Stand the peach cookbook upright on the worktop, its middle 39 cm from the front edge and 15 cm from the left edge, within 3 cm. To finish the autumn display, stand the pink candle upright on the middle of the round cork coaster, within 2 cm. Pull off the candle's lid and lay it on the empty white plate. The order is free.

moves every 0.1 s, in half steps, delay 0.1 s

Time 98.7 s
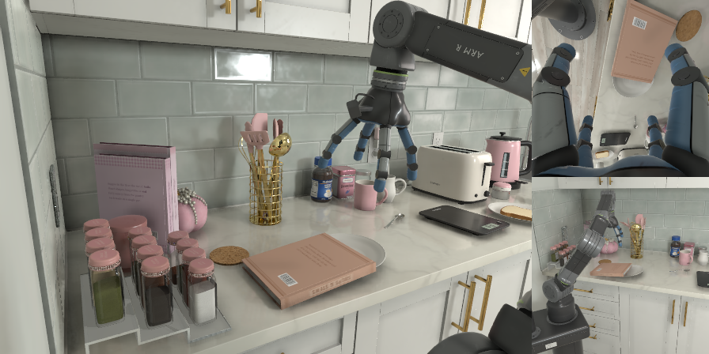C514 R547534417489599512503489599150t500414647i586500647m500586647r414500647e603513343

hold
R491500501498502501500t500506500i494500500m500494500r506500500
R479500505498506504500t500512500i489500500m500489500r511500500
R453502509496512508500i489500500m500489500r511500500
R423504516493518515500t500509499i491500499m500491499r509500499
R397504521491526519500t500505502i488500502m500488502r512500502e460494548
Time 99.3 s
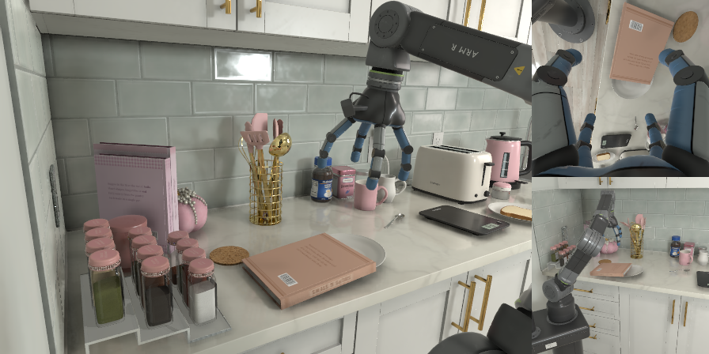C514 R542534418486599510508491599133t500426647i575500647m500575647r425500647e600511346

R381504526489530523500t500496500i499500500m500499500r501500500e457502564
R372504527487532524500t500499500i500500499m500500499r500500499e460518582
R368506528487532524500t500501499i503500499m500503499r497500499e460528589
R366506529487534524500t500506500i492500500m500492500r508500500e456528583
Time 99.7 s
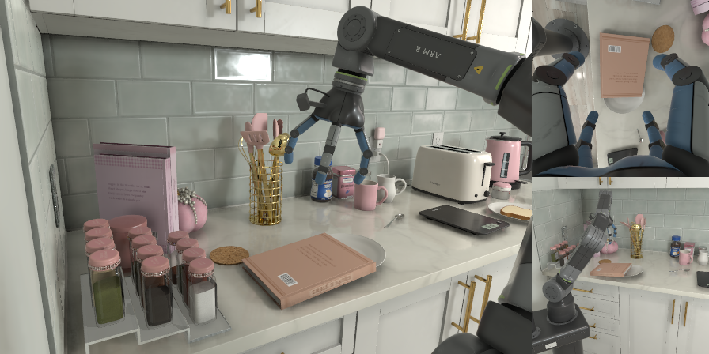C514 R521535422475597507526500597128t500426647i570500647m500570647r430500647e593513359

R366508526487534524500t500518501i474500501m500474501r526500501e451526576
R368508528489534525500t500500499i501500500m500501500r499500500e445520561
R368508528489532525500t500496499e441512549
R369512527490532524500e440510543
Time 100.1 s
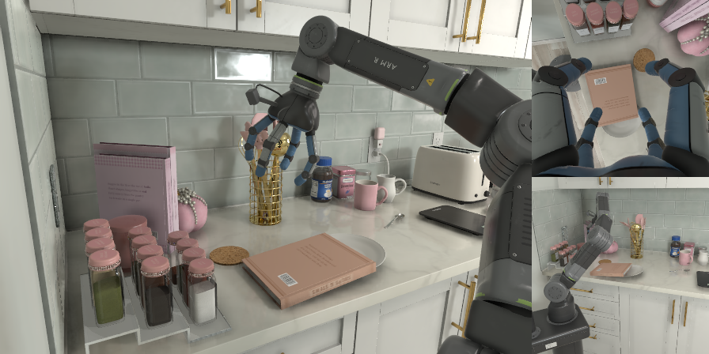C514 R497536427463593506545512589108t500435647i559500648m500559648r441500648e582517371

R369516527489530523500e439522548
R369522527489530523500i503500499m500503499r497500499e439526548
R369528527491528521500
R372536527492526520500
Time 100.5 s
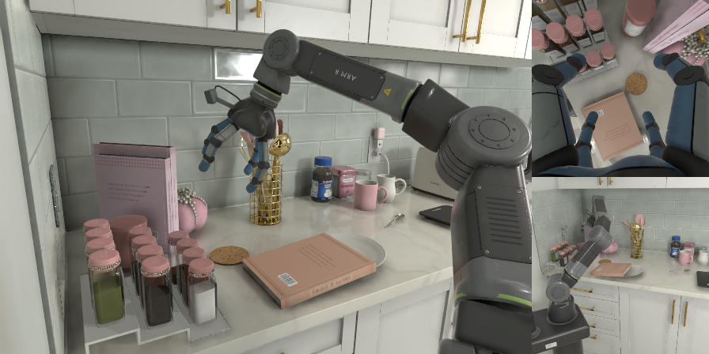C514 R473539431452588507558526578125t500429647i570500647m500570647r430500647e571520380

R375542527492524520500
R376546526493524517500
R378552525493522517500e429524524
R383554524493520515500
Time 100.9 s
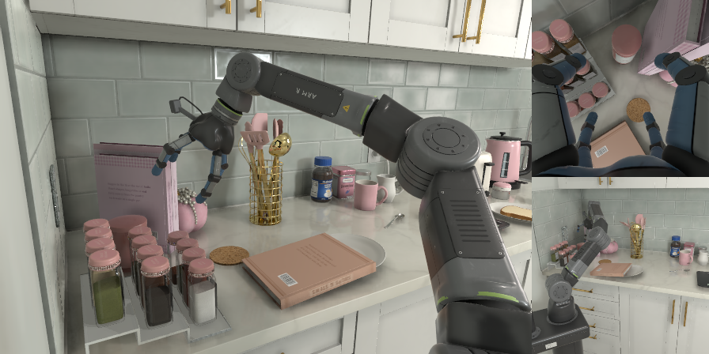C514 R451546436444583510565536567126t500429647i571500646m500571646r429500646e557525385

R394556524495518513500
R413548520497514510500
R440536516499510508500
R465520510
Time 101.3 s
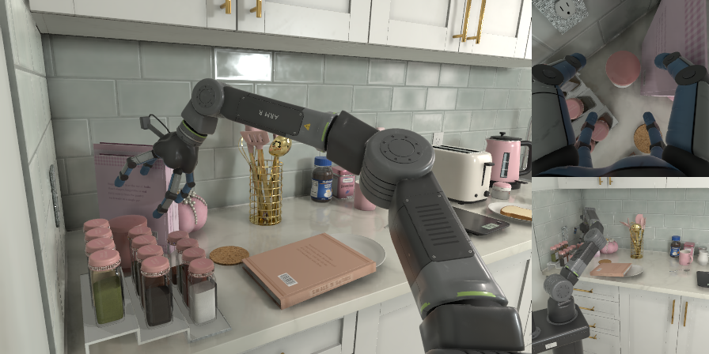C514 R434555439440579512569543559126t500429647i571500646m500571646r429500646e548529388

R486510505
hold
hold
R500500500
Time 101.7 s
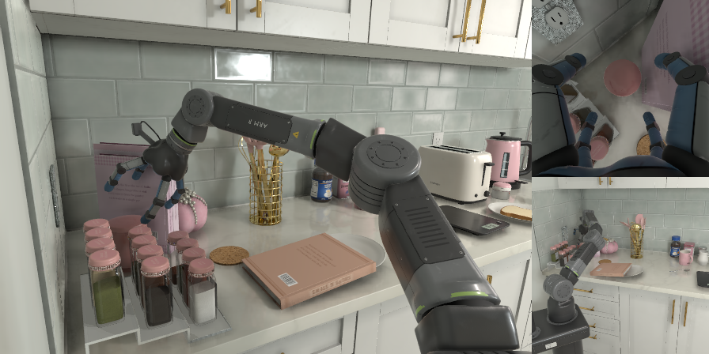C514 R429557441439578513569545557126t500429647i571500646m500571646r429500646e545531388

hold
R496504501
R491512504
R480530507
R468550510
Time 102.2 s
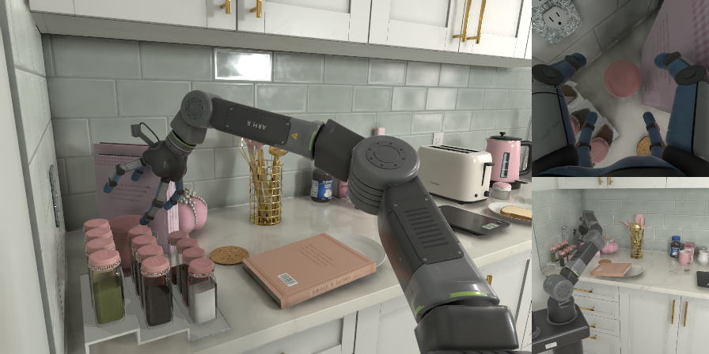C514 R428559441438578513569545557126t500429647i571500646m500571646r429500646e544532389

R458566513e467526509
R453578514
R462578512
R473578510
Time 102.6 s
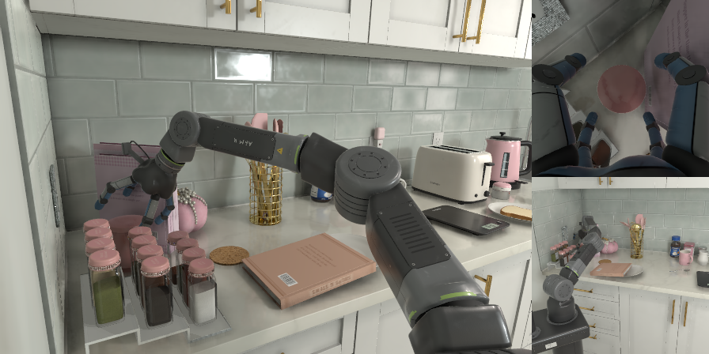C514 R421570443439578513569545557126t500429647i571500646m500571646r429500646e539536390

R483570504
R490566503
R494556502
R498544501
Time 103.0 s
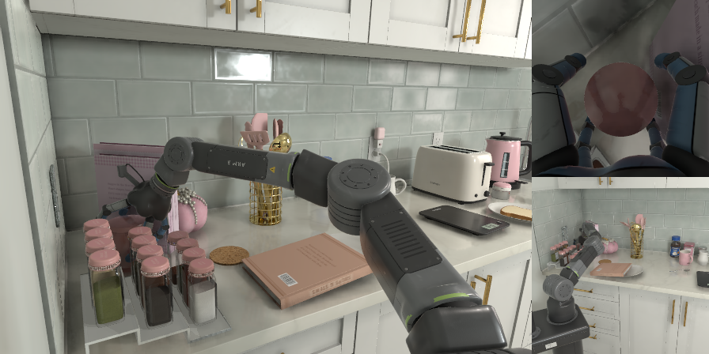C514 R418584444439578513569544557126t500429647i571500646m500571646r429500646e537543393

R498528501
hold
hold
hold
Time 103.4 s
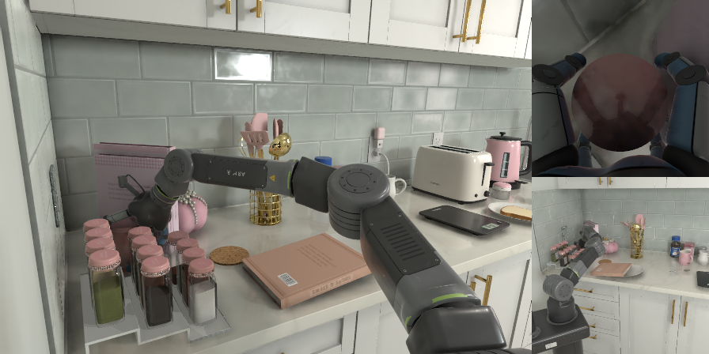C514 R418588444439578513569545557126t500429647i571500646m500571646r429500646e538544394

Rt500505500i496500500m500496500r504500500
Rt500511500i490500500m500490500r510500500
Rt500513500i487500500m500487500r513500500
Rt500509500i487500500m500487500r513500500
Ri487500500m500487500r513500500
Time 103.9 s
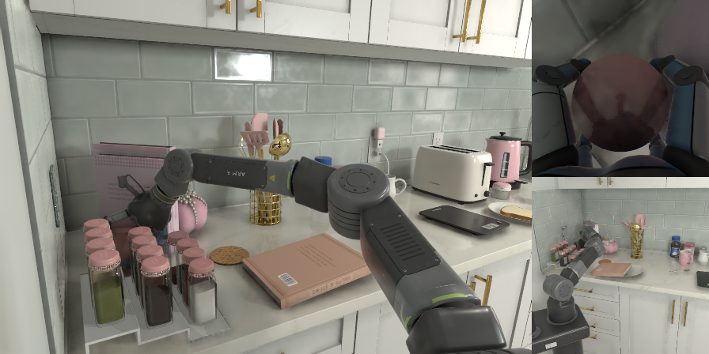C514 R418587444439578513569545557102t500441647i559500646m500559646r440500646e538544394

Rt500503500i488500500m500493500r501500500
Rt500504500i488500500m500501500
Rt500498500i496500500m499492500r508501500
Rt500506500i487500498m499480498r521501498
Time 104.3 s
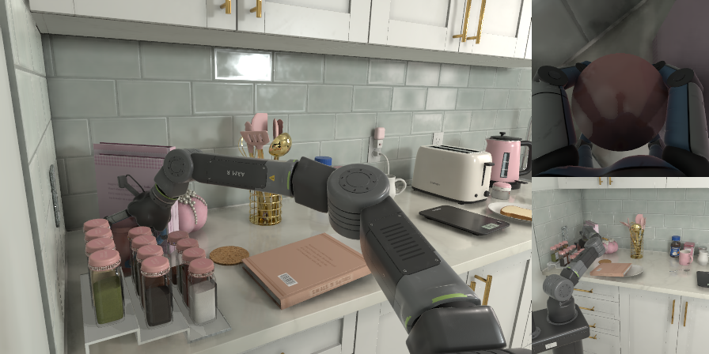C514 R418587444439578513569544557100t500442647i550501646m500558646r441500646e537544394

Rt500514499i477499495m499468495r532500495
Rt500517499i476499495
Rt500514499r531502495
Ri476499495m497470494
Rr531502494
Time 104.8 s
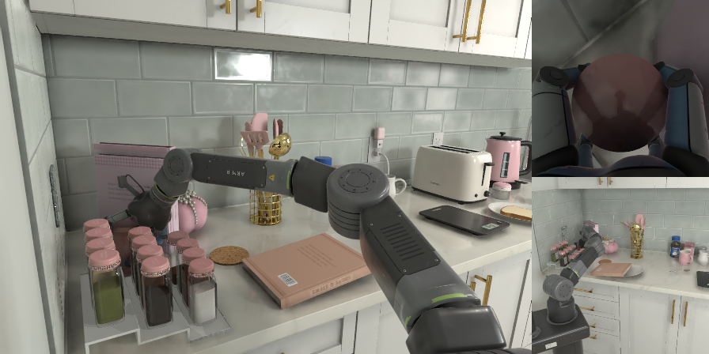C514 R418587444439578513569544557094t500446646i549501646m501556647r444499646e537544394

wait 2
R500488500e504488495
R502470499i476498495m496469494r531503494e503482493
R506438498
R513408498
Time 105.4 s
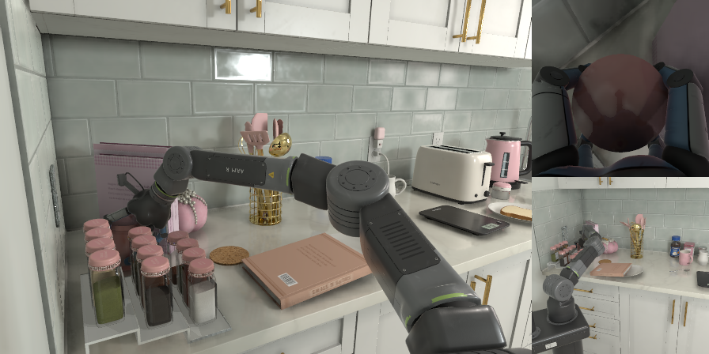C514 R418585444439578513569544557093t500447646i549501646m500556647r444499646e537542393

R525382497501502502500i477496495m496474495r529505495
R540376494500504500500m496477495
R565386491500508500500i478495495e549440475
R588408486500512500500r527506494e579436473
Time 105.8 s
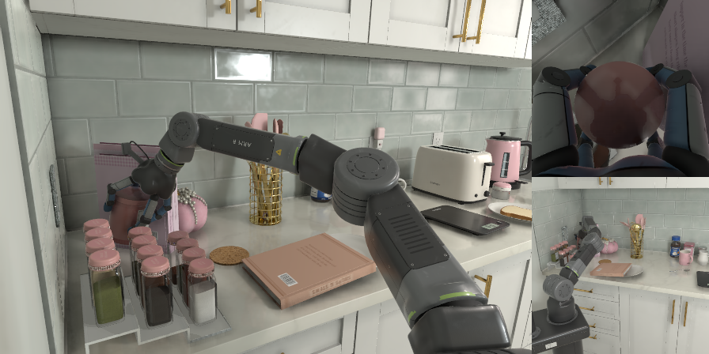C514 R423566443439578515570544556085t500449646i547502646m500550646r447498647e539536391

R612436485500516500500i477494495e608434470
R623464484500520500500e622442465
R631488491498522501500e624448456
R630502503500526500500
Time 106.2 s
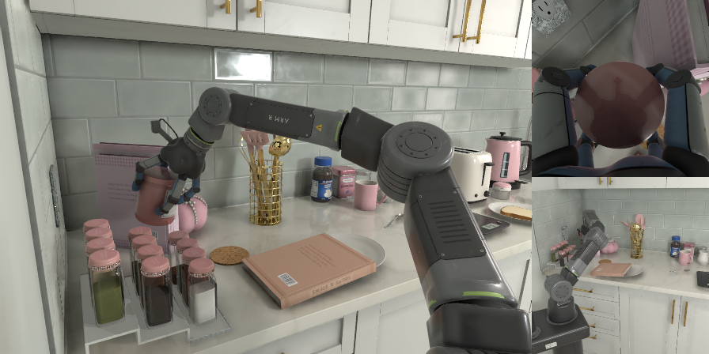C514 R442556441440577521575544549085t500449646i547502646m500550646r447498647e555525385

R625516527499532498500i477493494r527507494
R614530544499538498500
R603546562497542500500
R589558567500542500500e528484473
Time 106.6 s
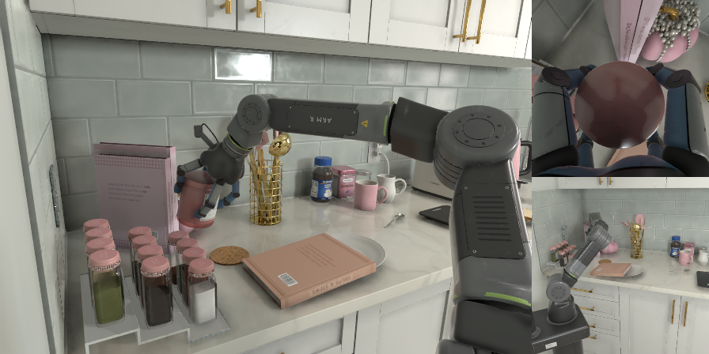C514 R466561448447578534584544530085t500449646i547501646m500550646r447499647e575518376

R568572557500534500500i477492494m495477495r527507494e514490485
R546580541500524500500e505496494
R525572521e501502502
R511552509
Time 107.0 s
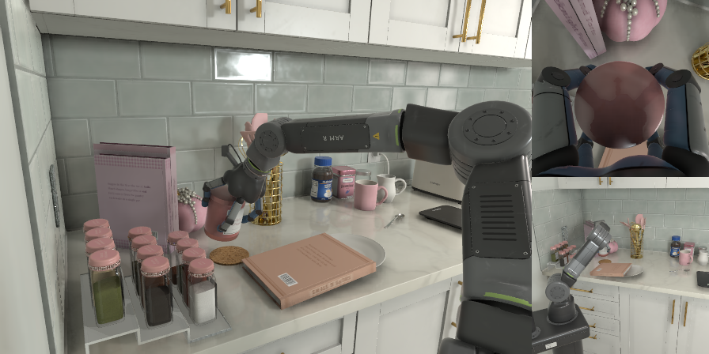C514 R476574456453578542588545515085t500449646i547501646m500550646r447499647e577517374

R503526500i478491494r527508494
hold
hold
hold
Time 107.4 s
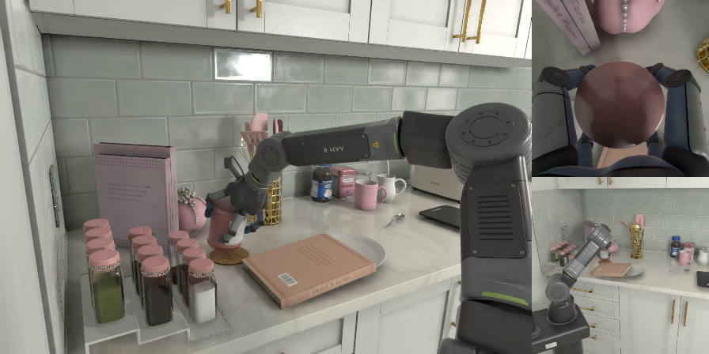C514 R476578457454578542588545515085t500449646i547501646m501550646r447499647e577518375

R500498500499500496500
R500500500496500491500
R500504500490500483500i478490495m494477495r528508494
R502506499488500476500
R502506499486500473500
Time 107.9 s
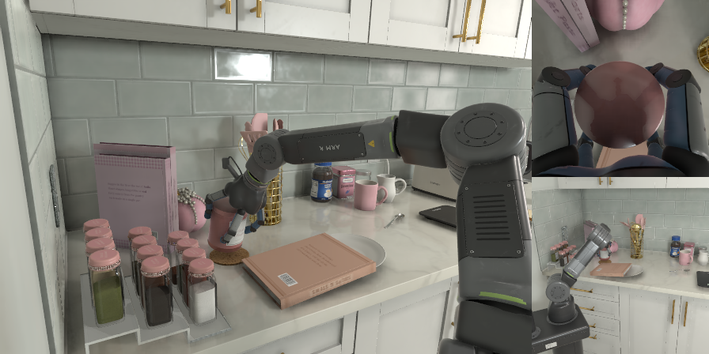C514 R476579457459582539591539514085t500449646i547501646m501550646r447499647e573518377

R500506500489500474500
R500506500489500478500
R500504500493500483500
R502500499495500489500
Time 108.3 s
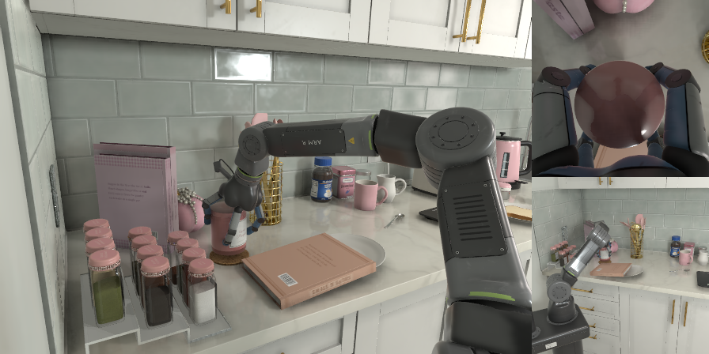C514 R476581456471589534596527512086t500448646i548500646m501550646r447499647e567520380

hold
hold
Ri478490494m493478495r528509493
R500496500
hold
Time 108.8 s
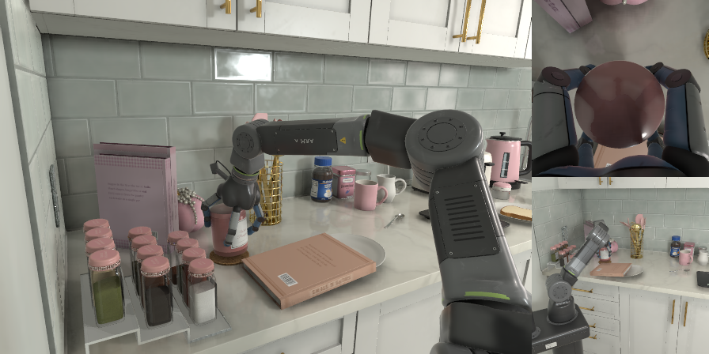C514 R477581456475592532597523511086t500448646i548500646m501550646r448499646e565521381

R500498500
R500502500
R500506500
R502508499
R502508499
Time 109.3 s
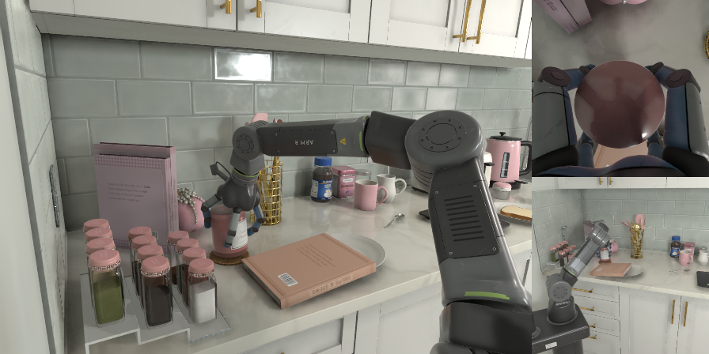C514 R477582457475591532597523511086t500448646i548500646m501550646r448499646e565521381

R502508499i478489494m491478495r528508493
R502510499
R502508499
R502508499
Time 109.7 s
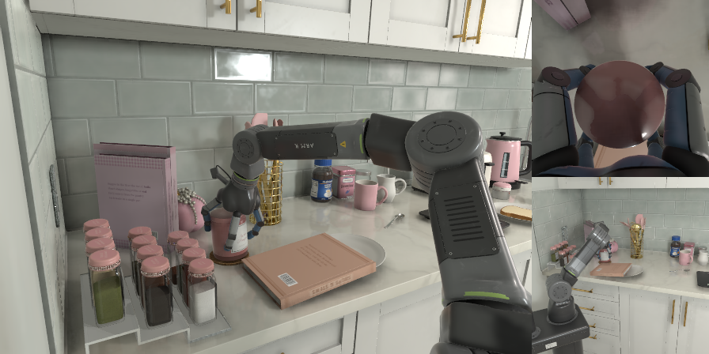C514 R477584456475591532597523511085t500448646i548500646m501550646r448499646e565521381

R500496500
hold
hold
hold
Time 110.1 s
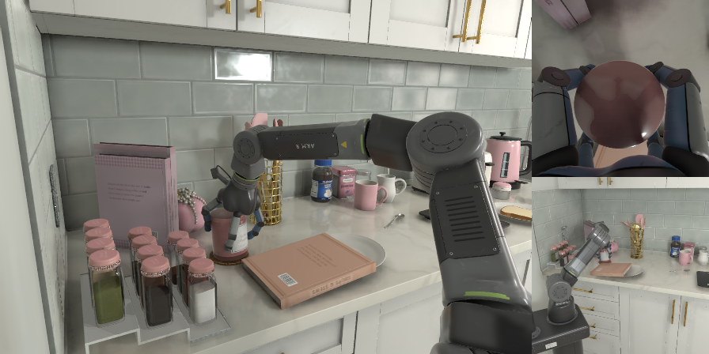C514 R477584456475591532597523511085t500448646i548499646m501550646r448499646e566521381

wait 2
R500500500t500505500i489497498m497489498r514503498
Rt500501500i499500500m500499500r501500500
Rt500499500i501500500m500501500r499500500
Rt500498500i501499500m500501500r499500500
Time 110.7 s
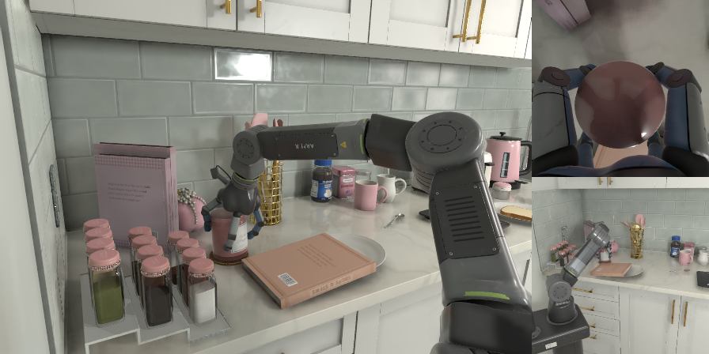C514 R477584456475591532597523511087t500448646i549501647m502551647r447499646e565521381

Rt500497500i502498500m500501500r499500500
Rt500496500i502499500m500502500r498500500
Rt500492500i512499500m499510500r492501500
Rt500487500i517500500m499515500r487501500
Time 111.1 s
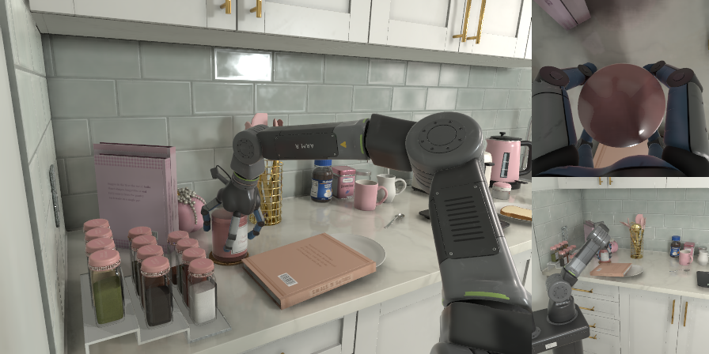C514 R477584456475591532597523511093t500445646i551500647m502553647r444499646e565521381

Rt500487500i516500500m499515500r487501500
Rt500492500r492500500
Rr497500500
hold
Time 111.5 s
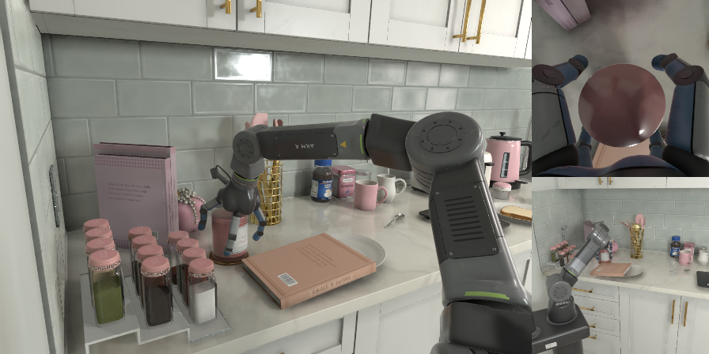C514 R477584456475591532597523511122t500431646i568499647m501569647r431500647e565521381

Rm499500500
hold
R500492500
R500480500
R502454499
R503424498
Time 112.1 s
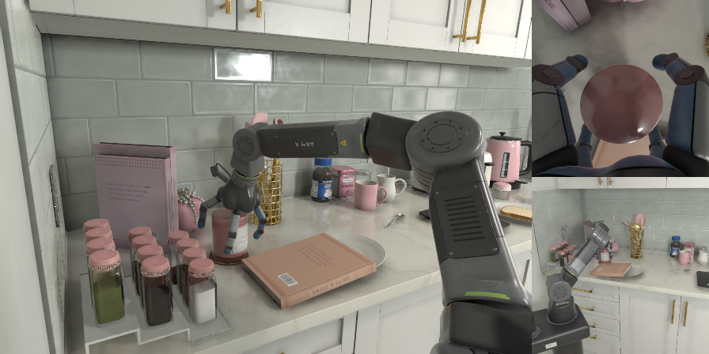C514 R477581456475591532597523511122t500431646i568499647m500569647r431500647e565521381

R507400490e494476477
R516392481e500468468
R519406474
R518430477
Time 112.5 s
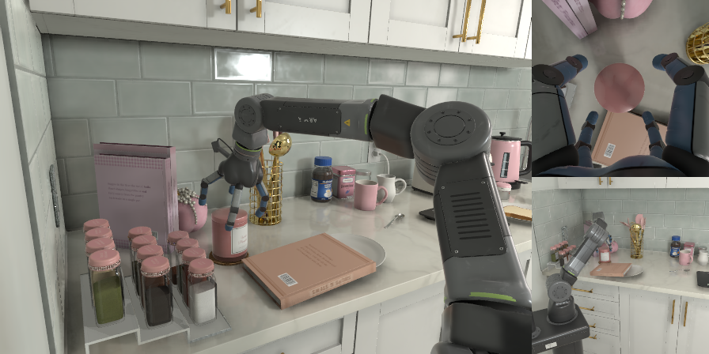C514 R479563454475591532597523511122t500431646i568499647m500569647r431500647e565516376

R511460485
R505482494
hold
hold
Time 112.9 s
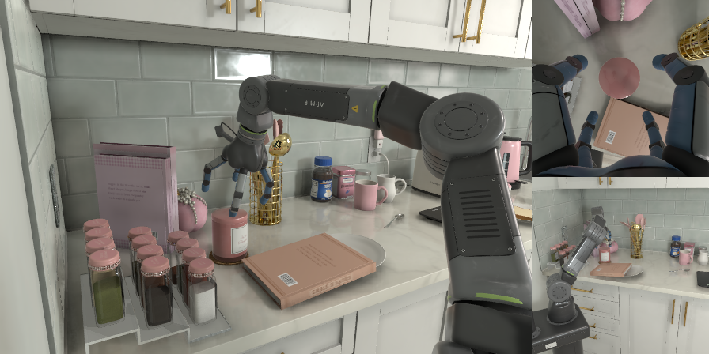C514 R481558452475591532597523511122t500431646i568499647m500569647r431500647e566514374

R500500500
hold
R502500496500506503500t500506500i495501500m500495500r505500500
R502502489501512504500t500512500i489501500m500490500r511500500
R505506479501522509500i489500500m500489500r512500500
R506508471502532513500t500508500i489500500m500489500r512500500
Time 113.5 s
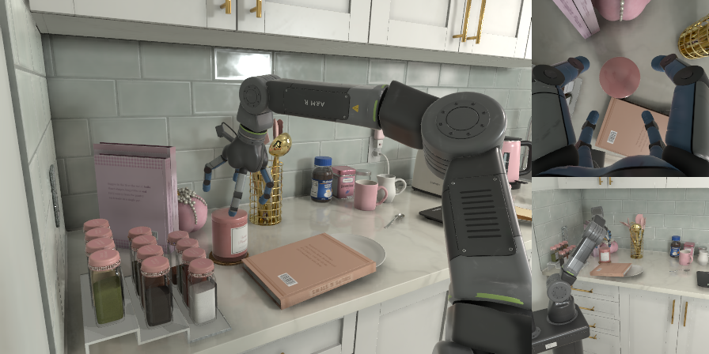C514 R481558451475591533597524507108t500439647i562500647m500563647r438500647e567513372

R509510464503540518500t500504500i488500500m500489500r512500500
R509512461504542519500t500503500i488500500m500488500r512500500e514456429
R510514459504542519500t500505500i488500500m500488500r512500500
R510516459504542519500t500507500i488500500m500488500r512500500
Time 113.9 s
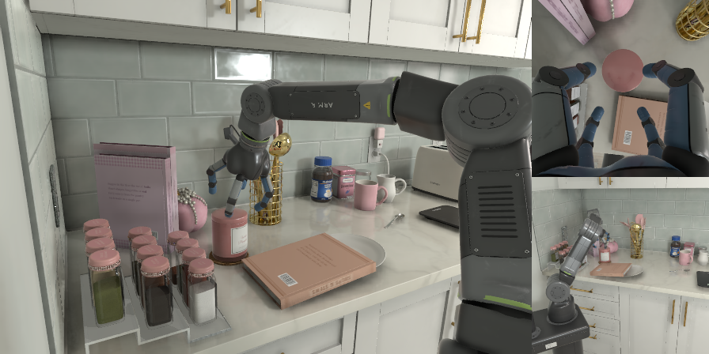C514 R482560446474588540594533488091t500445647i551500647m500552647r450500647e570508364

R509518461504542519500t500511500i495500500m500494500r505500500
R509518461503542518500t500512500i494500500m500495500r505500500
R509520461503542518500t500501500i497500500
R508522460503544518500t500504499i488500498m500488498r512500498e483476434
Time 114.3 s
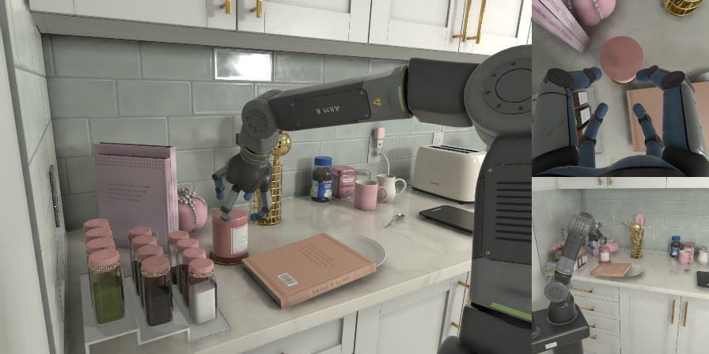C514 R484563438476584549581545463068t500457647i540500647m500541647r460500647e568499347

R508524460504544519500t500502500i498500500m500497500r502500500
R508524460504542519500t500505500
R509526461504542519500t500504501
R508528463503542518500t500503500
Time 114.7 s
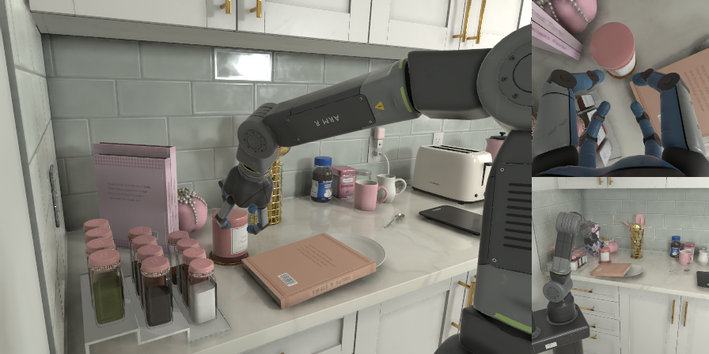C514 R485566432480580556566554447061t500459646i536500646m500536647r464500646e566496338

R507526465503538518500
R505522469502532513500i501500500
R505516479501524512500
hold
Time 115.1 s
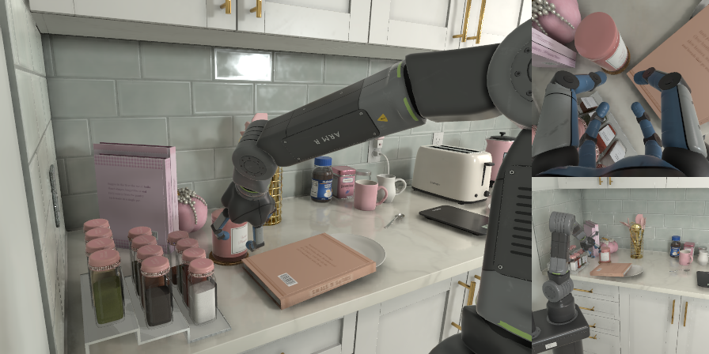C514 R487571426485577562545561435060t500462646i537500647m500538647r463500647e564495333

hold
hold
hold
R500512500
R500528500
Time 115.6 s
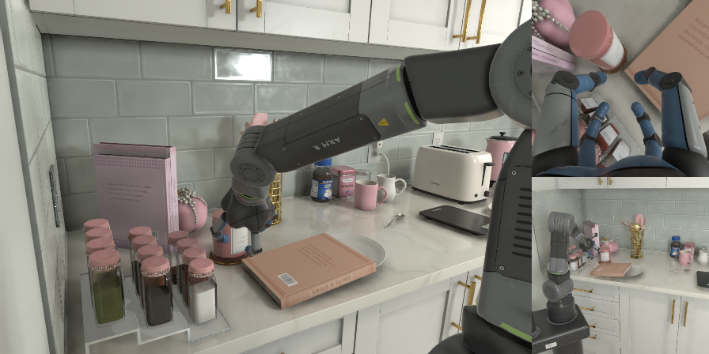C514 R487572425487577563540562433060t500462646i538500647m500538647r463500647e563495332

R498558501
R498580501
R503588505
R513580508
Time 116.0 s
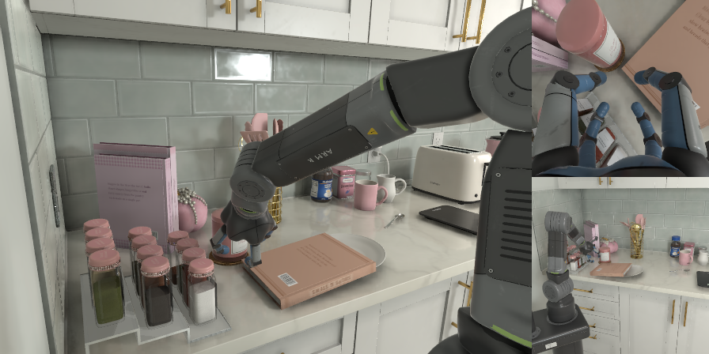C514 R487580425487577563540562432060t500462646i538500647m500538647r463500647e557494330

R525548514
R536516519500500500500
R543482523
R550468526
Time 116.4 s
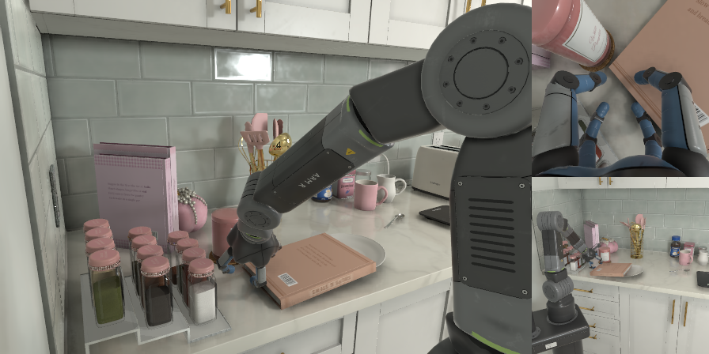C514 R490590427487577563540562433060t500462646i538500647m499538647r463500647e548494327

R563470534
R573482537m505499499e568504520
R579494542e556506517
R581500541m501500500e552506515
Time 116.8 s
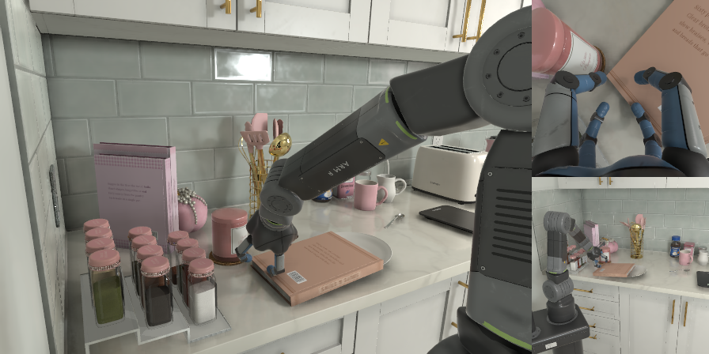C514 R502586433487577563540562432060t500462646i538500647m500538647r463500647e563495331

R579500542
R581500541m499500500
R579502542
R578504540m501503501
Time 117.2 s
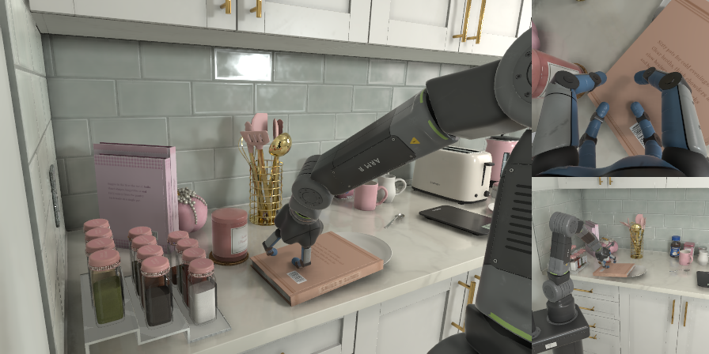C514 R516585440487577563540562432057t500462646i538500647m499535646r463500647e571496334

R565506533m502506502
R548506522m503508503
R519506509m504512503
R495500496m505515504
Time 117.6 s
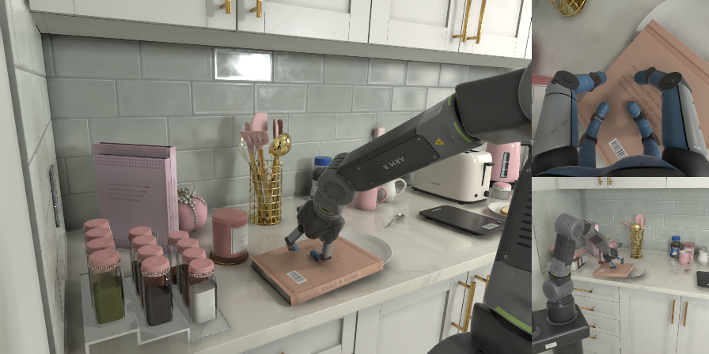C514 R526585446487577563540562432051t500462646i538500647m497529644r463500647e577498336

R484474492m506517504
R489444491502498499500m504518504
R512428496506486498500m502515502
R539432499512474499500m499499500
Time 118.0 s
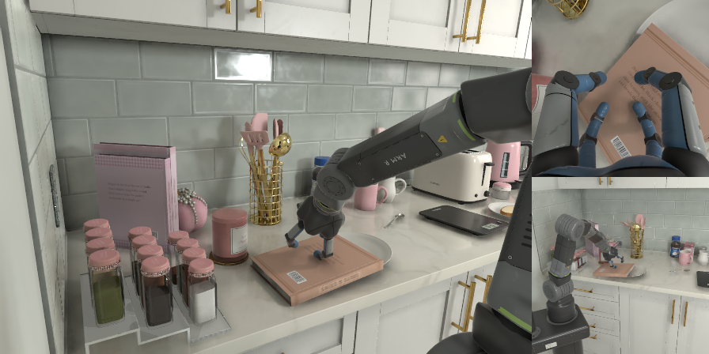C514 R525580445487577563541562433066t500462646i538500647m503544648r463500647e582499334

R563452502516466498500m498493499
R572472501518462497500m497492499
R576484503519460496500m498495499
R577490502519458496500
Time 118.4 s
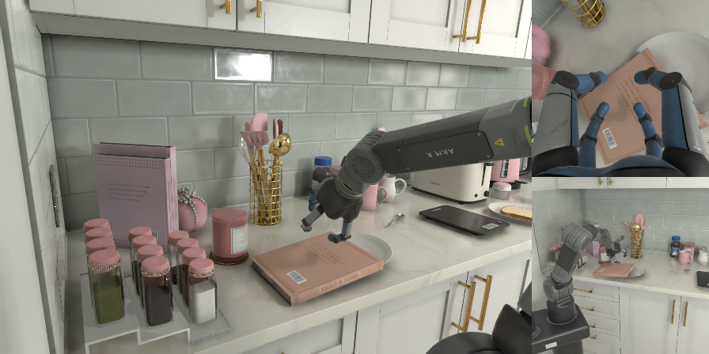C514 R535571445475571566554567449062t500462646i538500647m500540647r463500647e605511330

R578492503519458499500
R578492503518460497500
R579494505518460497500
R579498505518460497500
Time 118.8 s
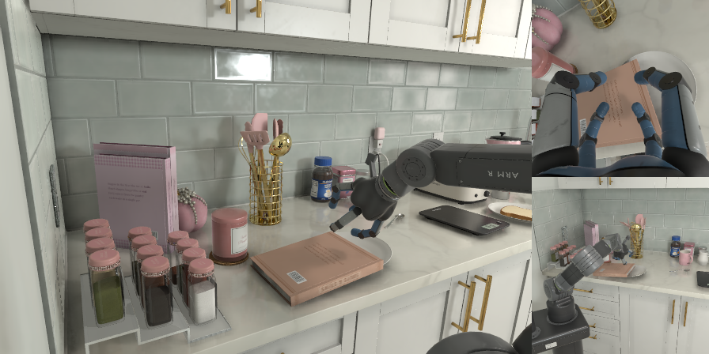C514 R548570445459564565565570472061t500462646i538500647m500539647r463500647e626533328

R582504505518458497500e560624494
R581506504518458497500e540598491
R584508504519458496500e526576491
R587512505518460497500e519564496
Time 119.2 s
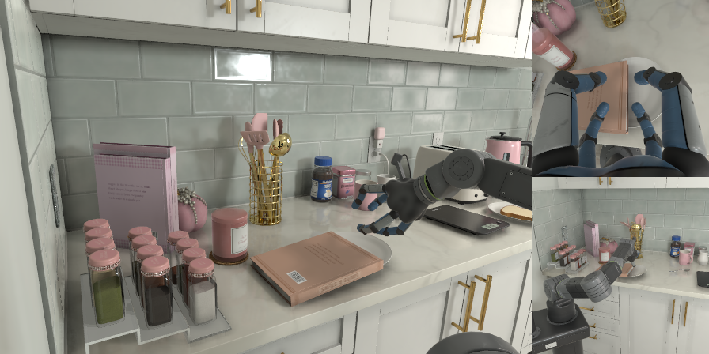C514 R560570446446559560570571493061t500462646i538500647m500539647r463500647e633549327

R588516506518460497500e512554504
R589520505518458497500e508544511
R589524505519458496500e504532519
R591528507519458496500e501522526
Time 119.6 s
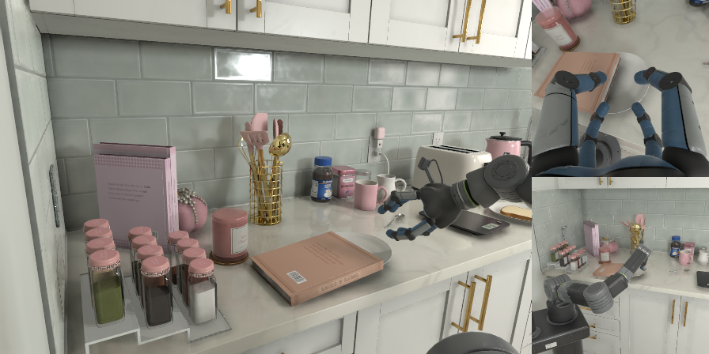C514 R575572446433554552570569518061t500462646i538500647m500539647r463500647e636560327

R591528507519460496500e498512536
R585526506518462497500e497512544
R570520505513468498500e496514542
R548514502510478497500e495514535
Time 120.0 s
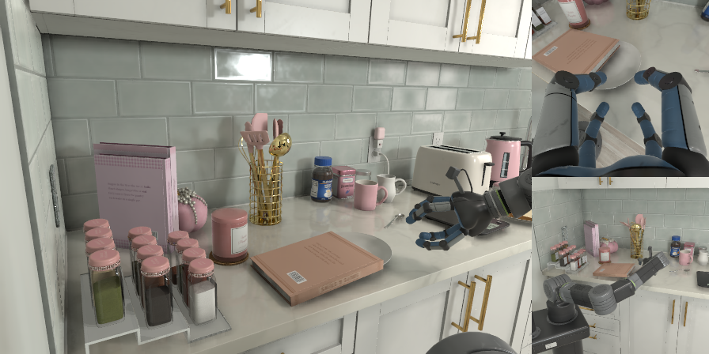C514 R593577447422549538562564545061t500462646i538500647m500539647r463500647e636564334

R526508501506488498500
hold
hold
R501500502
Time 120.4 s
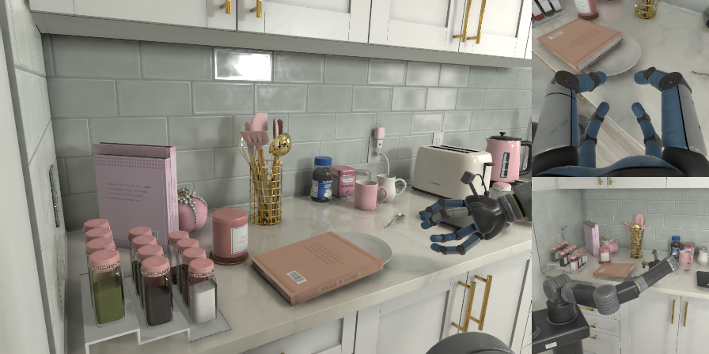C514 R597579447419548534559562552061t500462646i538500647m500539647r463500647e636565337

hold
R498500501t500497500i503500500m500502500r497500500
R490496503499502498500t500491500i508500500m500508500r491500500
R476490507497506495500t500486500i514500500m500513500r486500500
R452480519493512490500t500483500i517500500m500517500r483500500
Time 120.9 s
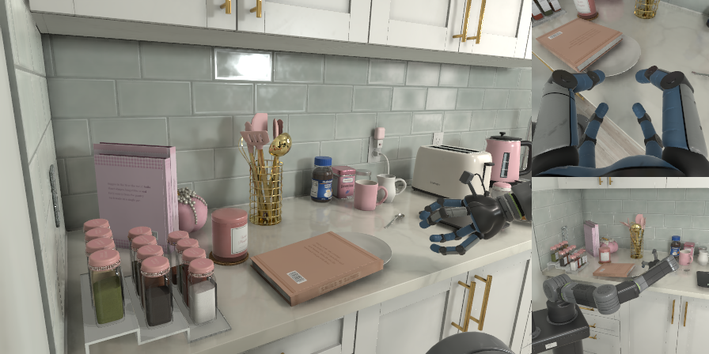C514 R596578448420550534560561551074t500454646i544500647m500545647r456500647e635564337

R429474528490520485500t500483500i519500500m500519500r481500500
R409466535487524482500t500482500i519500500m500519500r481500500e477414506
R401464536488528479500t500482500i519500499m500519499r481500499e469398512
R395466538488528479500t500485500i515500499m500515499r485500499e456392521
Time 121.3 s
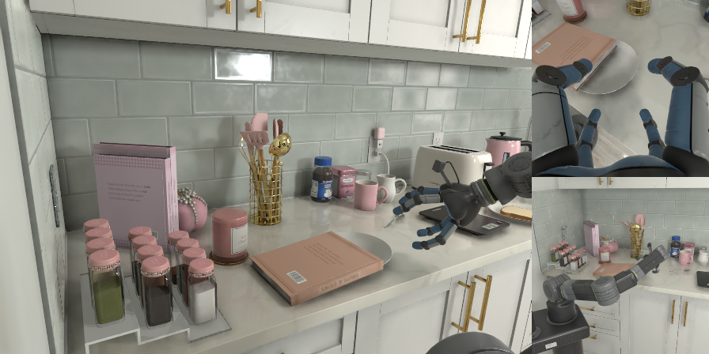C514 R584574453429558539570559540113t500435647i564500647m500564647r436500647e634556338

R393470539488528479500e452404532
R391474540488528479500e446418545
R391478543488528479500r498500500e442432556
R386482544488528479500t500501500e429428563
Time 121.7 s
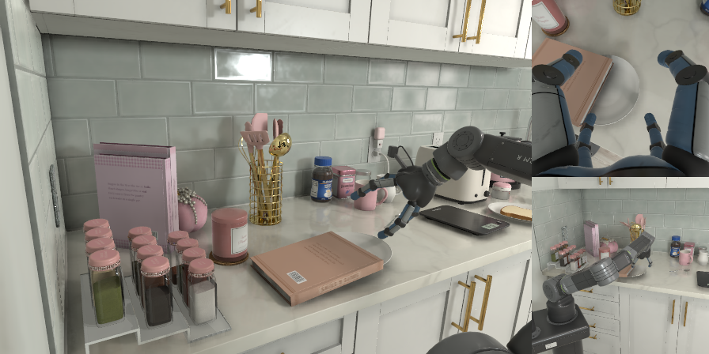C514 R564568461447571545584550520136t500423647i576500646m500576646r424500646e623536346

R385488545487530478500t500501500
R382494544487530478500
R381500547487530478500
R380506548488528479500
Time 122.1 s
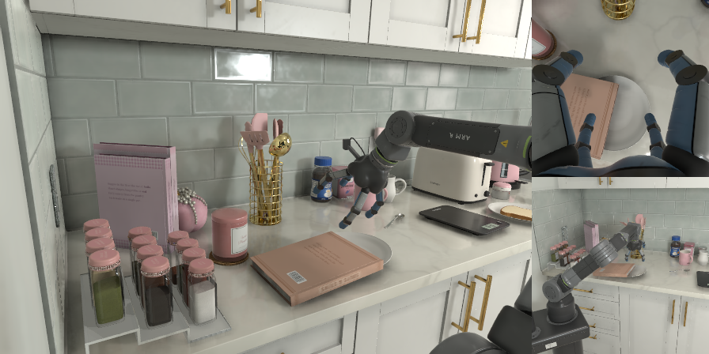C514 R544568469465582546592539500136t500424647i576500646m500576646r424500646e606522358

R381510547488526479500
R388512543489526481500e376480573
R399514537490522483500e385494567
R424510527495518486500
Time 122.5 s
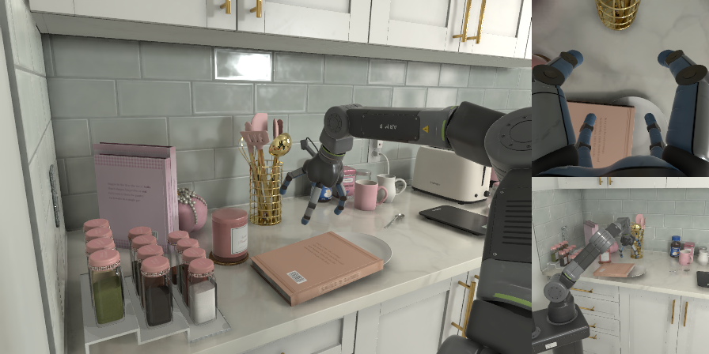C514 R524570477482588544595528483136t500424647i576500646m500576646r424500646e584518372

R448508520496512491500
R475504510
R489502505
hold
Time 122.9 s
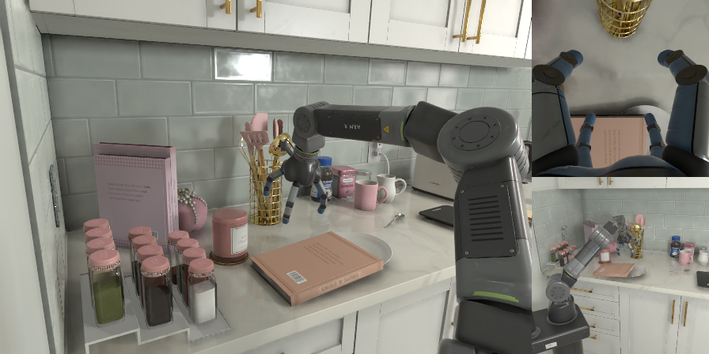C514 R518571479488590543595523478136t500424647i576500646m500576646r424500646e576519377

hold
hold
R500512500
R500526500
R502548499
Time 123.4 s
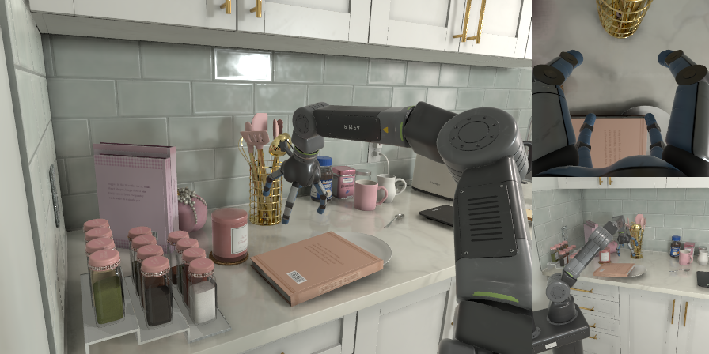C514 R517572479488589543595523478136t500424647i576500646m500576646r424500646e576519377

R502564499
R505570494
R506564488e512500496
R513542476500504500500
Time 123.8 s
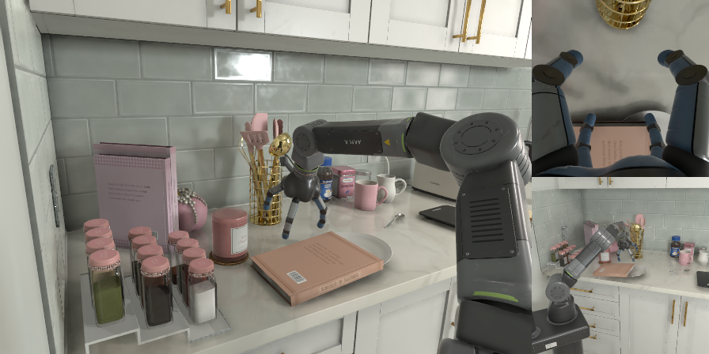C514 R518583479488590543595523478136t500424647i576500646m500576646r424500646e578521378

R520520466500506500500
R526506457500512503500
R530502452498516504500
R531502451498518504500r499501500
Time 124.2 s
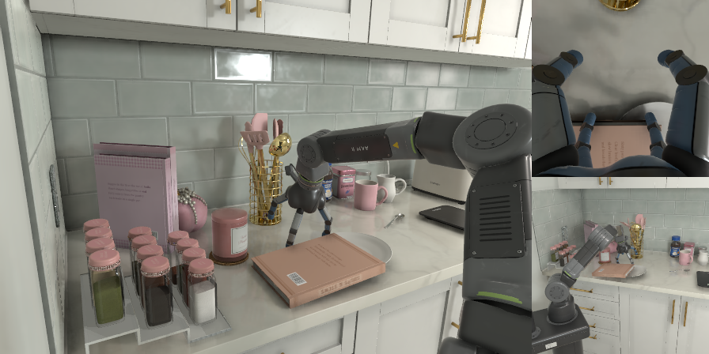C514 R521586473489589544593524474134t500424647i576500646m502575647r425499647e581518373

R533506450498520504500m497502500
R533506450496518505500m497503500r499502500
R533508450497518507500
R530506449496516508500m496503499r498502500e509470447
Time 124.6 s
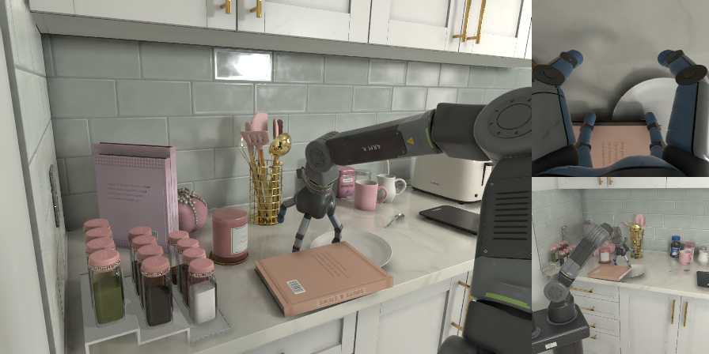C514 R527587465492590544589526463135t500424647i576500646m501575647r425499647e583512365

R524502451497512507500
R516498457497508507500
R510498466497502507500
R502496486m500501500
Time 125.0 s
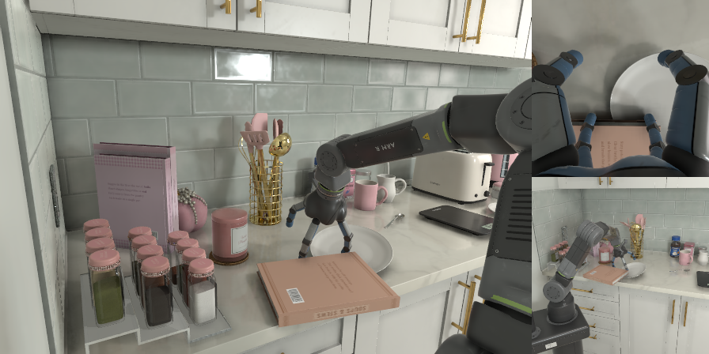C514 R531587456491590543585530456136t500424647i576500646m498576646r424500647e585507355

R498490504r499501499
R496470512m501501500
R498450514m501499500r500499500
R497434510m501499500
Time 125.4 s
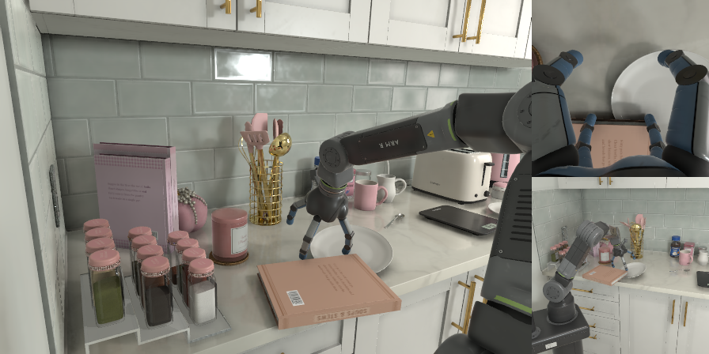C514 R531584456490590542585530456137t500424647i576500646m499577646r423501646e586507355

R497432507m501499500r501499500e491492491
R500444503
R500460503
R501480502
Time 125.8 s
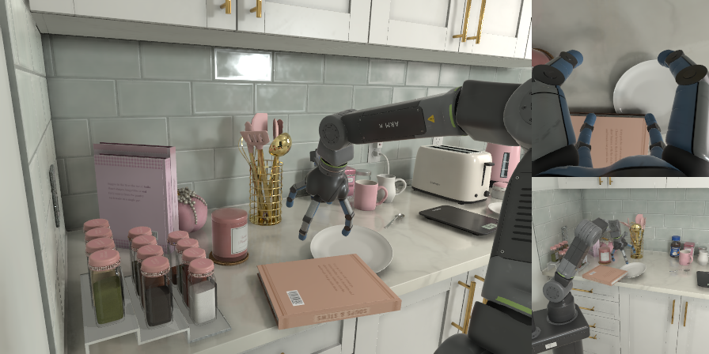C514 R531573457490590542585530457136t500424647i576500646m500576646r424500646e585506353

hold
hold
hold
R506498488504496502500t500505500i494500500m500494500r506500500
R514498475506492505500t500511500i488500500m500488500r512500500
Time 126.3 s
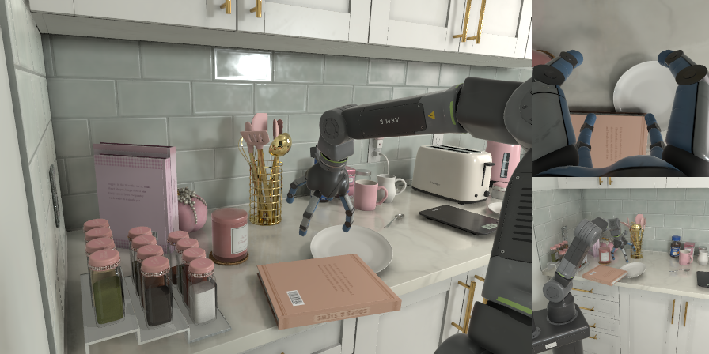C514 R531572457490590542585530457136t500424647i576500646m500576646r424500646e585506353

R526498457510486507500t500511500i487500500m500488500r513500500e553502443
R533498447514482510500t500508500i487500500m500488500r512500500e584518435
R540496435516478513500t500505500i487500500m500488500r513500500e615544431
R546494423520474515500t500504500i487500500m500488500r513500500e633566418
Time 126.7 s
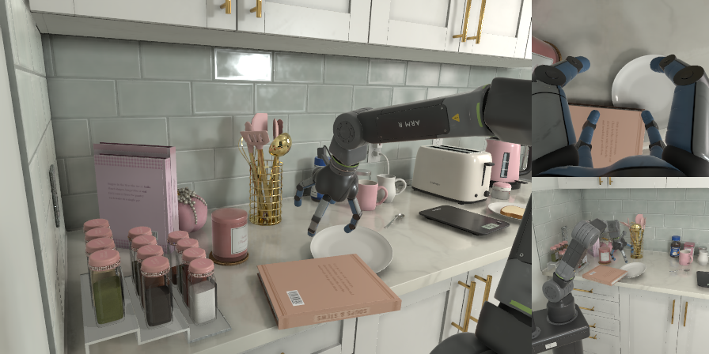C514 R534571451483587546586536464113t500435647i563500646m500564646r437500646e592506345

R554496413523470518500t500505500i488500500m500488500r512500500
R558502405526468519500t500508500i489500500m500488500r511500500
R561508400526466519500t500509500i495500500m500495500r505500500
R562516397526466519500t500509500i495500500m500495500r505500500e597638370
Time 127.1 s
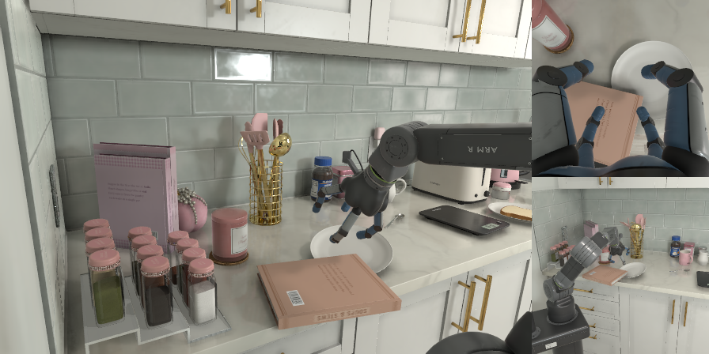C514 R543570437466578553587548485093t500442647i549500646m500550646r451500646e616520328

R564524396526466519500t500510500m500496500e569638358
R564532393526466519500t500502500i495500500m500495500r505500500e538636350
R566540392524466517500t500508498i486500497m500485497r515500497e514638350
R560542398522468517500t500504500i500500501m500499500r501500500e493630363
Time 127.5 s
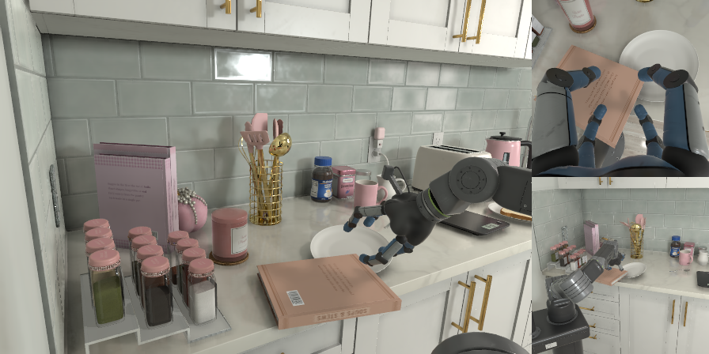C514 R555574416445562556580558514076t500452647i543500646m500544647r457500646e630551297

R553542409520470515500t500508499i494500499m500493499r506500499e474598381
R539534431514478512500t500500501i507500501m500507501r493500501e469556412
R526524454509484509500m500505501e471522442
R514514478r494500501e484502474
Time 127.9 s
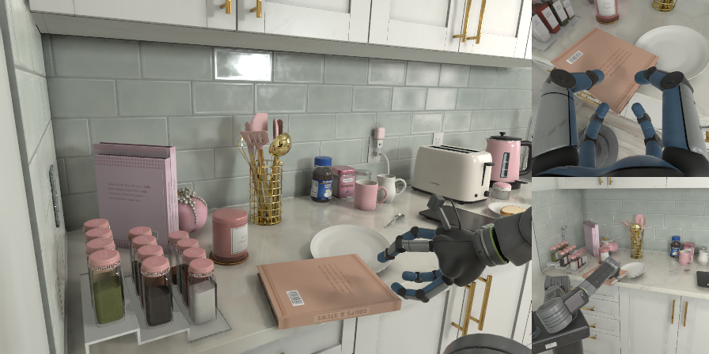C514 R562580402433551554572561533064t500458646i538500646m500538646r462500646e626563281

R506506491501496502500t500499500
hold
hold
hold
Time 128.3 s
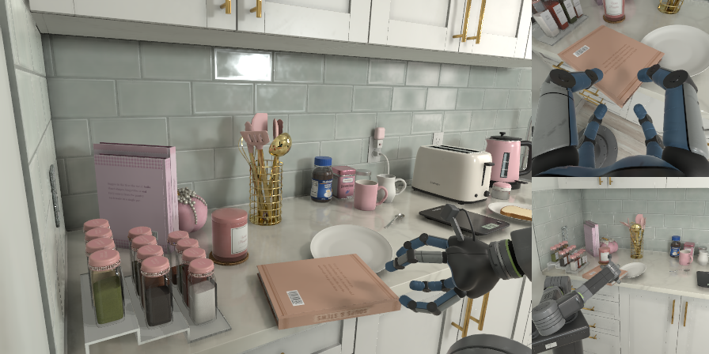C514 R564581399430548552570562536072t500456647i544500646m500544647r456500647e624564277

R497514502e498484501
R493530505e496474501
R490556507e499480506
R486572512500500500500
R475572520
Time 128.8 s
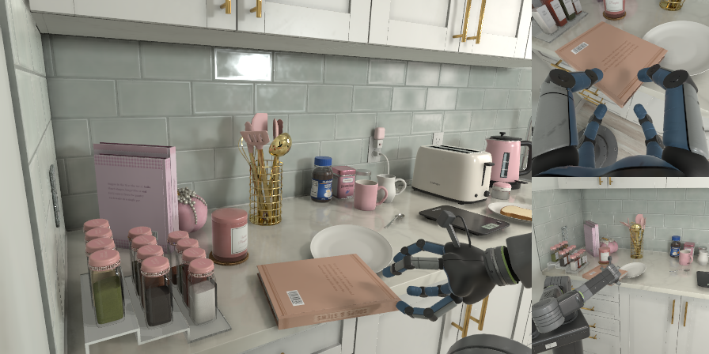C514 R563586400430548552570562536072t500456647i544500646m500544647r456500647e624561277

R461556528
R451532535
R446514538
R453504534
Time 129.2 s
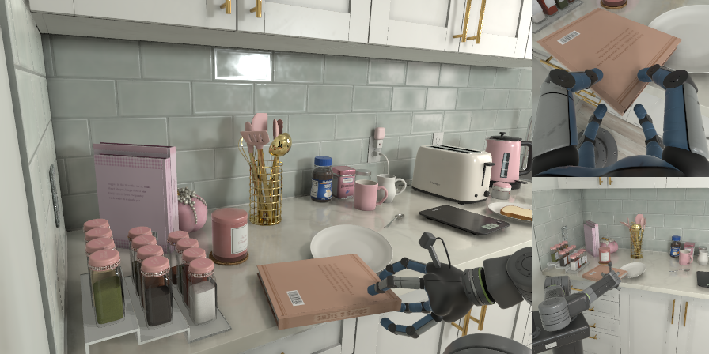C514 R556597405429548552569562537072t500456647i544500646m500544647r456500647e629559287

R462500527
R479500515e505476531
R490500507500500500500
hold
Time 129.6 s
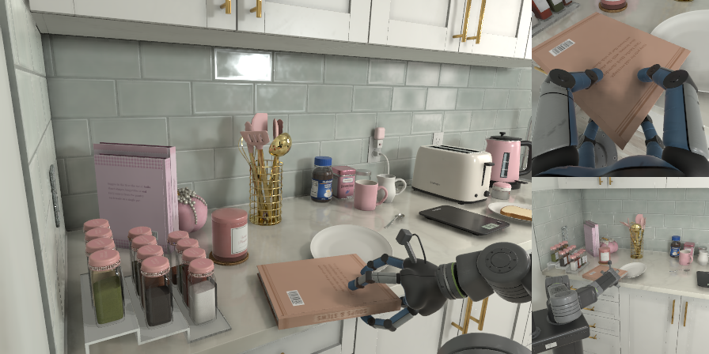C514 R550597410430549552570562537072t500456647i544500646m500544647r456500647e631555294

hold
R498498501t500503500i498500500m501497500r503500500
Rt500505500i496500500m501495500r505500500
Rt500505500
R500498500t500505500i496500500m501495500r505500500
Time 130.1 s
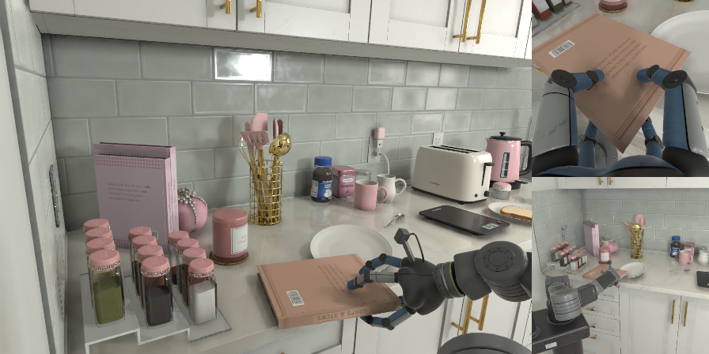C514 R550597410430549552570562536067t500459647i542500646m499542647r459500647e630554294

Rt500505500i496500500m501495500r505500500
Rt500505500i496500500m501495500r505500500
Rt500505500i496500500m501495500r505500500
Rt500505500i496500500m501495500r505500500
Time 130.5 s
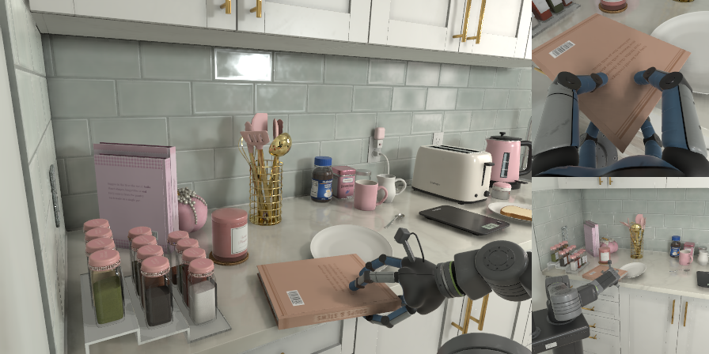C514 R550597410430549552570562536056t500465647i537500646m499537647r464500647e630554294

Rt500505500i496500500m501495500r505500500
Rt500505500i496500500m501495500r499500500
Rt500505500i501500500m501495500r499500500
Rt500499500m501495500
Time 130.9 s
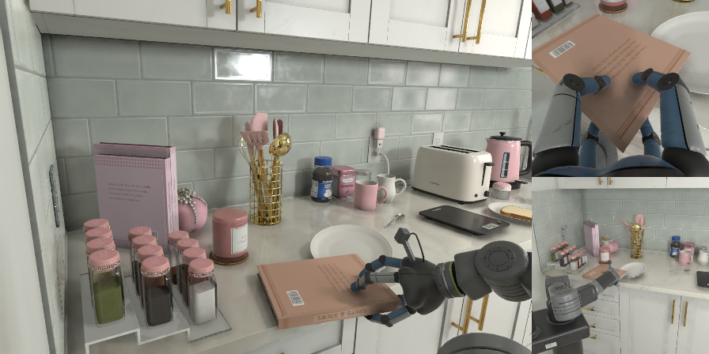C514 R550597410430549552570562537045t500471647i534500646m499532647r466500647e630555294

Rt500499500m501495500
Rm501495500
Rm501494500
Rm501494500
Rt500506498i492500498m501492497r509500497
R498500501t500519492i475500490m501476487r526500489
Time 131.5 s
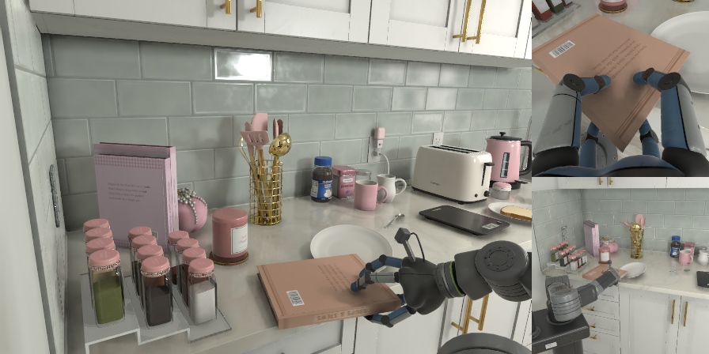C514 R550597410430549552570562536041t500469647i536500646m499526647r465500647e630555294

Rt500529485i461500480m501463476r539500479
Rt500531482i460503477m501461473r537499478
Rt500531482i468508483m502463474r532496482
Ri478514489r530494483
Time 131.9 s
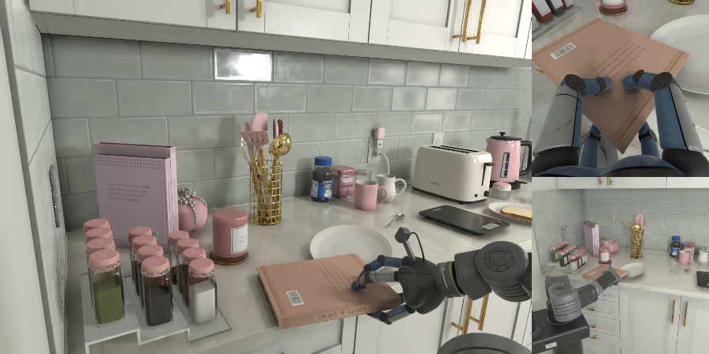C514 R550596410429547552569563537032t500473646i521491641m497521645r477504643e631556294

Ri482517491m504463473r530492482
Ri482518491r531491481
Ri482519491r531490481
Ri482521491r531489481
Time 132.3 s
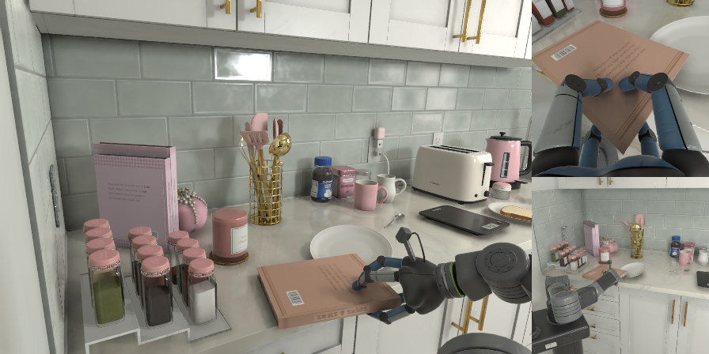C514 R550596410428546552568563537030t500475645i518490640m497521645r476504643e631557294

hold
R502504499i483523491m504462472r531488481
R500492500i483525491r531487481
R497478502i483526491r531486481
R493456505i483527490r531485480
R487438506i483528489m503461471r532484479
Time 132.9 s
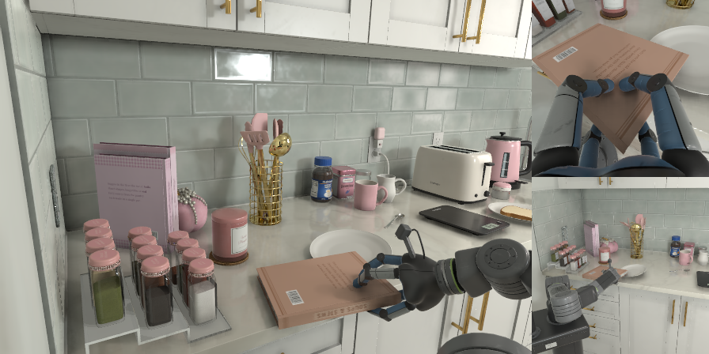C514 R549594410429547552568563537028t500477644i518491640m497521645r476504643e631556294

R480420509495500493500t499525485i483530489r532483479
R474410511494502492500
R467402516492502489500t499523486m507461470r532483479e487434536
R463396517490502485500e491442553
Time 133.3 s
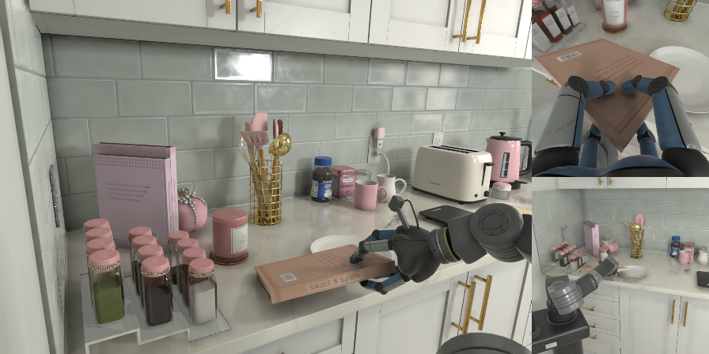C514 R545578412431552551571561535025t500480643i518499642m492521644r476501643e629545298

R458388520487500482500e494448575
R453382521488498479500t499523485m511463472r532487480e493448591
R450382523497492478500e492458603
R449386521507484478500t499524484m512465474e492468603
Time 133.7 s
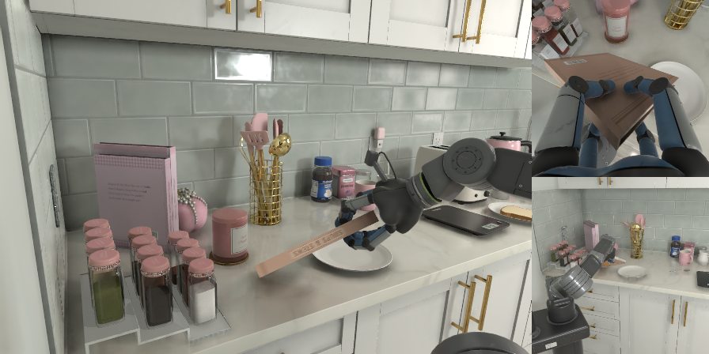C514 R537559415439564546579552532024t500478644i518500642m492518642r476500643e627535312

R452400519517474483500t499524484m513465475
R457416516524470485500t498524484i482520487m514465475
R463428514529466489500t498524484
R465436513532466490500t498524484m515465475
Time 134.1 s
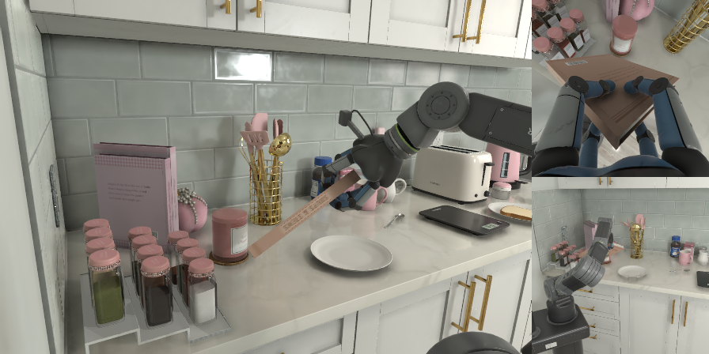C514 R529544418439567543578538551024t500479644i519500643m492518642r477500643e625532327

R468440513532466490500t498524484
R466442514532466490500t498524484i481520486m516466475
R465444513530466491500t498524484
R463446514530466491500t498524484m517466475
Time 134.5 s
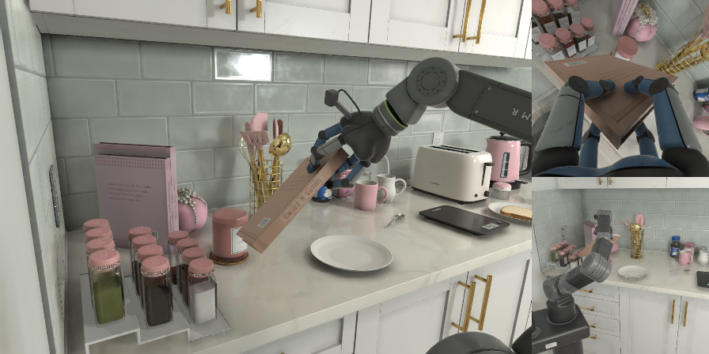C514 R523534421436564542567520572024t500479644i519500643m492518642r477500643e623532337

R463450514530466491500t498524484
R462454515530466491500t498524484m518466475
R460458516530466491500t498524484r531486481
R457462516530466491500t497524484m519466474e479500549
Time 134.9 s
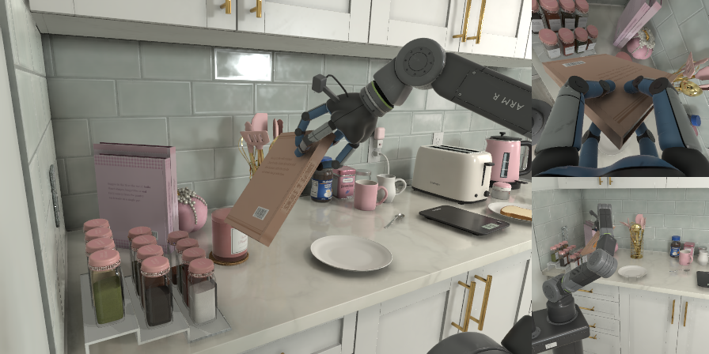C514 R516526423432562539551501586024t500479644i519499643m493518643r477501642e620531347

R457466516532466490500t497524484e476500549
R457470516532466490500t497524484i480521485e474502550
R457474518532466490500t497524484m519465474e474504553
R454476518530466491500t497524484e469504554
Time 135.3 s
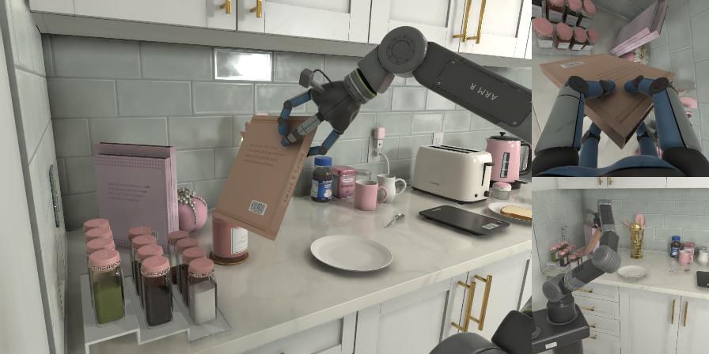C514 R508521426429561536531481593024t500479644i519499643m493519643r477501642e614531356

R452480519530466491500t497524484m520465473e468504552
R451482520530466491500t497524484i479521484e465504551
R451486520530466491500t497524484m520465473r530485481e463506551
R451486520532466490500t497524484m521466473e459506549
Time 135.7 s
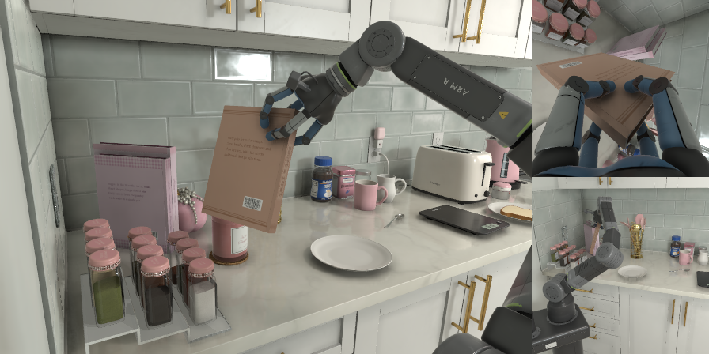C514 R501518429427560532511464593024t500479644i519499643m494519643r477501642e610531364

R451486520532466490500t497524484e458504547
R452486519530466491500t497524485m521466474e455502544
R458488517526472491500t497523485m522466474
R466488512520478493500t497523484i479521483
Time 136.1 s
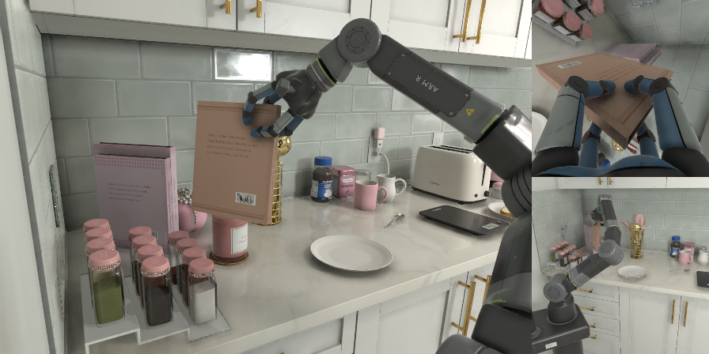C514 R491516433425561527487447583024t500479644i519499643m494519643r477501642e599531374

R480492507512488496500t497523484m522465473r530484482
R492494503507494503500t497523485i478521483
Rt497523485m523465473
Rt497523485
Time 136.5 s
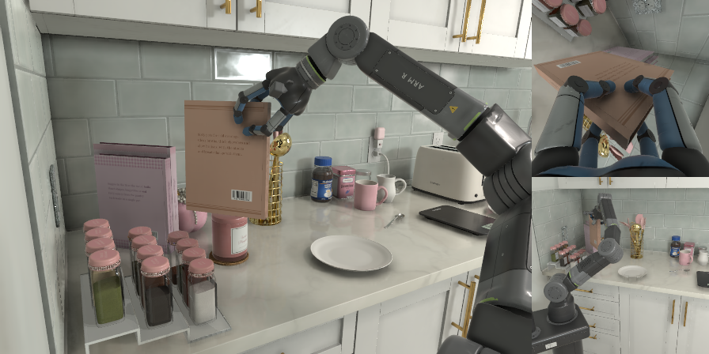C514 R488516434425561526481443580024t500479643i520499643m494519644r477501642e597531376

Rt497523485m523465472
R500496500t497523485
R492498503t497523485m524465472r529484482
R481500504t497523485i478521482
R460506509502500503500t497523485
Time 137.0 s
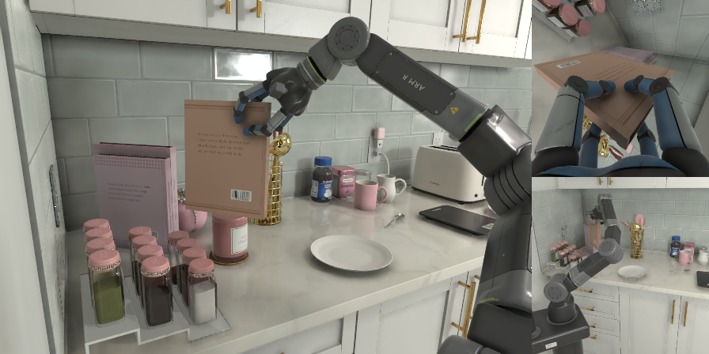C514 R488516434425560526481442580024t500479643i520499643m494519644r477501642e597531376

R438510512504500502500t497523485
R412516518t497523485i477521482r529483483
R395518521506498501500t497523485
R384520523t497523485
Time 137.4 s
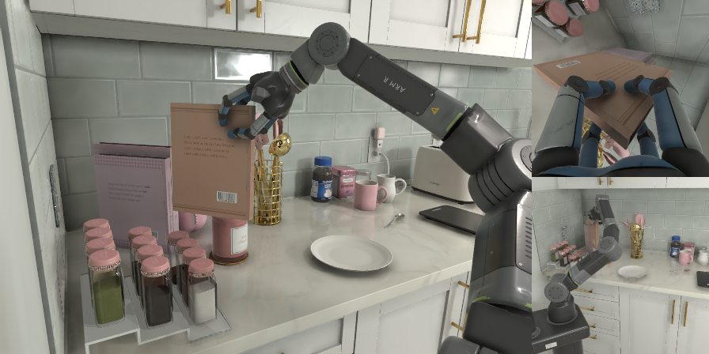C514 R478518436425560527481441579024t500479643i520499643m494519644r477501642e591530379

R380522524506498501500t497523485
R381528526t497523486e404492527
R382538527t497523486e404498524
R389550527504500502500t497523486
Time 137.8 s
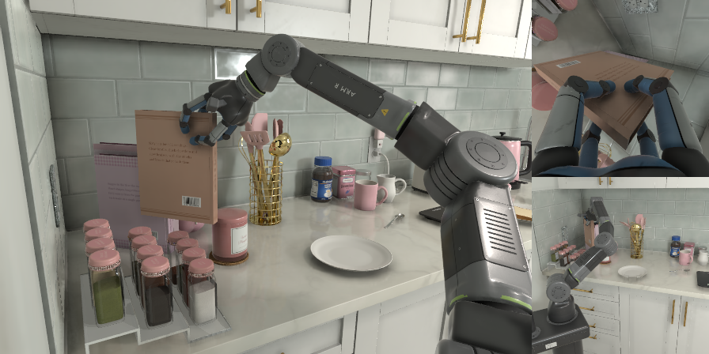C514 R457523441425561527479440577024t500479643i520499643m494519644r477501642e574528385

R395560528t497523486
R404570527t497523486
R411574526t497523486
R429576521t497523485i477521481
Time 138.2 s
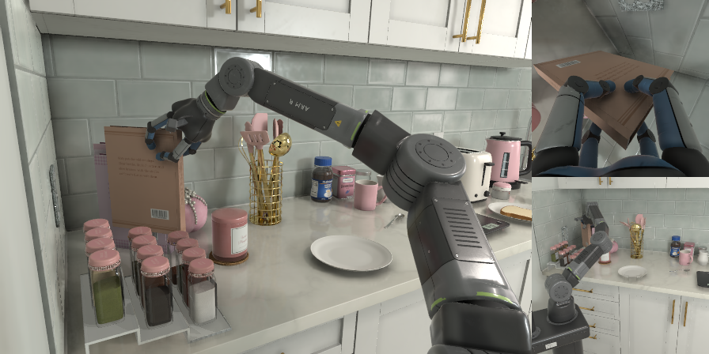C514 R438533446425561527479440577024t500479643i520499643m494519644r477501642e559531389

R451570517t497523485
R474554511t497523485
R489536508t497523485
R497516502t497523486
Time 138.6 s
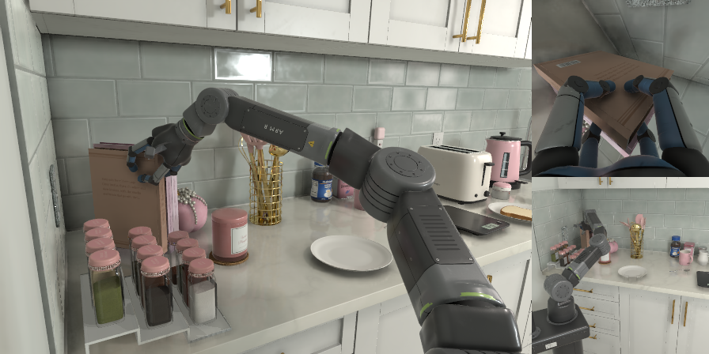C514 R427547449425561527479439577024t500479643i520499643m494519644r477501643e552537393

Rt497523486
Rt497523486r528482483
Rt497523486
Rt497523486
R500496500501500502500t497523486i476521481
R500500500t497523486
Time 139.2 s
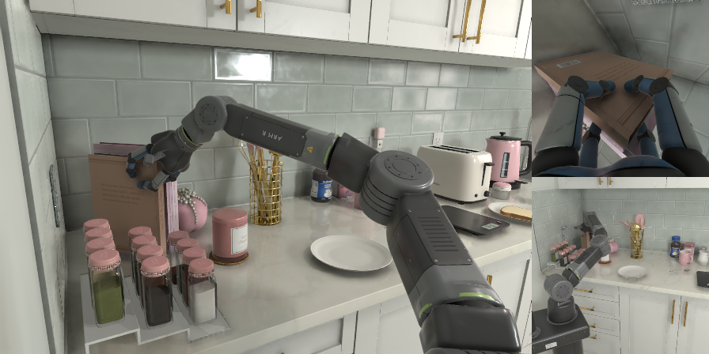C514 R427549450425561528479439577024t500479643i520499643m494519644r477501643e552538393

R500504500t497523486
R502506499t497523486
R502508499504500502500t497523486e506494498
R502510499t497523486
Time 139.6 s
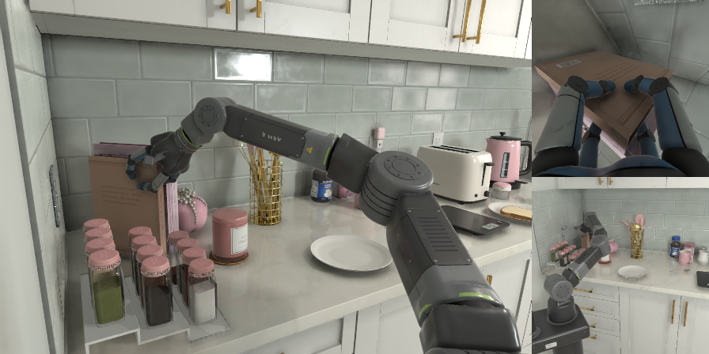C514 R427550450426561528479439577024t500479643i520499643m494519644r477501643e552538393

R502510499t497523486
R502510499t497523486
R502510499t497523486
R501512502t496522486
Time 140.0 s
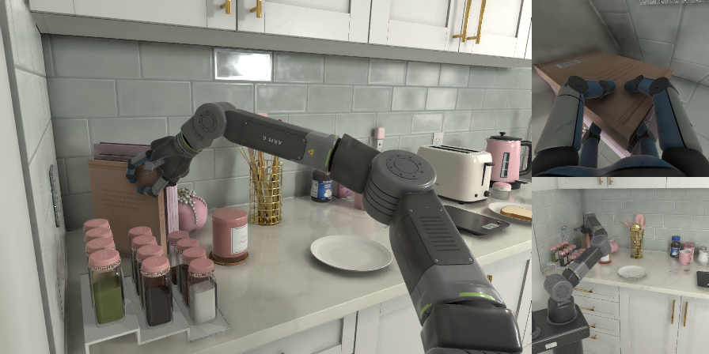C514 R427552449425560529479438576024t500479643i520499643m494519644r477501642e554538393

R502496499t496522486i476521480r528481484
R503496500t496522486
Rt496522486
Rt496522486
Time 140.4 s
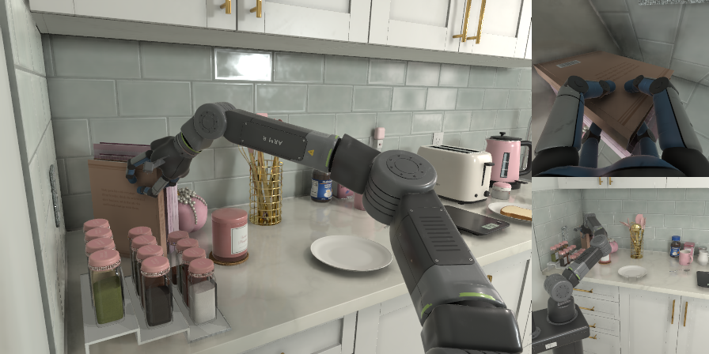C514 R427552449426560529479438576024t500479643i520499643m494519644r477501643e553538393

Rt496522486
Rt496522486
R498500501500500500500t498517490i480516485m515467476r523487488
Rt499506497i493503496m507489494r508497497
Rt500499500i501500500m500501500r500500501
Rt500499500r499500500
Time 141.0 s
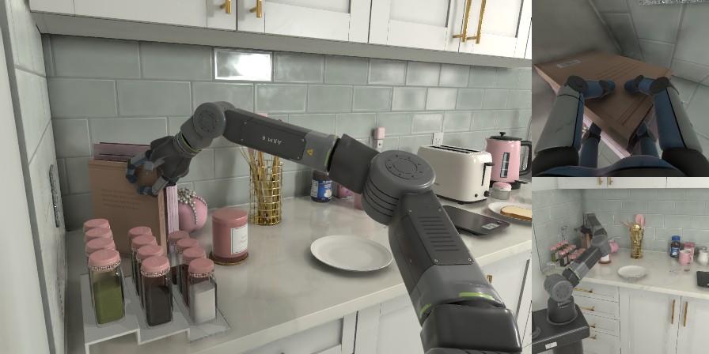C514 R427552450426561528479439576025t500478644i520498643m494519644r477501643e553538393

Rt500499500i503501500m501502500r498499500
R502502499500500500500t500498500i503501500m502502500r498499500
Rt500494501i508501501m503508501r494499501
Rt500486501i513501502m504517501r486498502
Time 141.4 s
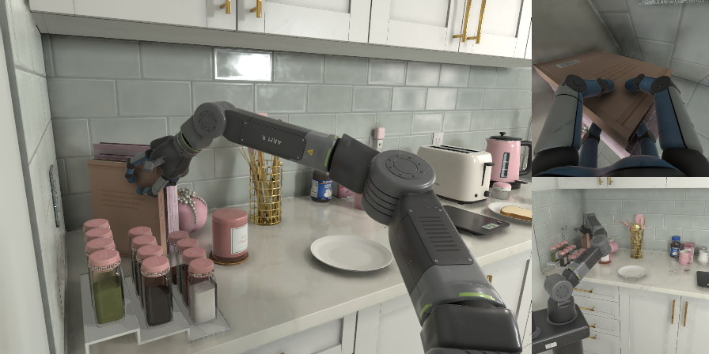C514 R427552449426561529479438576031t500476644i523499643m493522644r474502643e553538393

Rt500485502i513501503m505519502r486498503
Rt500491501m505518501
R501498502t500498501i505501501m504508501r492500502
R510494500i503500501m502500501r494500501
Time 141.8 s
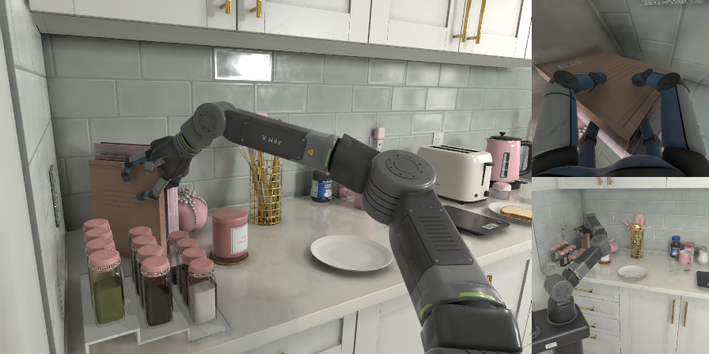C514 R427552449426561528479438576062t500462646i535500646m498539646r463499646e553538393

R520484498m500496501r494501501
R542468490
R561452482m500497500
R575438474t500499501r501501500
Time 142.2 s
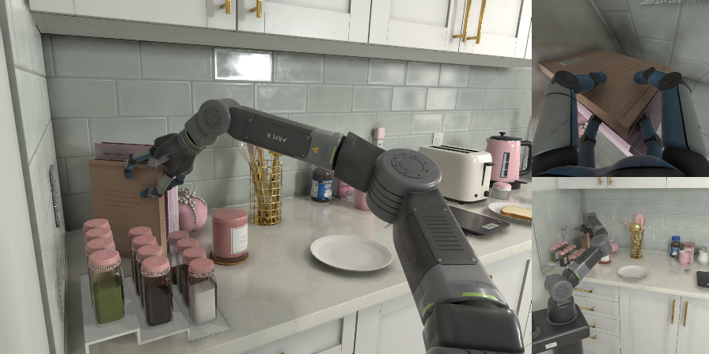C514 R430550449426561529479438576061t500463646i538500647m500539647r457500647e556537393

R576438473r505500500
R561448476
R542464483e534482483
R523482491
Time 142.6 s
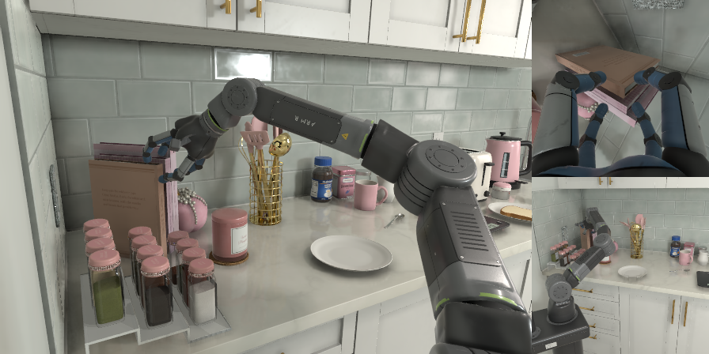C514 R444538444426561529479438576061t500462647i538500647m500538647r460500647e568532389

hold
hold
hold
hold
Rt500476500i517500501m500517501r508500502
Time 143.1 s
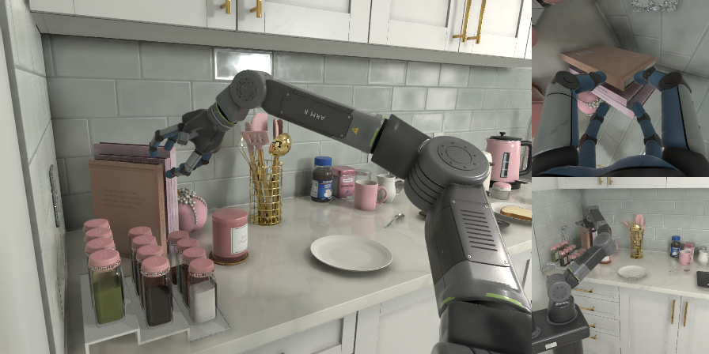C514 R446537443426561528479438576061t500462647i538500647m500538647r461500647e569531388

Rt500474499m500518501r512500499
Rt500478499i516500501m500518501r517500495
Ri514500499m500516499r517500494
Rm500513499r517500493
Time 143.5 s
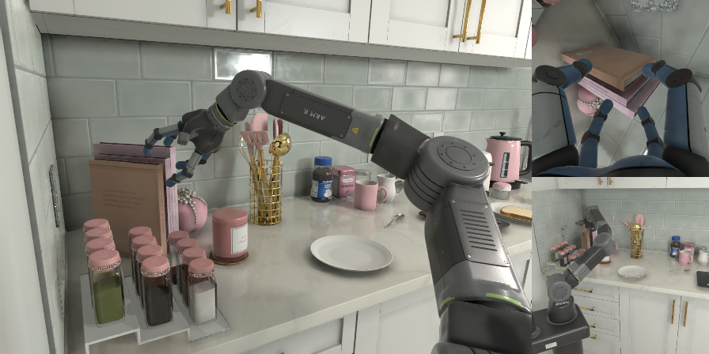C514 R446537443426561528479438576103t500437647i554500648m500556648r474500645e569531388

Rr516500492
Rr515500491
Rr514500490
Rr514500489
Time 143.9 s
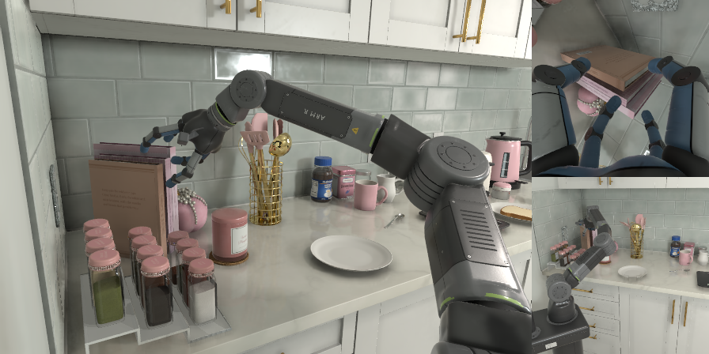C514 R446537443426561528479438576115t500436646i562500647m500566647r495500635e569531388

Rr513500489
Rr512500488
Rr511500488
Rr510500487
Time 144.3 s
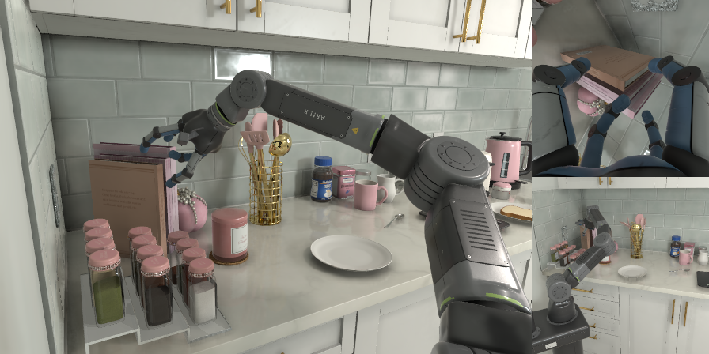C514 R446537443426561528479438576115t500436646i562500647m500566647r510500621e569531388

R500500500498502501500r509500487
R508502501494508502500r508500486
R518506502490516503500r506500487
R534510503483526504500r504500489
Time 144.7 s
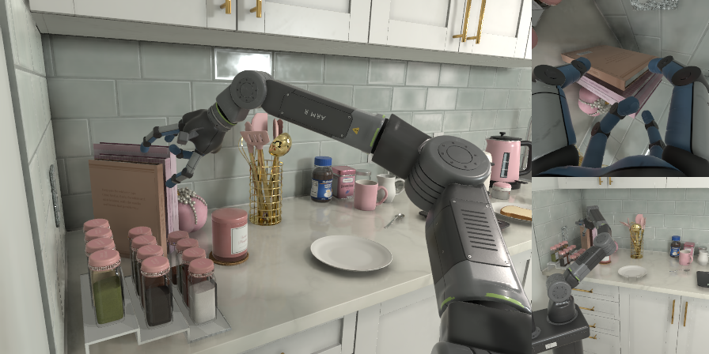C514 R447537443426561530482441578115t500436646i562500647m500566647r519500605e571530387

R543512506480534507500r502500491
R551514506477538506500r500500493
R551516506476540507500r499500495
R551516506476540507500
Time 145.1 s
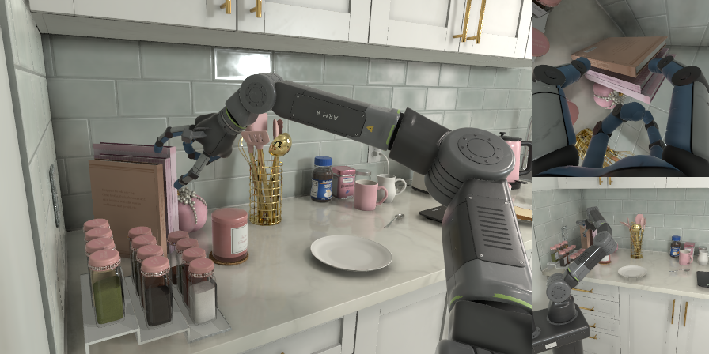C514 R454539444431562536500449586115t500436646i562500647m500566647r521500596e576527384

R551516506476540507500
R551514506475540506500
R551514506475540506500e517466461
R548514505475540506500
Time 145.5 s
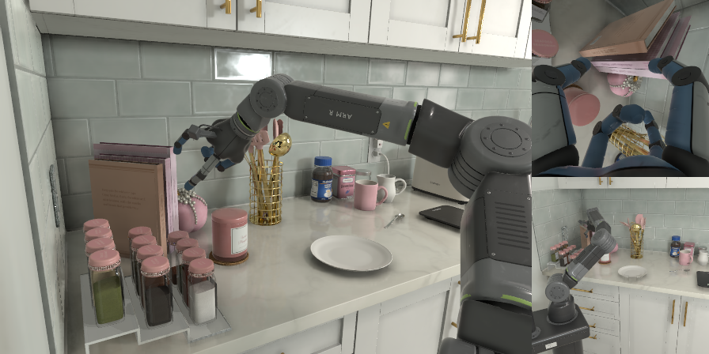C514 R463542446438565543524463590115t500436646i562500647m500566647r520500594e581522378

R549516507477540506500
R547520508477540506500
R546524509476540507500
R539532509475540506500
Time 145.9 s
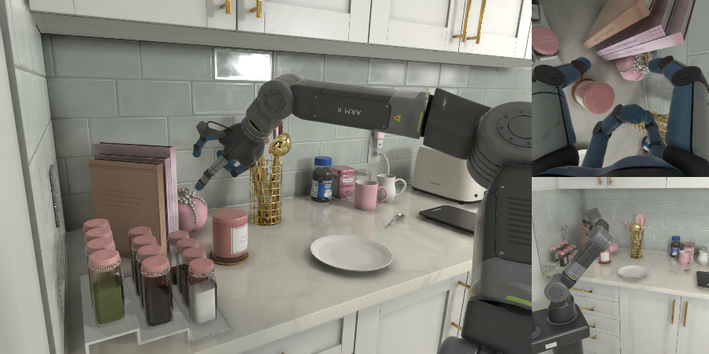C514 R473546447447570548550480584115t500436646i562500647m500566647r520500594e583516370

R534538513475540506500
R529548516475540506500
R524554517477538506500
R516554516482532506500
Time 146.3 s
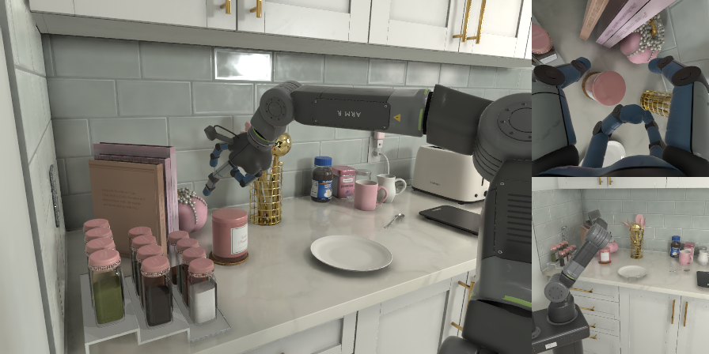C514 R479554450456576549570494572115t500436646i562500647m500566647r520500594e582514368

R509544513485524503500e482492498
R503528508491514501500
hold
hold
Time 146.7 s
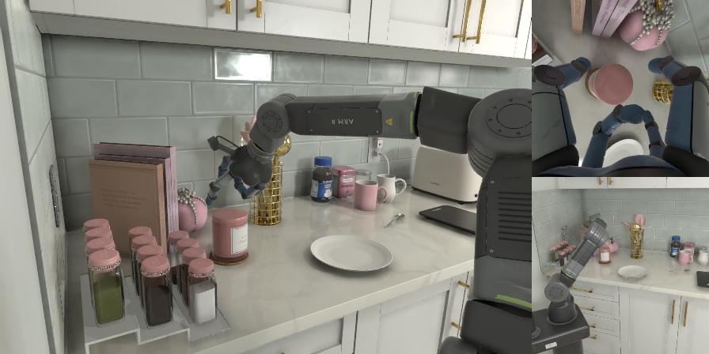C514 R480560451460578548577500564115t500436646i562500647m500566647r520500594e580513368

R500500500
hold
R500502500
R496512505
R492526513
R487546519
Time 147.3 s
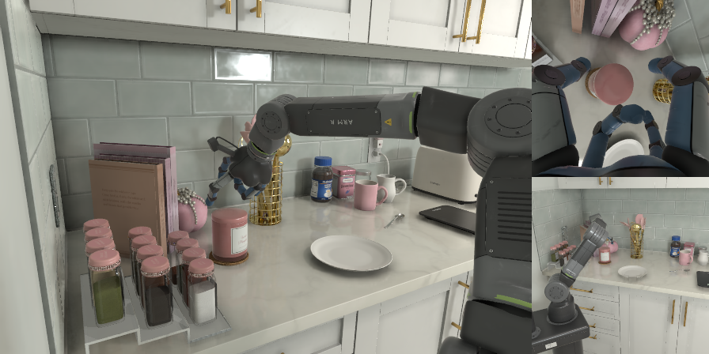C514 R480561452460578548577500564115t500436646i562500647m500566647r520500594e579513369

R486558522
R487558516
R493548510
R496528505
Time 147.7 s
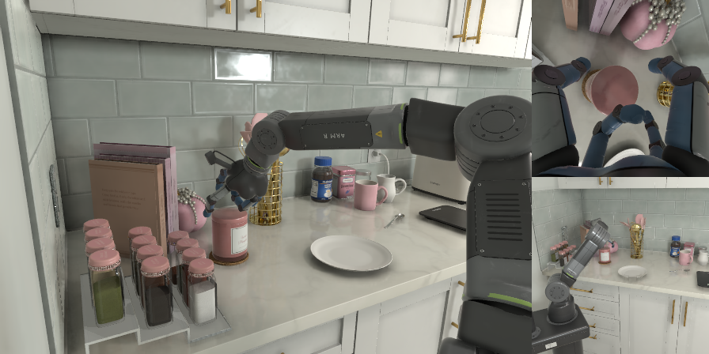C514 R477570455460578548577500564115t500436646i562500647m500566647r520500594e577516373

hold
hold
R500500500
hold
Rt500515500m500493500
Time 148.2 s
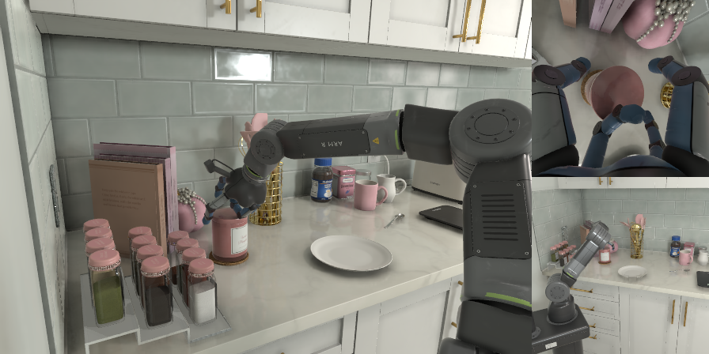C514 R477573456460578548577500564115t500436646i562500647m500566647r520500594e577516373

Rm500489501
Rt500513500m500489501
Rm500489500
Rt500503500m500489500
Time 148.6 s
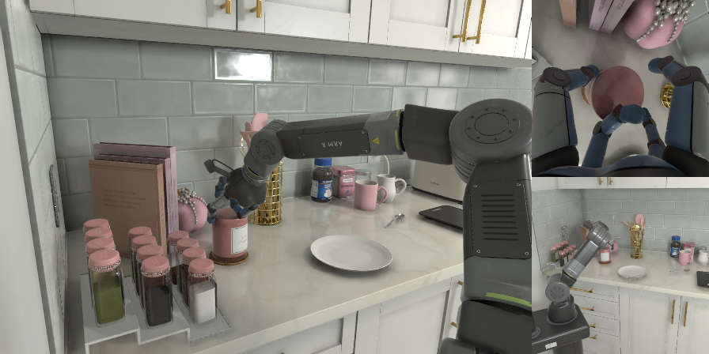C514 R477573456460578548577500564090t500450647i562500647m500555648r520500594e577516373

Rt500504500m500489499
Rt500504500m500491499
Rt500505500m500489499
Rt500506499
Rt500507499
Rt500508499
Rt500509498
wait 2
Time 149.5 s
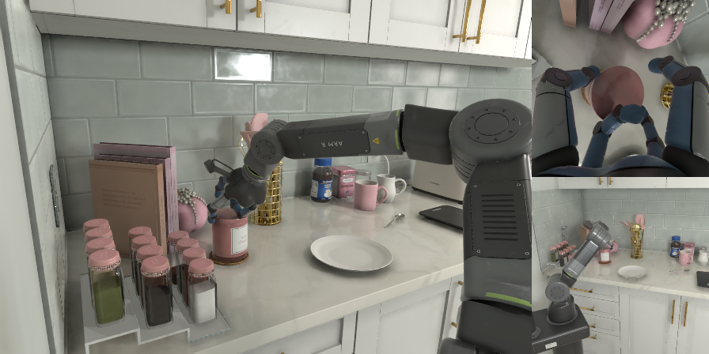C514 R477573456460578548577500564083t500451646i562500647m500550648r520500594e577516373

R500492500
R500482500
R500468500
R500458500
R500458500
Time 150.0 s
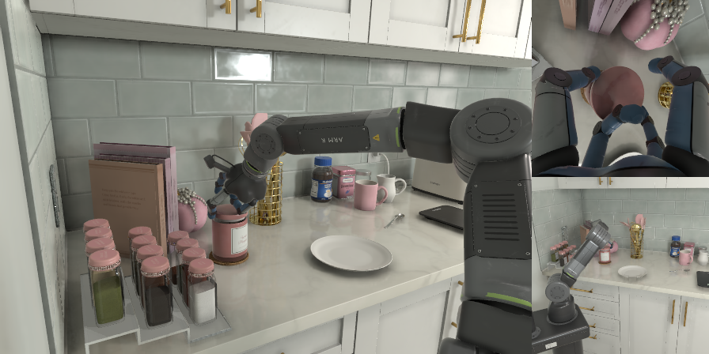C514 R477569456460578548577500564083t500451646i562500647m500550648r520500594e577516373

R500466500
R500480500
Re497494495
hold
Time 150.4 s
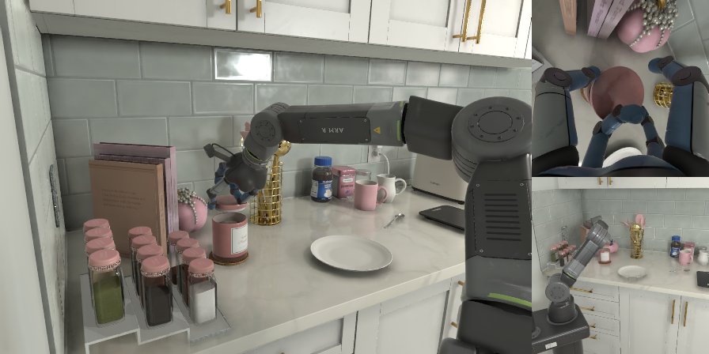C514 R477564456460578548577500564083t500451646i562500647m500550648r520500594e577515372

hold
hold
R513500501500502500500
R529498499500506500500
R558496498500512500500
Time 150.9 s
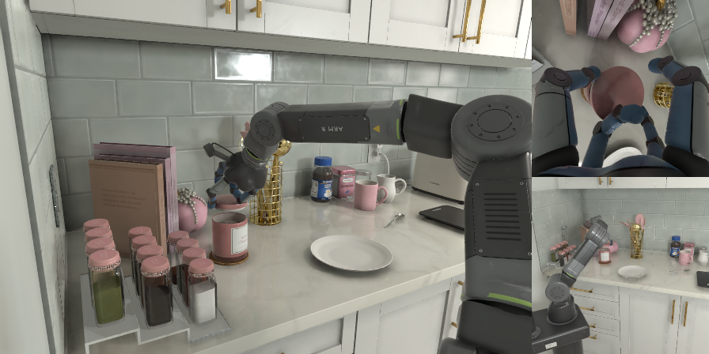C514 R477564456460578548577500564083t500451646i562500647m500550648r520500594e576515372

R582496498500516500500
R606500498500520500500e553480443
R620504496500522500500e554480435
R627510496500524500500e555484432
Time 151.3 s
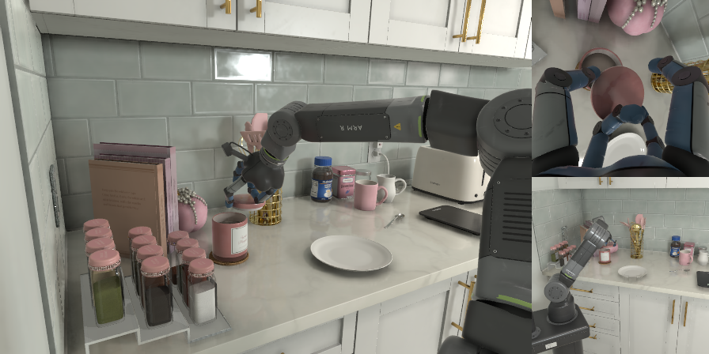C514 R490563456465578552582500557083t500451646i562500647m500550648r520500594e583512365

R627518496500524500500e551490434
R625528497498524501500e548494439
R623536496499522498500
R621544498499522498500
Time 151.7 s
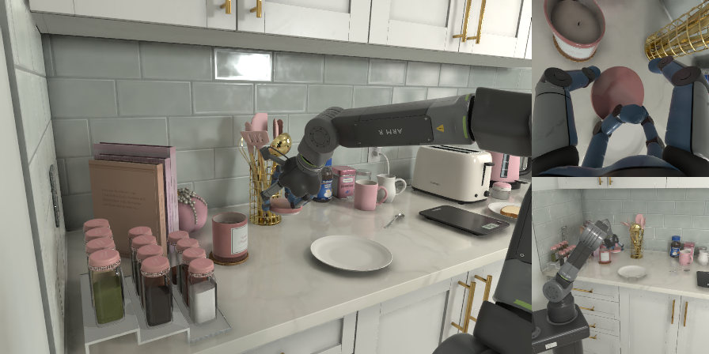C514 R513566455472578556590500544083t500451646i562500647m500550648r520500594e593510353

R618548497499522498500
R617554496500522500500
R613558496500520500500
R601564497500516500500e519502464
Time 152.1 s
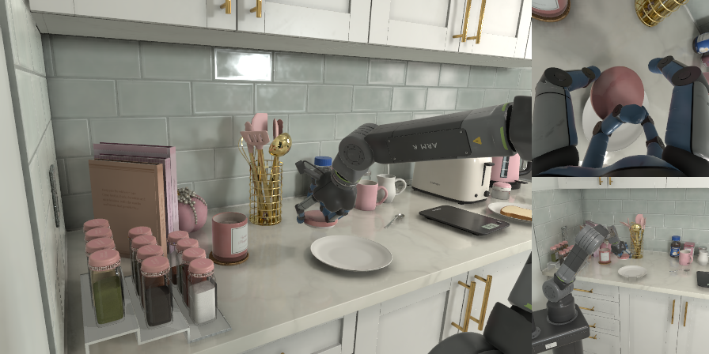C514 R534574455480578559595500532083t500451646i562500647m500550648r520500594e600510344

R584564497500512500500
R559554497
R536540499
R517524500
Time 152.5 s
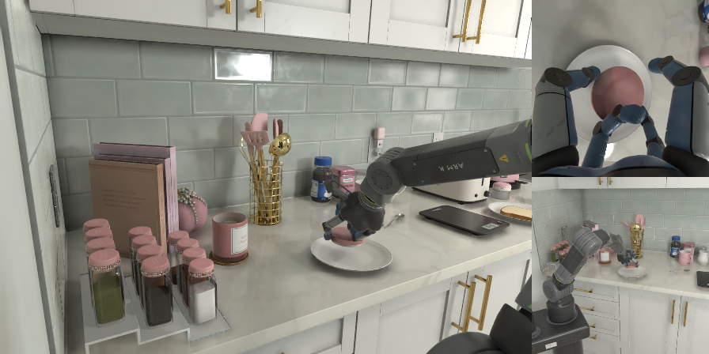C514 R550585454485578561597500524083t500451646i562500647m500550648r520500594e603511339

hold
hold
hold
R500506500
R500514500
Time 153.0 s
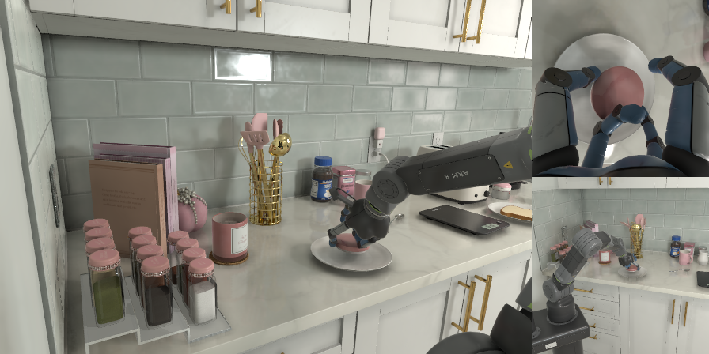C514 R552588454485578561597500524083t500451646i562500647m500550648r520500594e603511339

R500526500
R500532500
R500532500
R499524498
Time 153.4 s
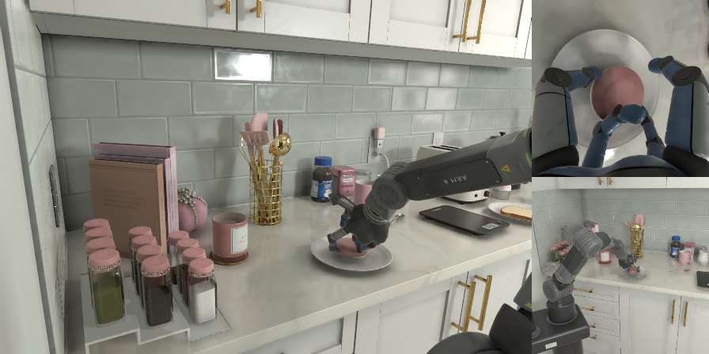C514 R552592454485578561597500524083t500451646i562500647m500550648r520500594e603511340

R502514499
hold
R500502500
hold
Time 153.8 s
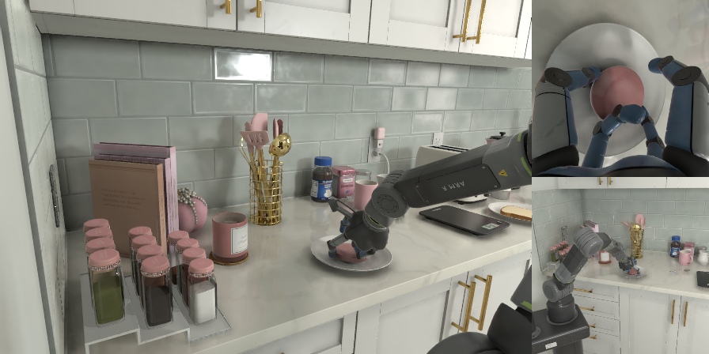C514 R553595454485578561597500524083t500451646i562500647m500550648r520500594e602511341

hold
Rt500482500m500511500
hold
Rt500482499
Rt500494499m500510499
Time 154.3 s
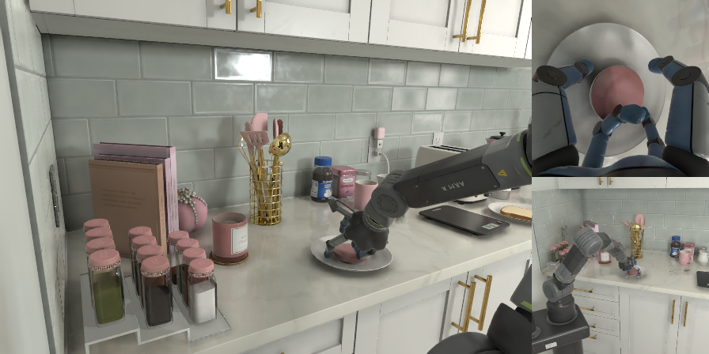C514 R552596454485578561597500524105t500437647i562500647m500558648r520500594e602511341

Rt500503500m500505499
Rt500506501m500502499
hold
hold
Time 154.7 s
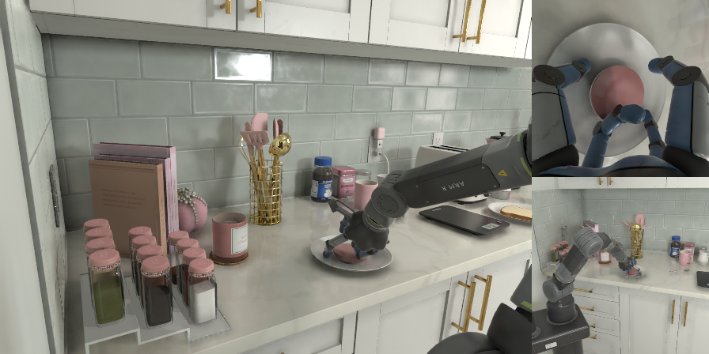C514 R552596454485578561597500524109t500438647i562500647m500563647r520500594e602511342

Rt500501500
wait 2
R500486497
R501470494
R503438490
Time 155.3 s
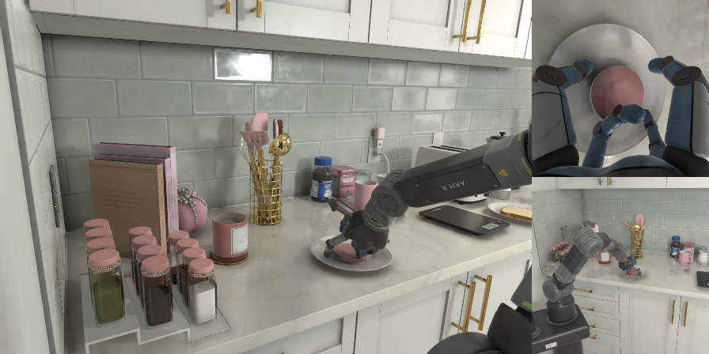C514 R552594454485578561597500524108t500439647i562500647m500563647r520500594e602511341

R505412487
R507394478
R506394474
R505416477
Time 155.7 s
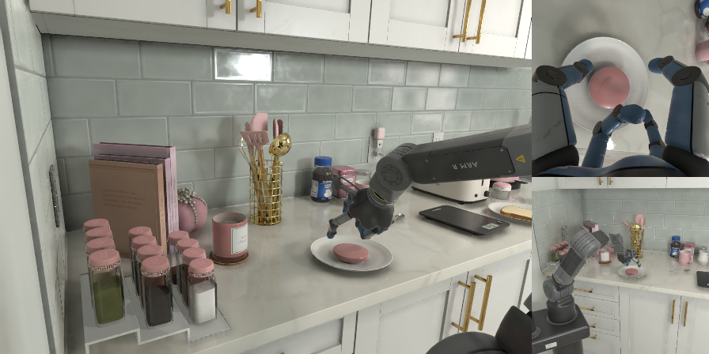C514 R553577450485578561597500524108t500439647i562500647m500563647r520500594e606512333

R504442485
R501470492
hold
hold
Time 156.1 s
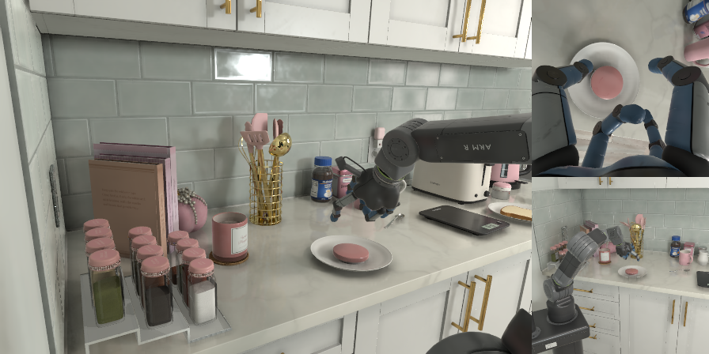C514 R554569448485578561597500524108t500439647i562500647m500563647r520500594e608513330

hold
R502494496t500503500i496500500m500495500r490500521
R503486490t500498500i501500500m499500500r447500550
R506468481t500492500i507500500m500506500r413500549
R508454473t500485500i514500500m500514500r418500532e504500470
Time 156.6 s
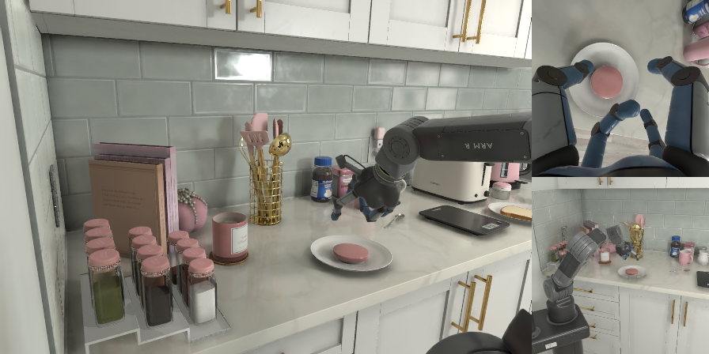C514 R554568447485578561597500524104t500440647i560500647m500561647r511500615e608513329

R508444467t500485500i517500499m500517499r441500507e506502467
R507446465t500482500i518500500m500518500r463500499
R505456472t500488500i513500499m500513499r478500498
R503470480r488500499
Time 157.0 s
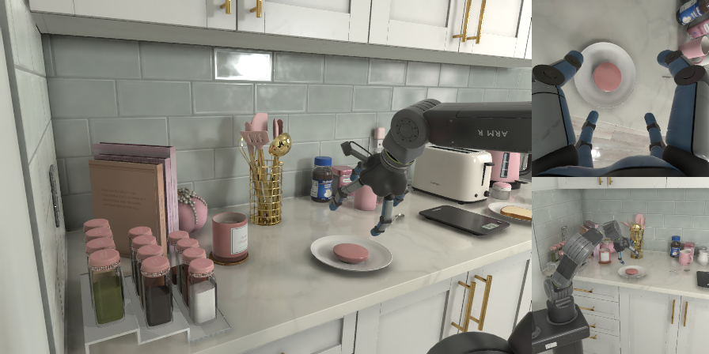C514 R555558441485578561597500524147t500419647i582500647m500582647r421500648e610514323

R503484490t500497500i502500500m500502500
R502494496r499500500
Rt500499500
hold
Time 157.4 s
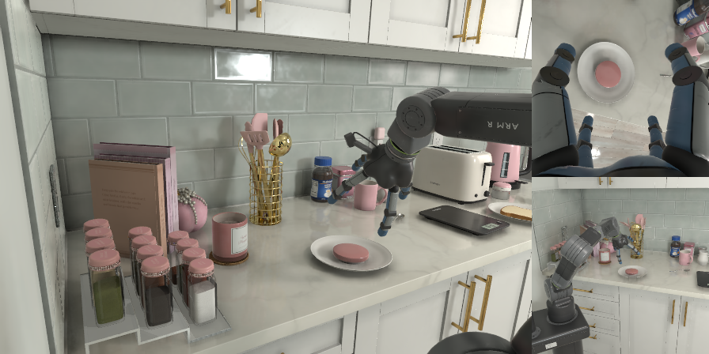C514 R556555439485578561597500524150t500413647i586500647m500586647r414500647e610514322

hold
hold
hold
hold
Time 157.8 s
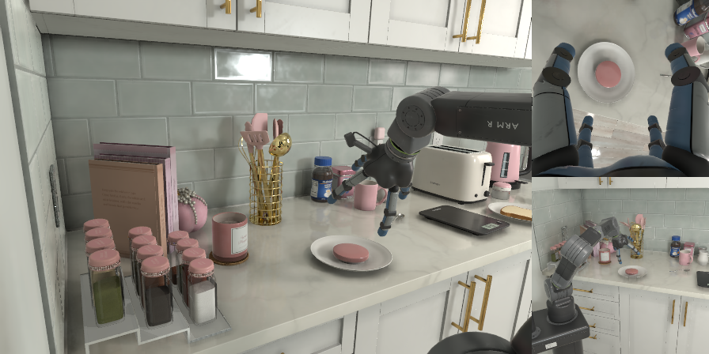C514 R556555439485578561597500524150t500414647i586500647m500586647r414500647e610514322

hold
hold
hold
hold
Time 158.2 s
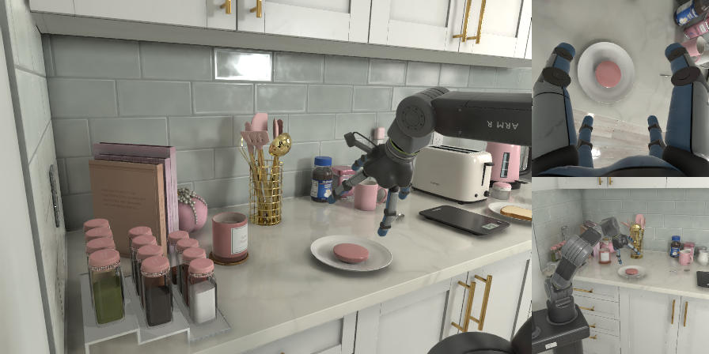C514 R556555439485578561597500524150t500414647i586500647m500586647r414500647e610514322

done
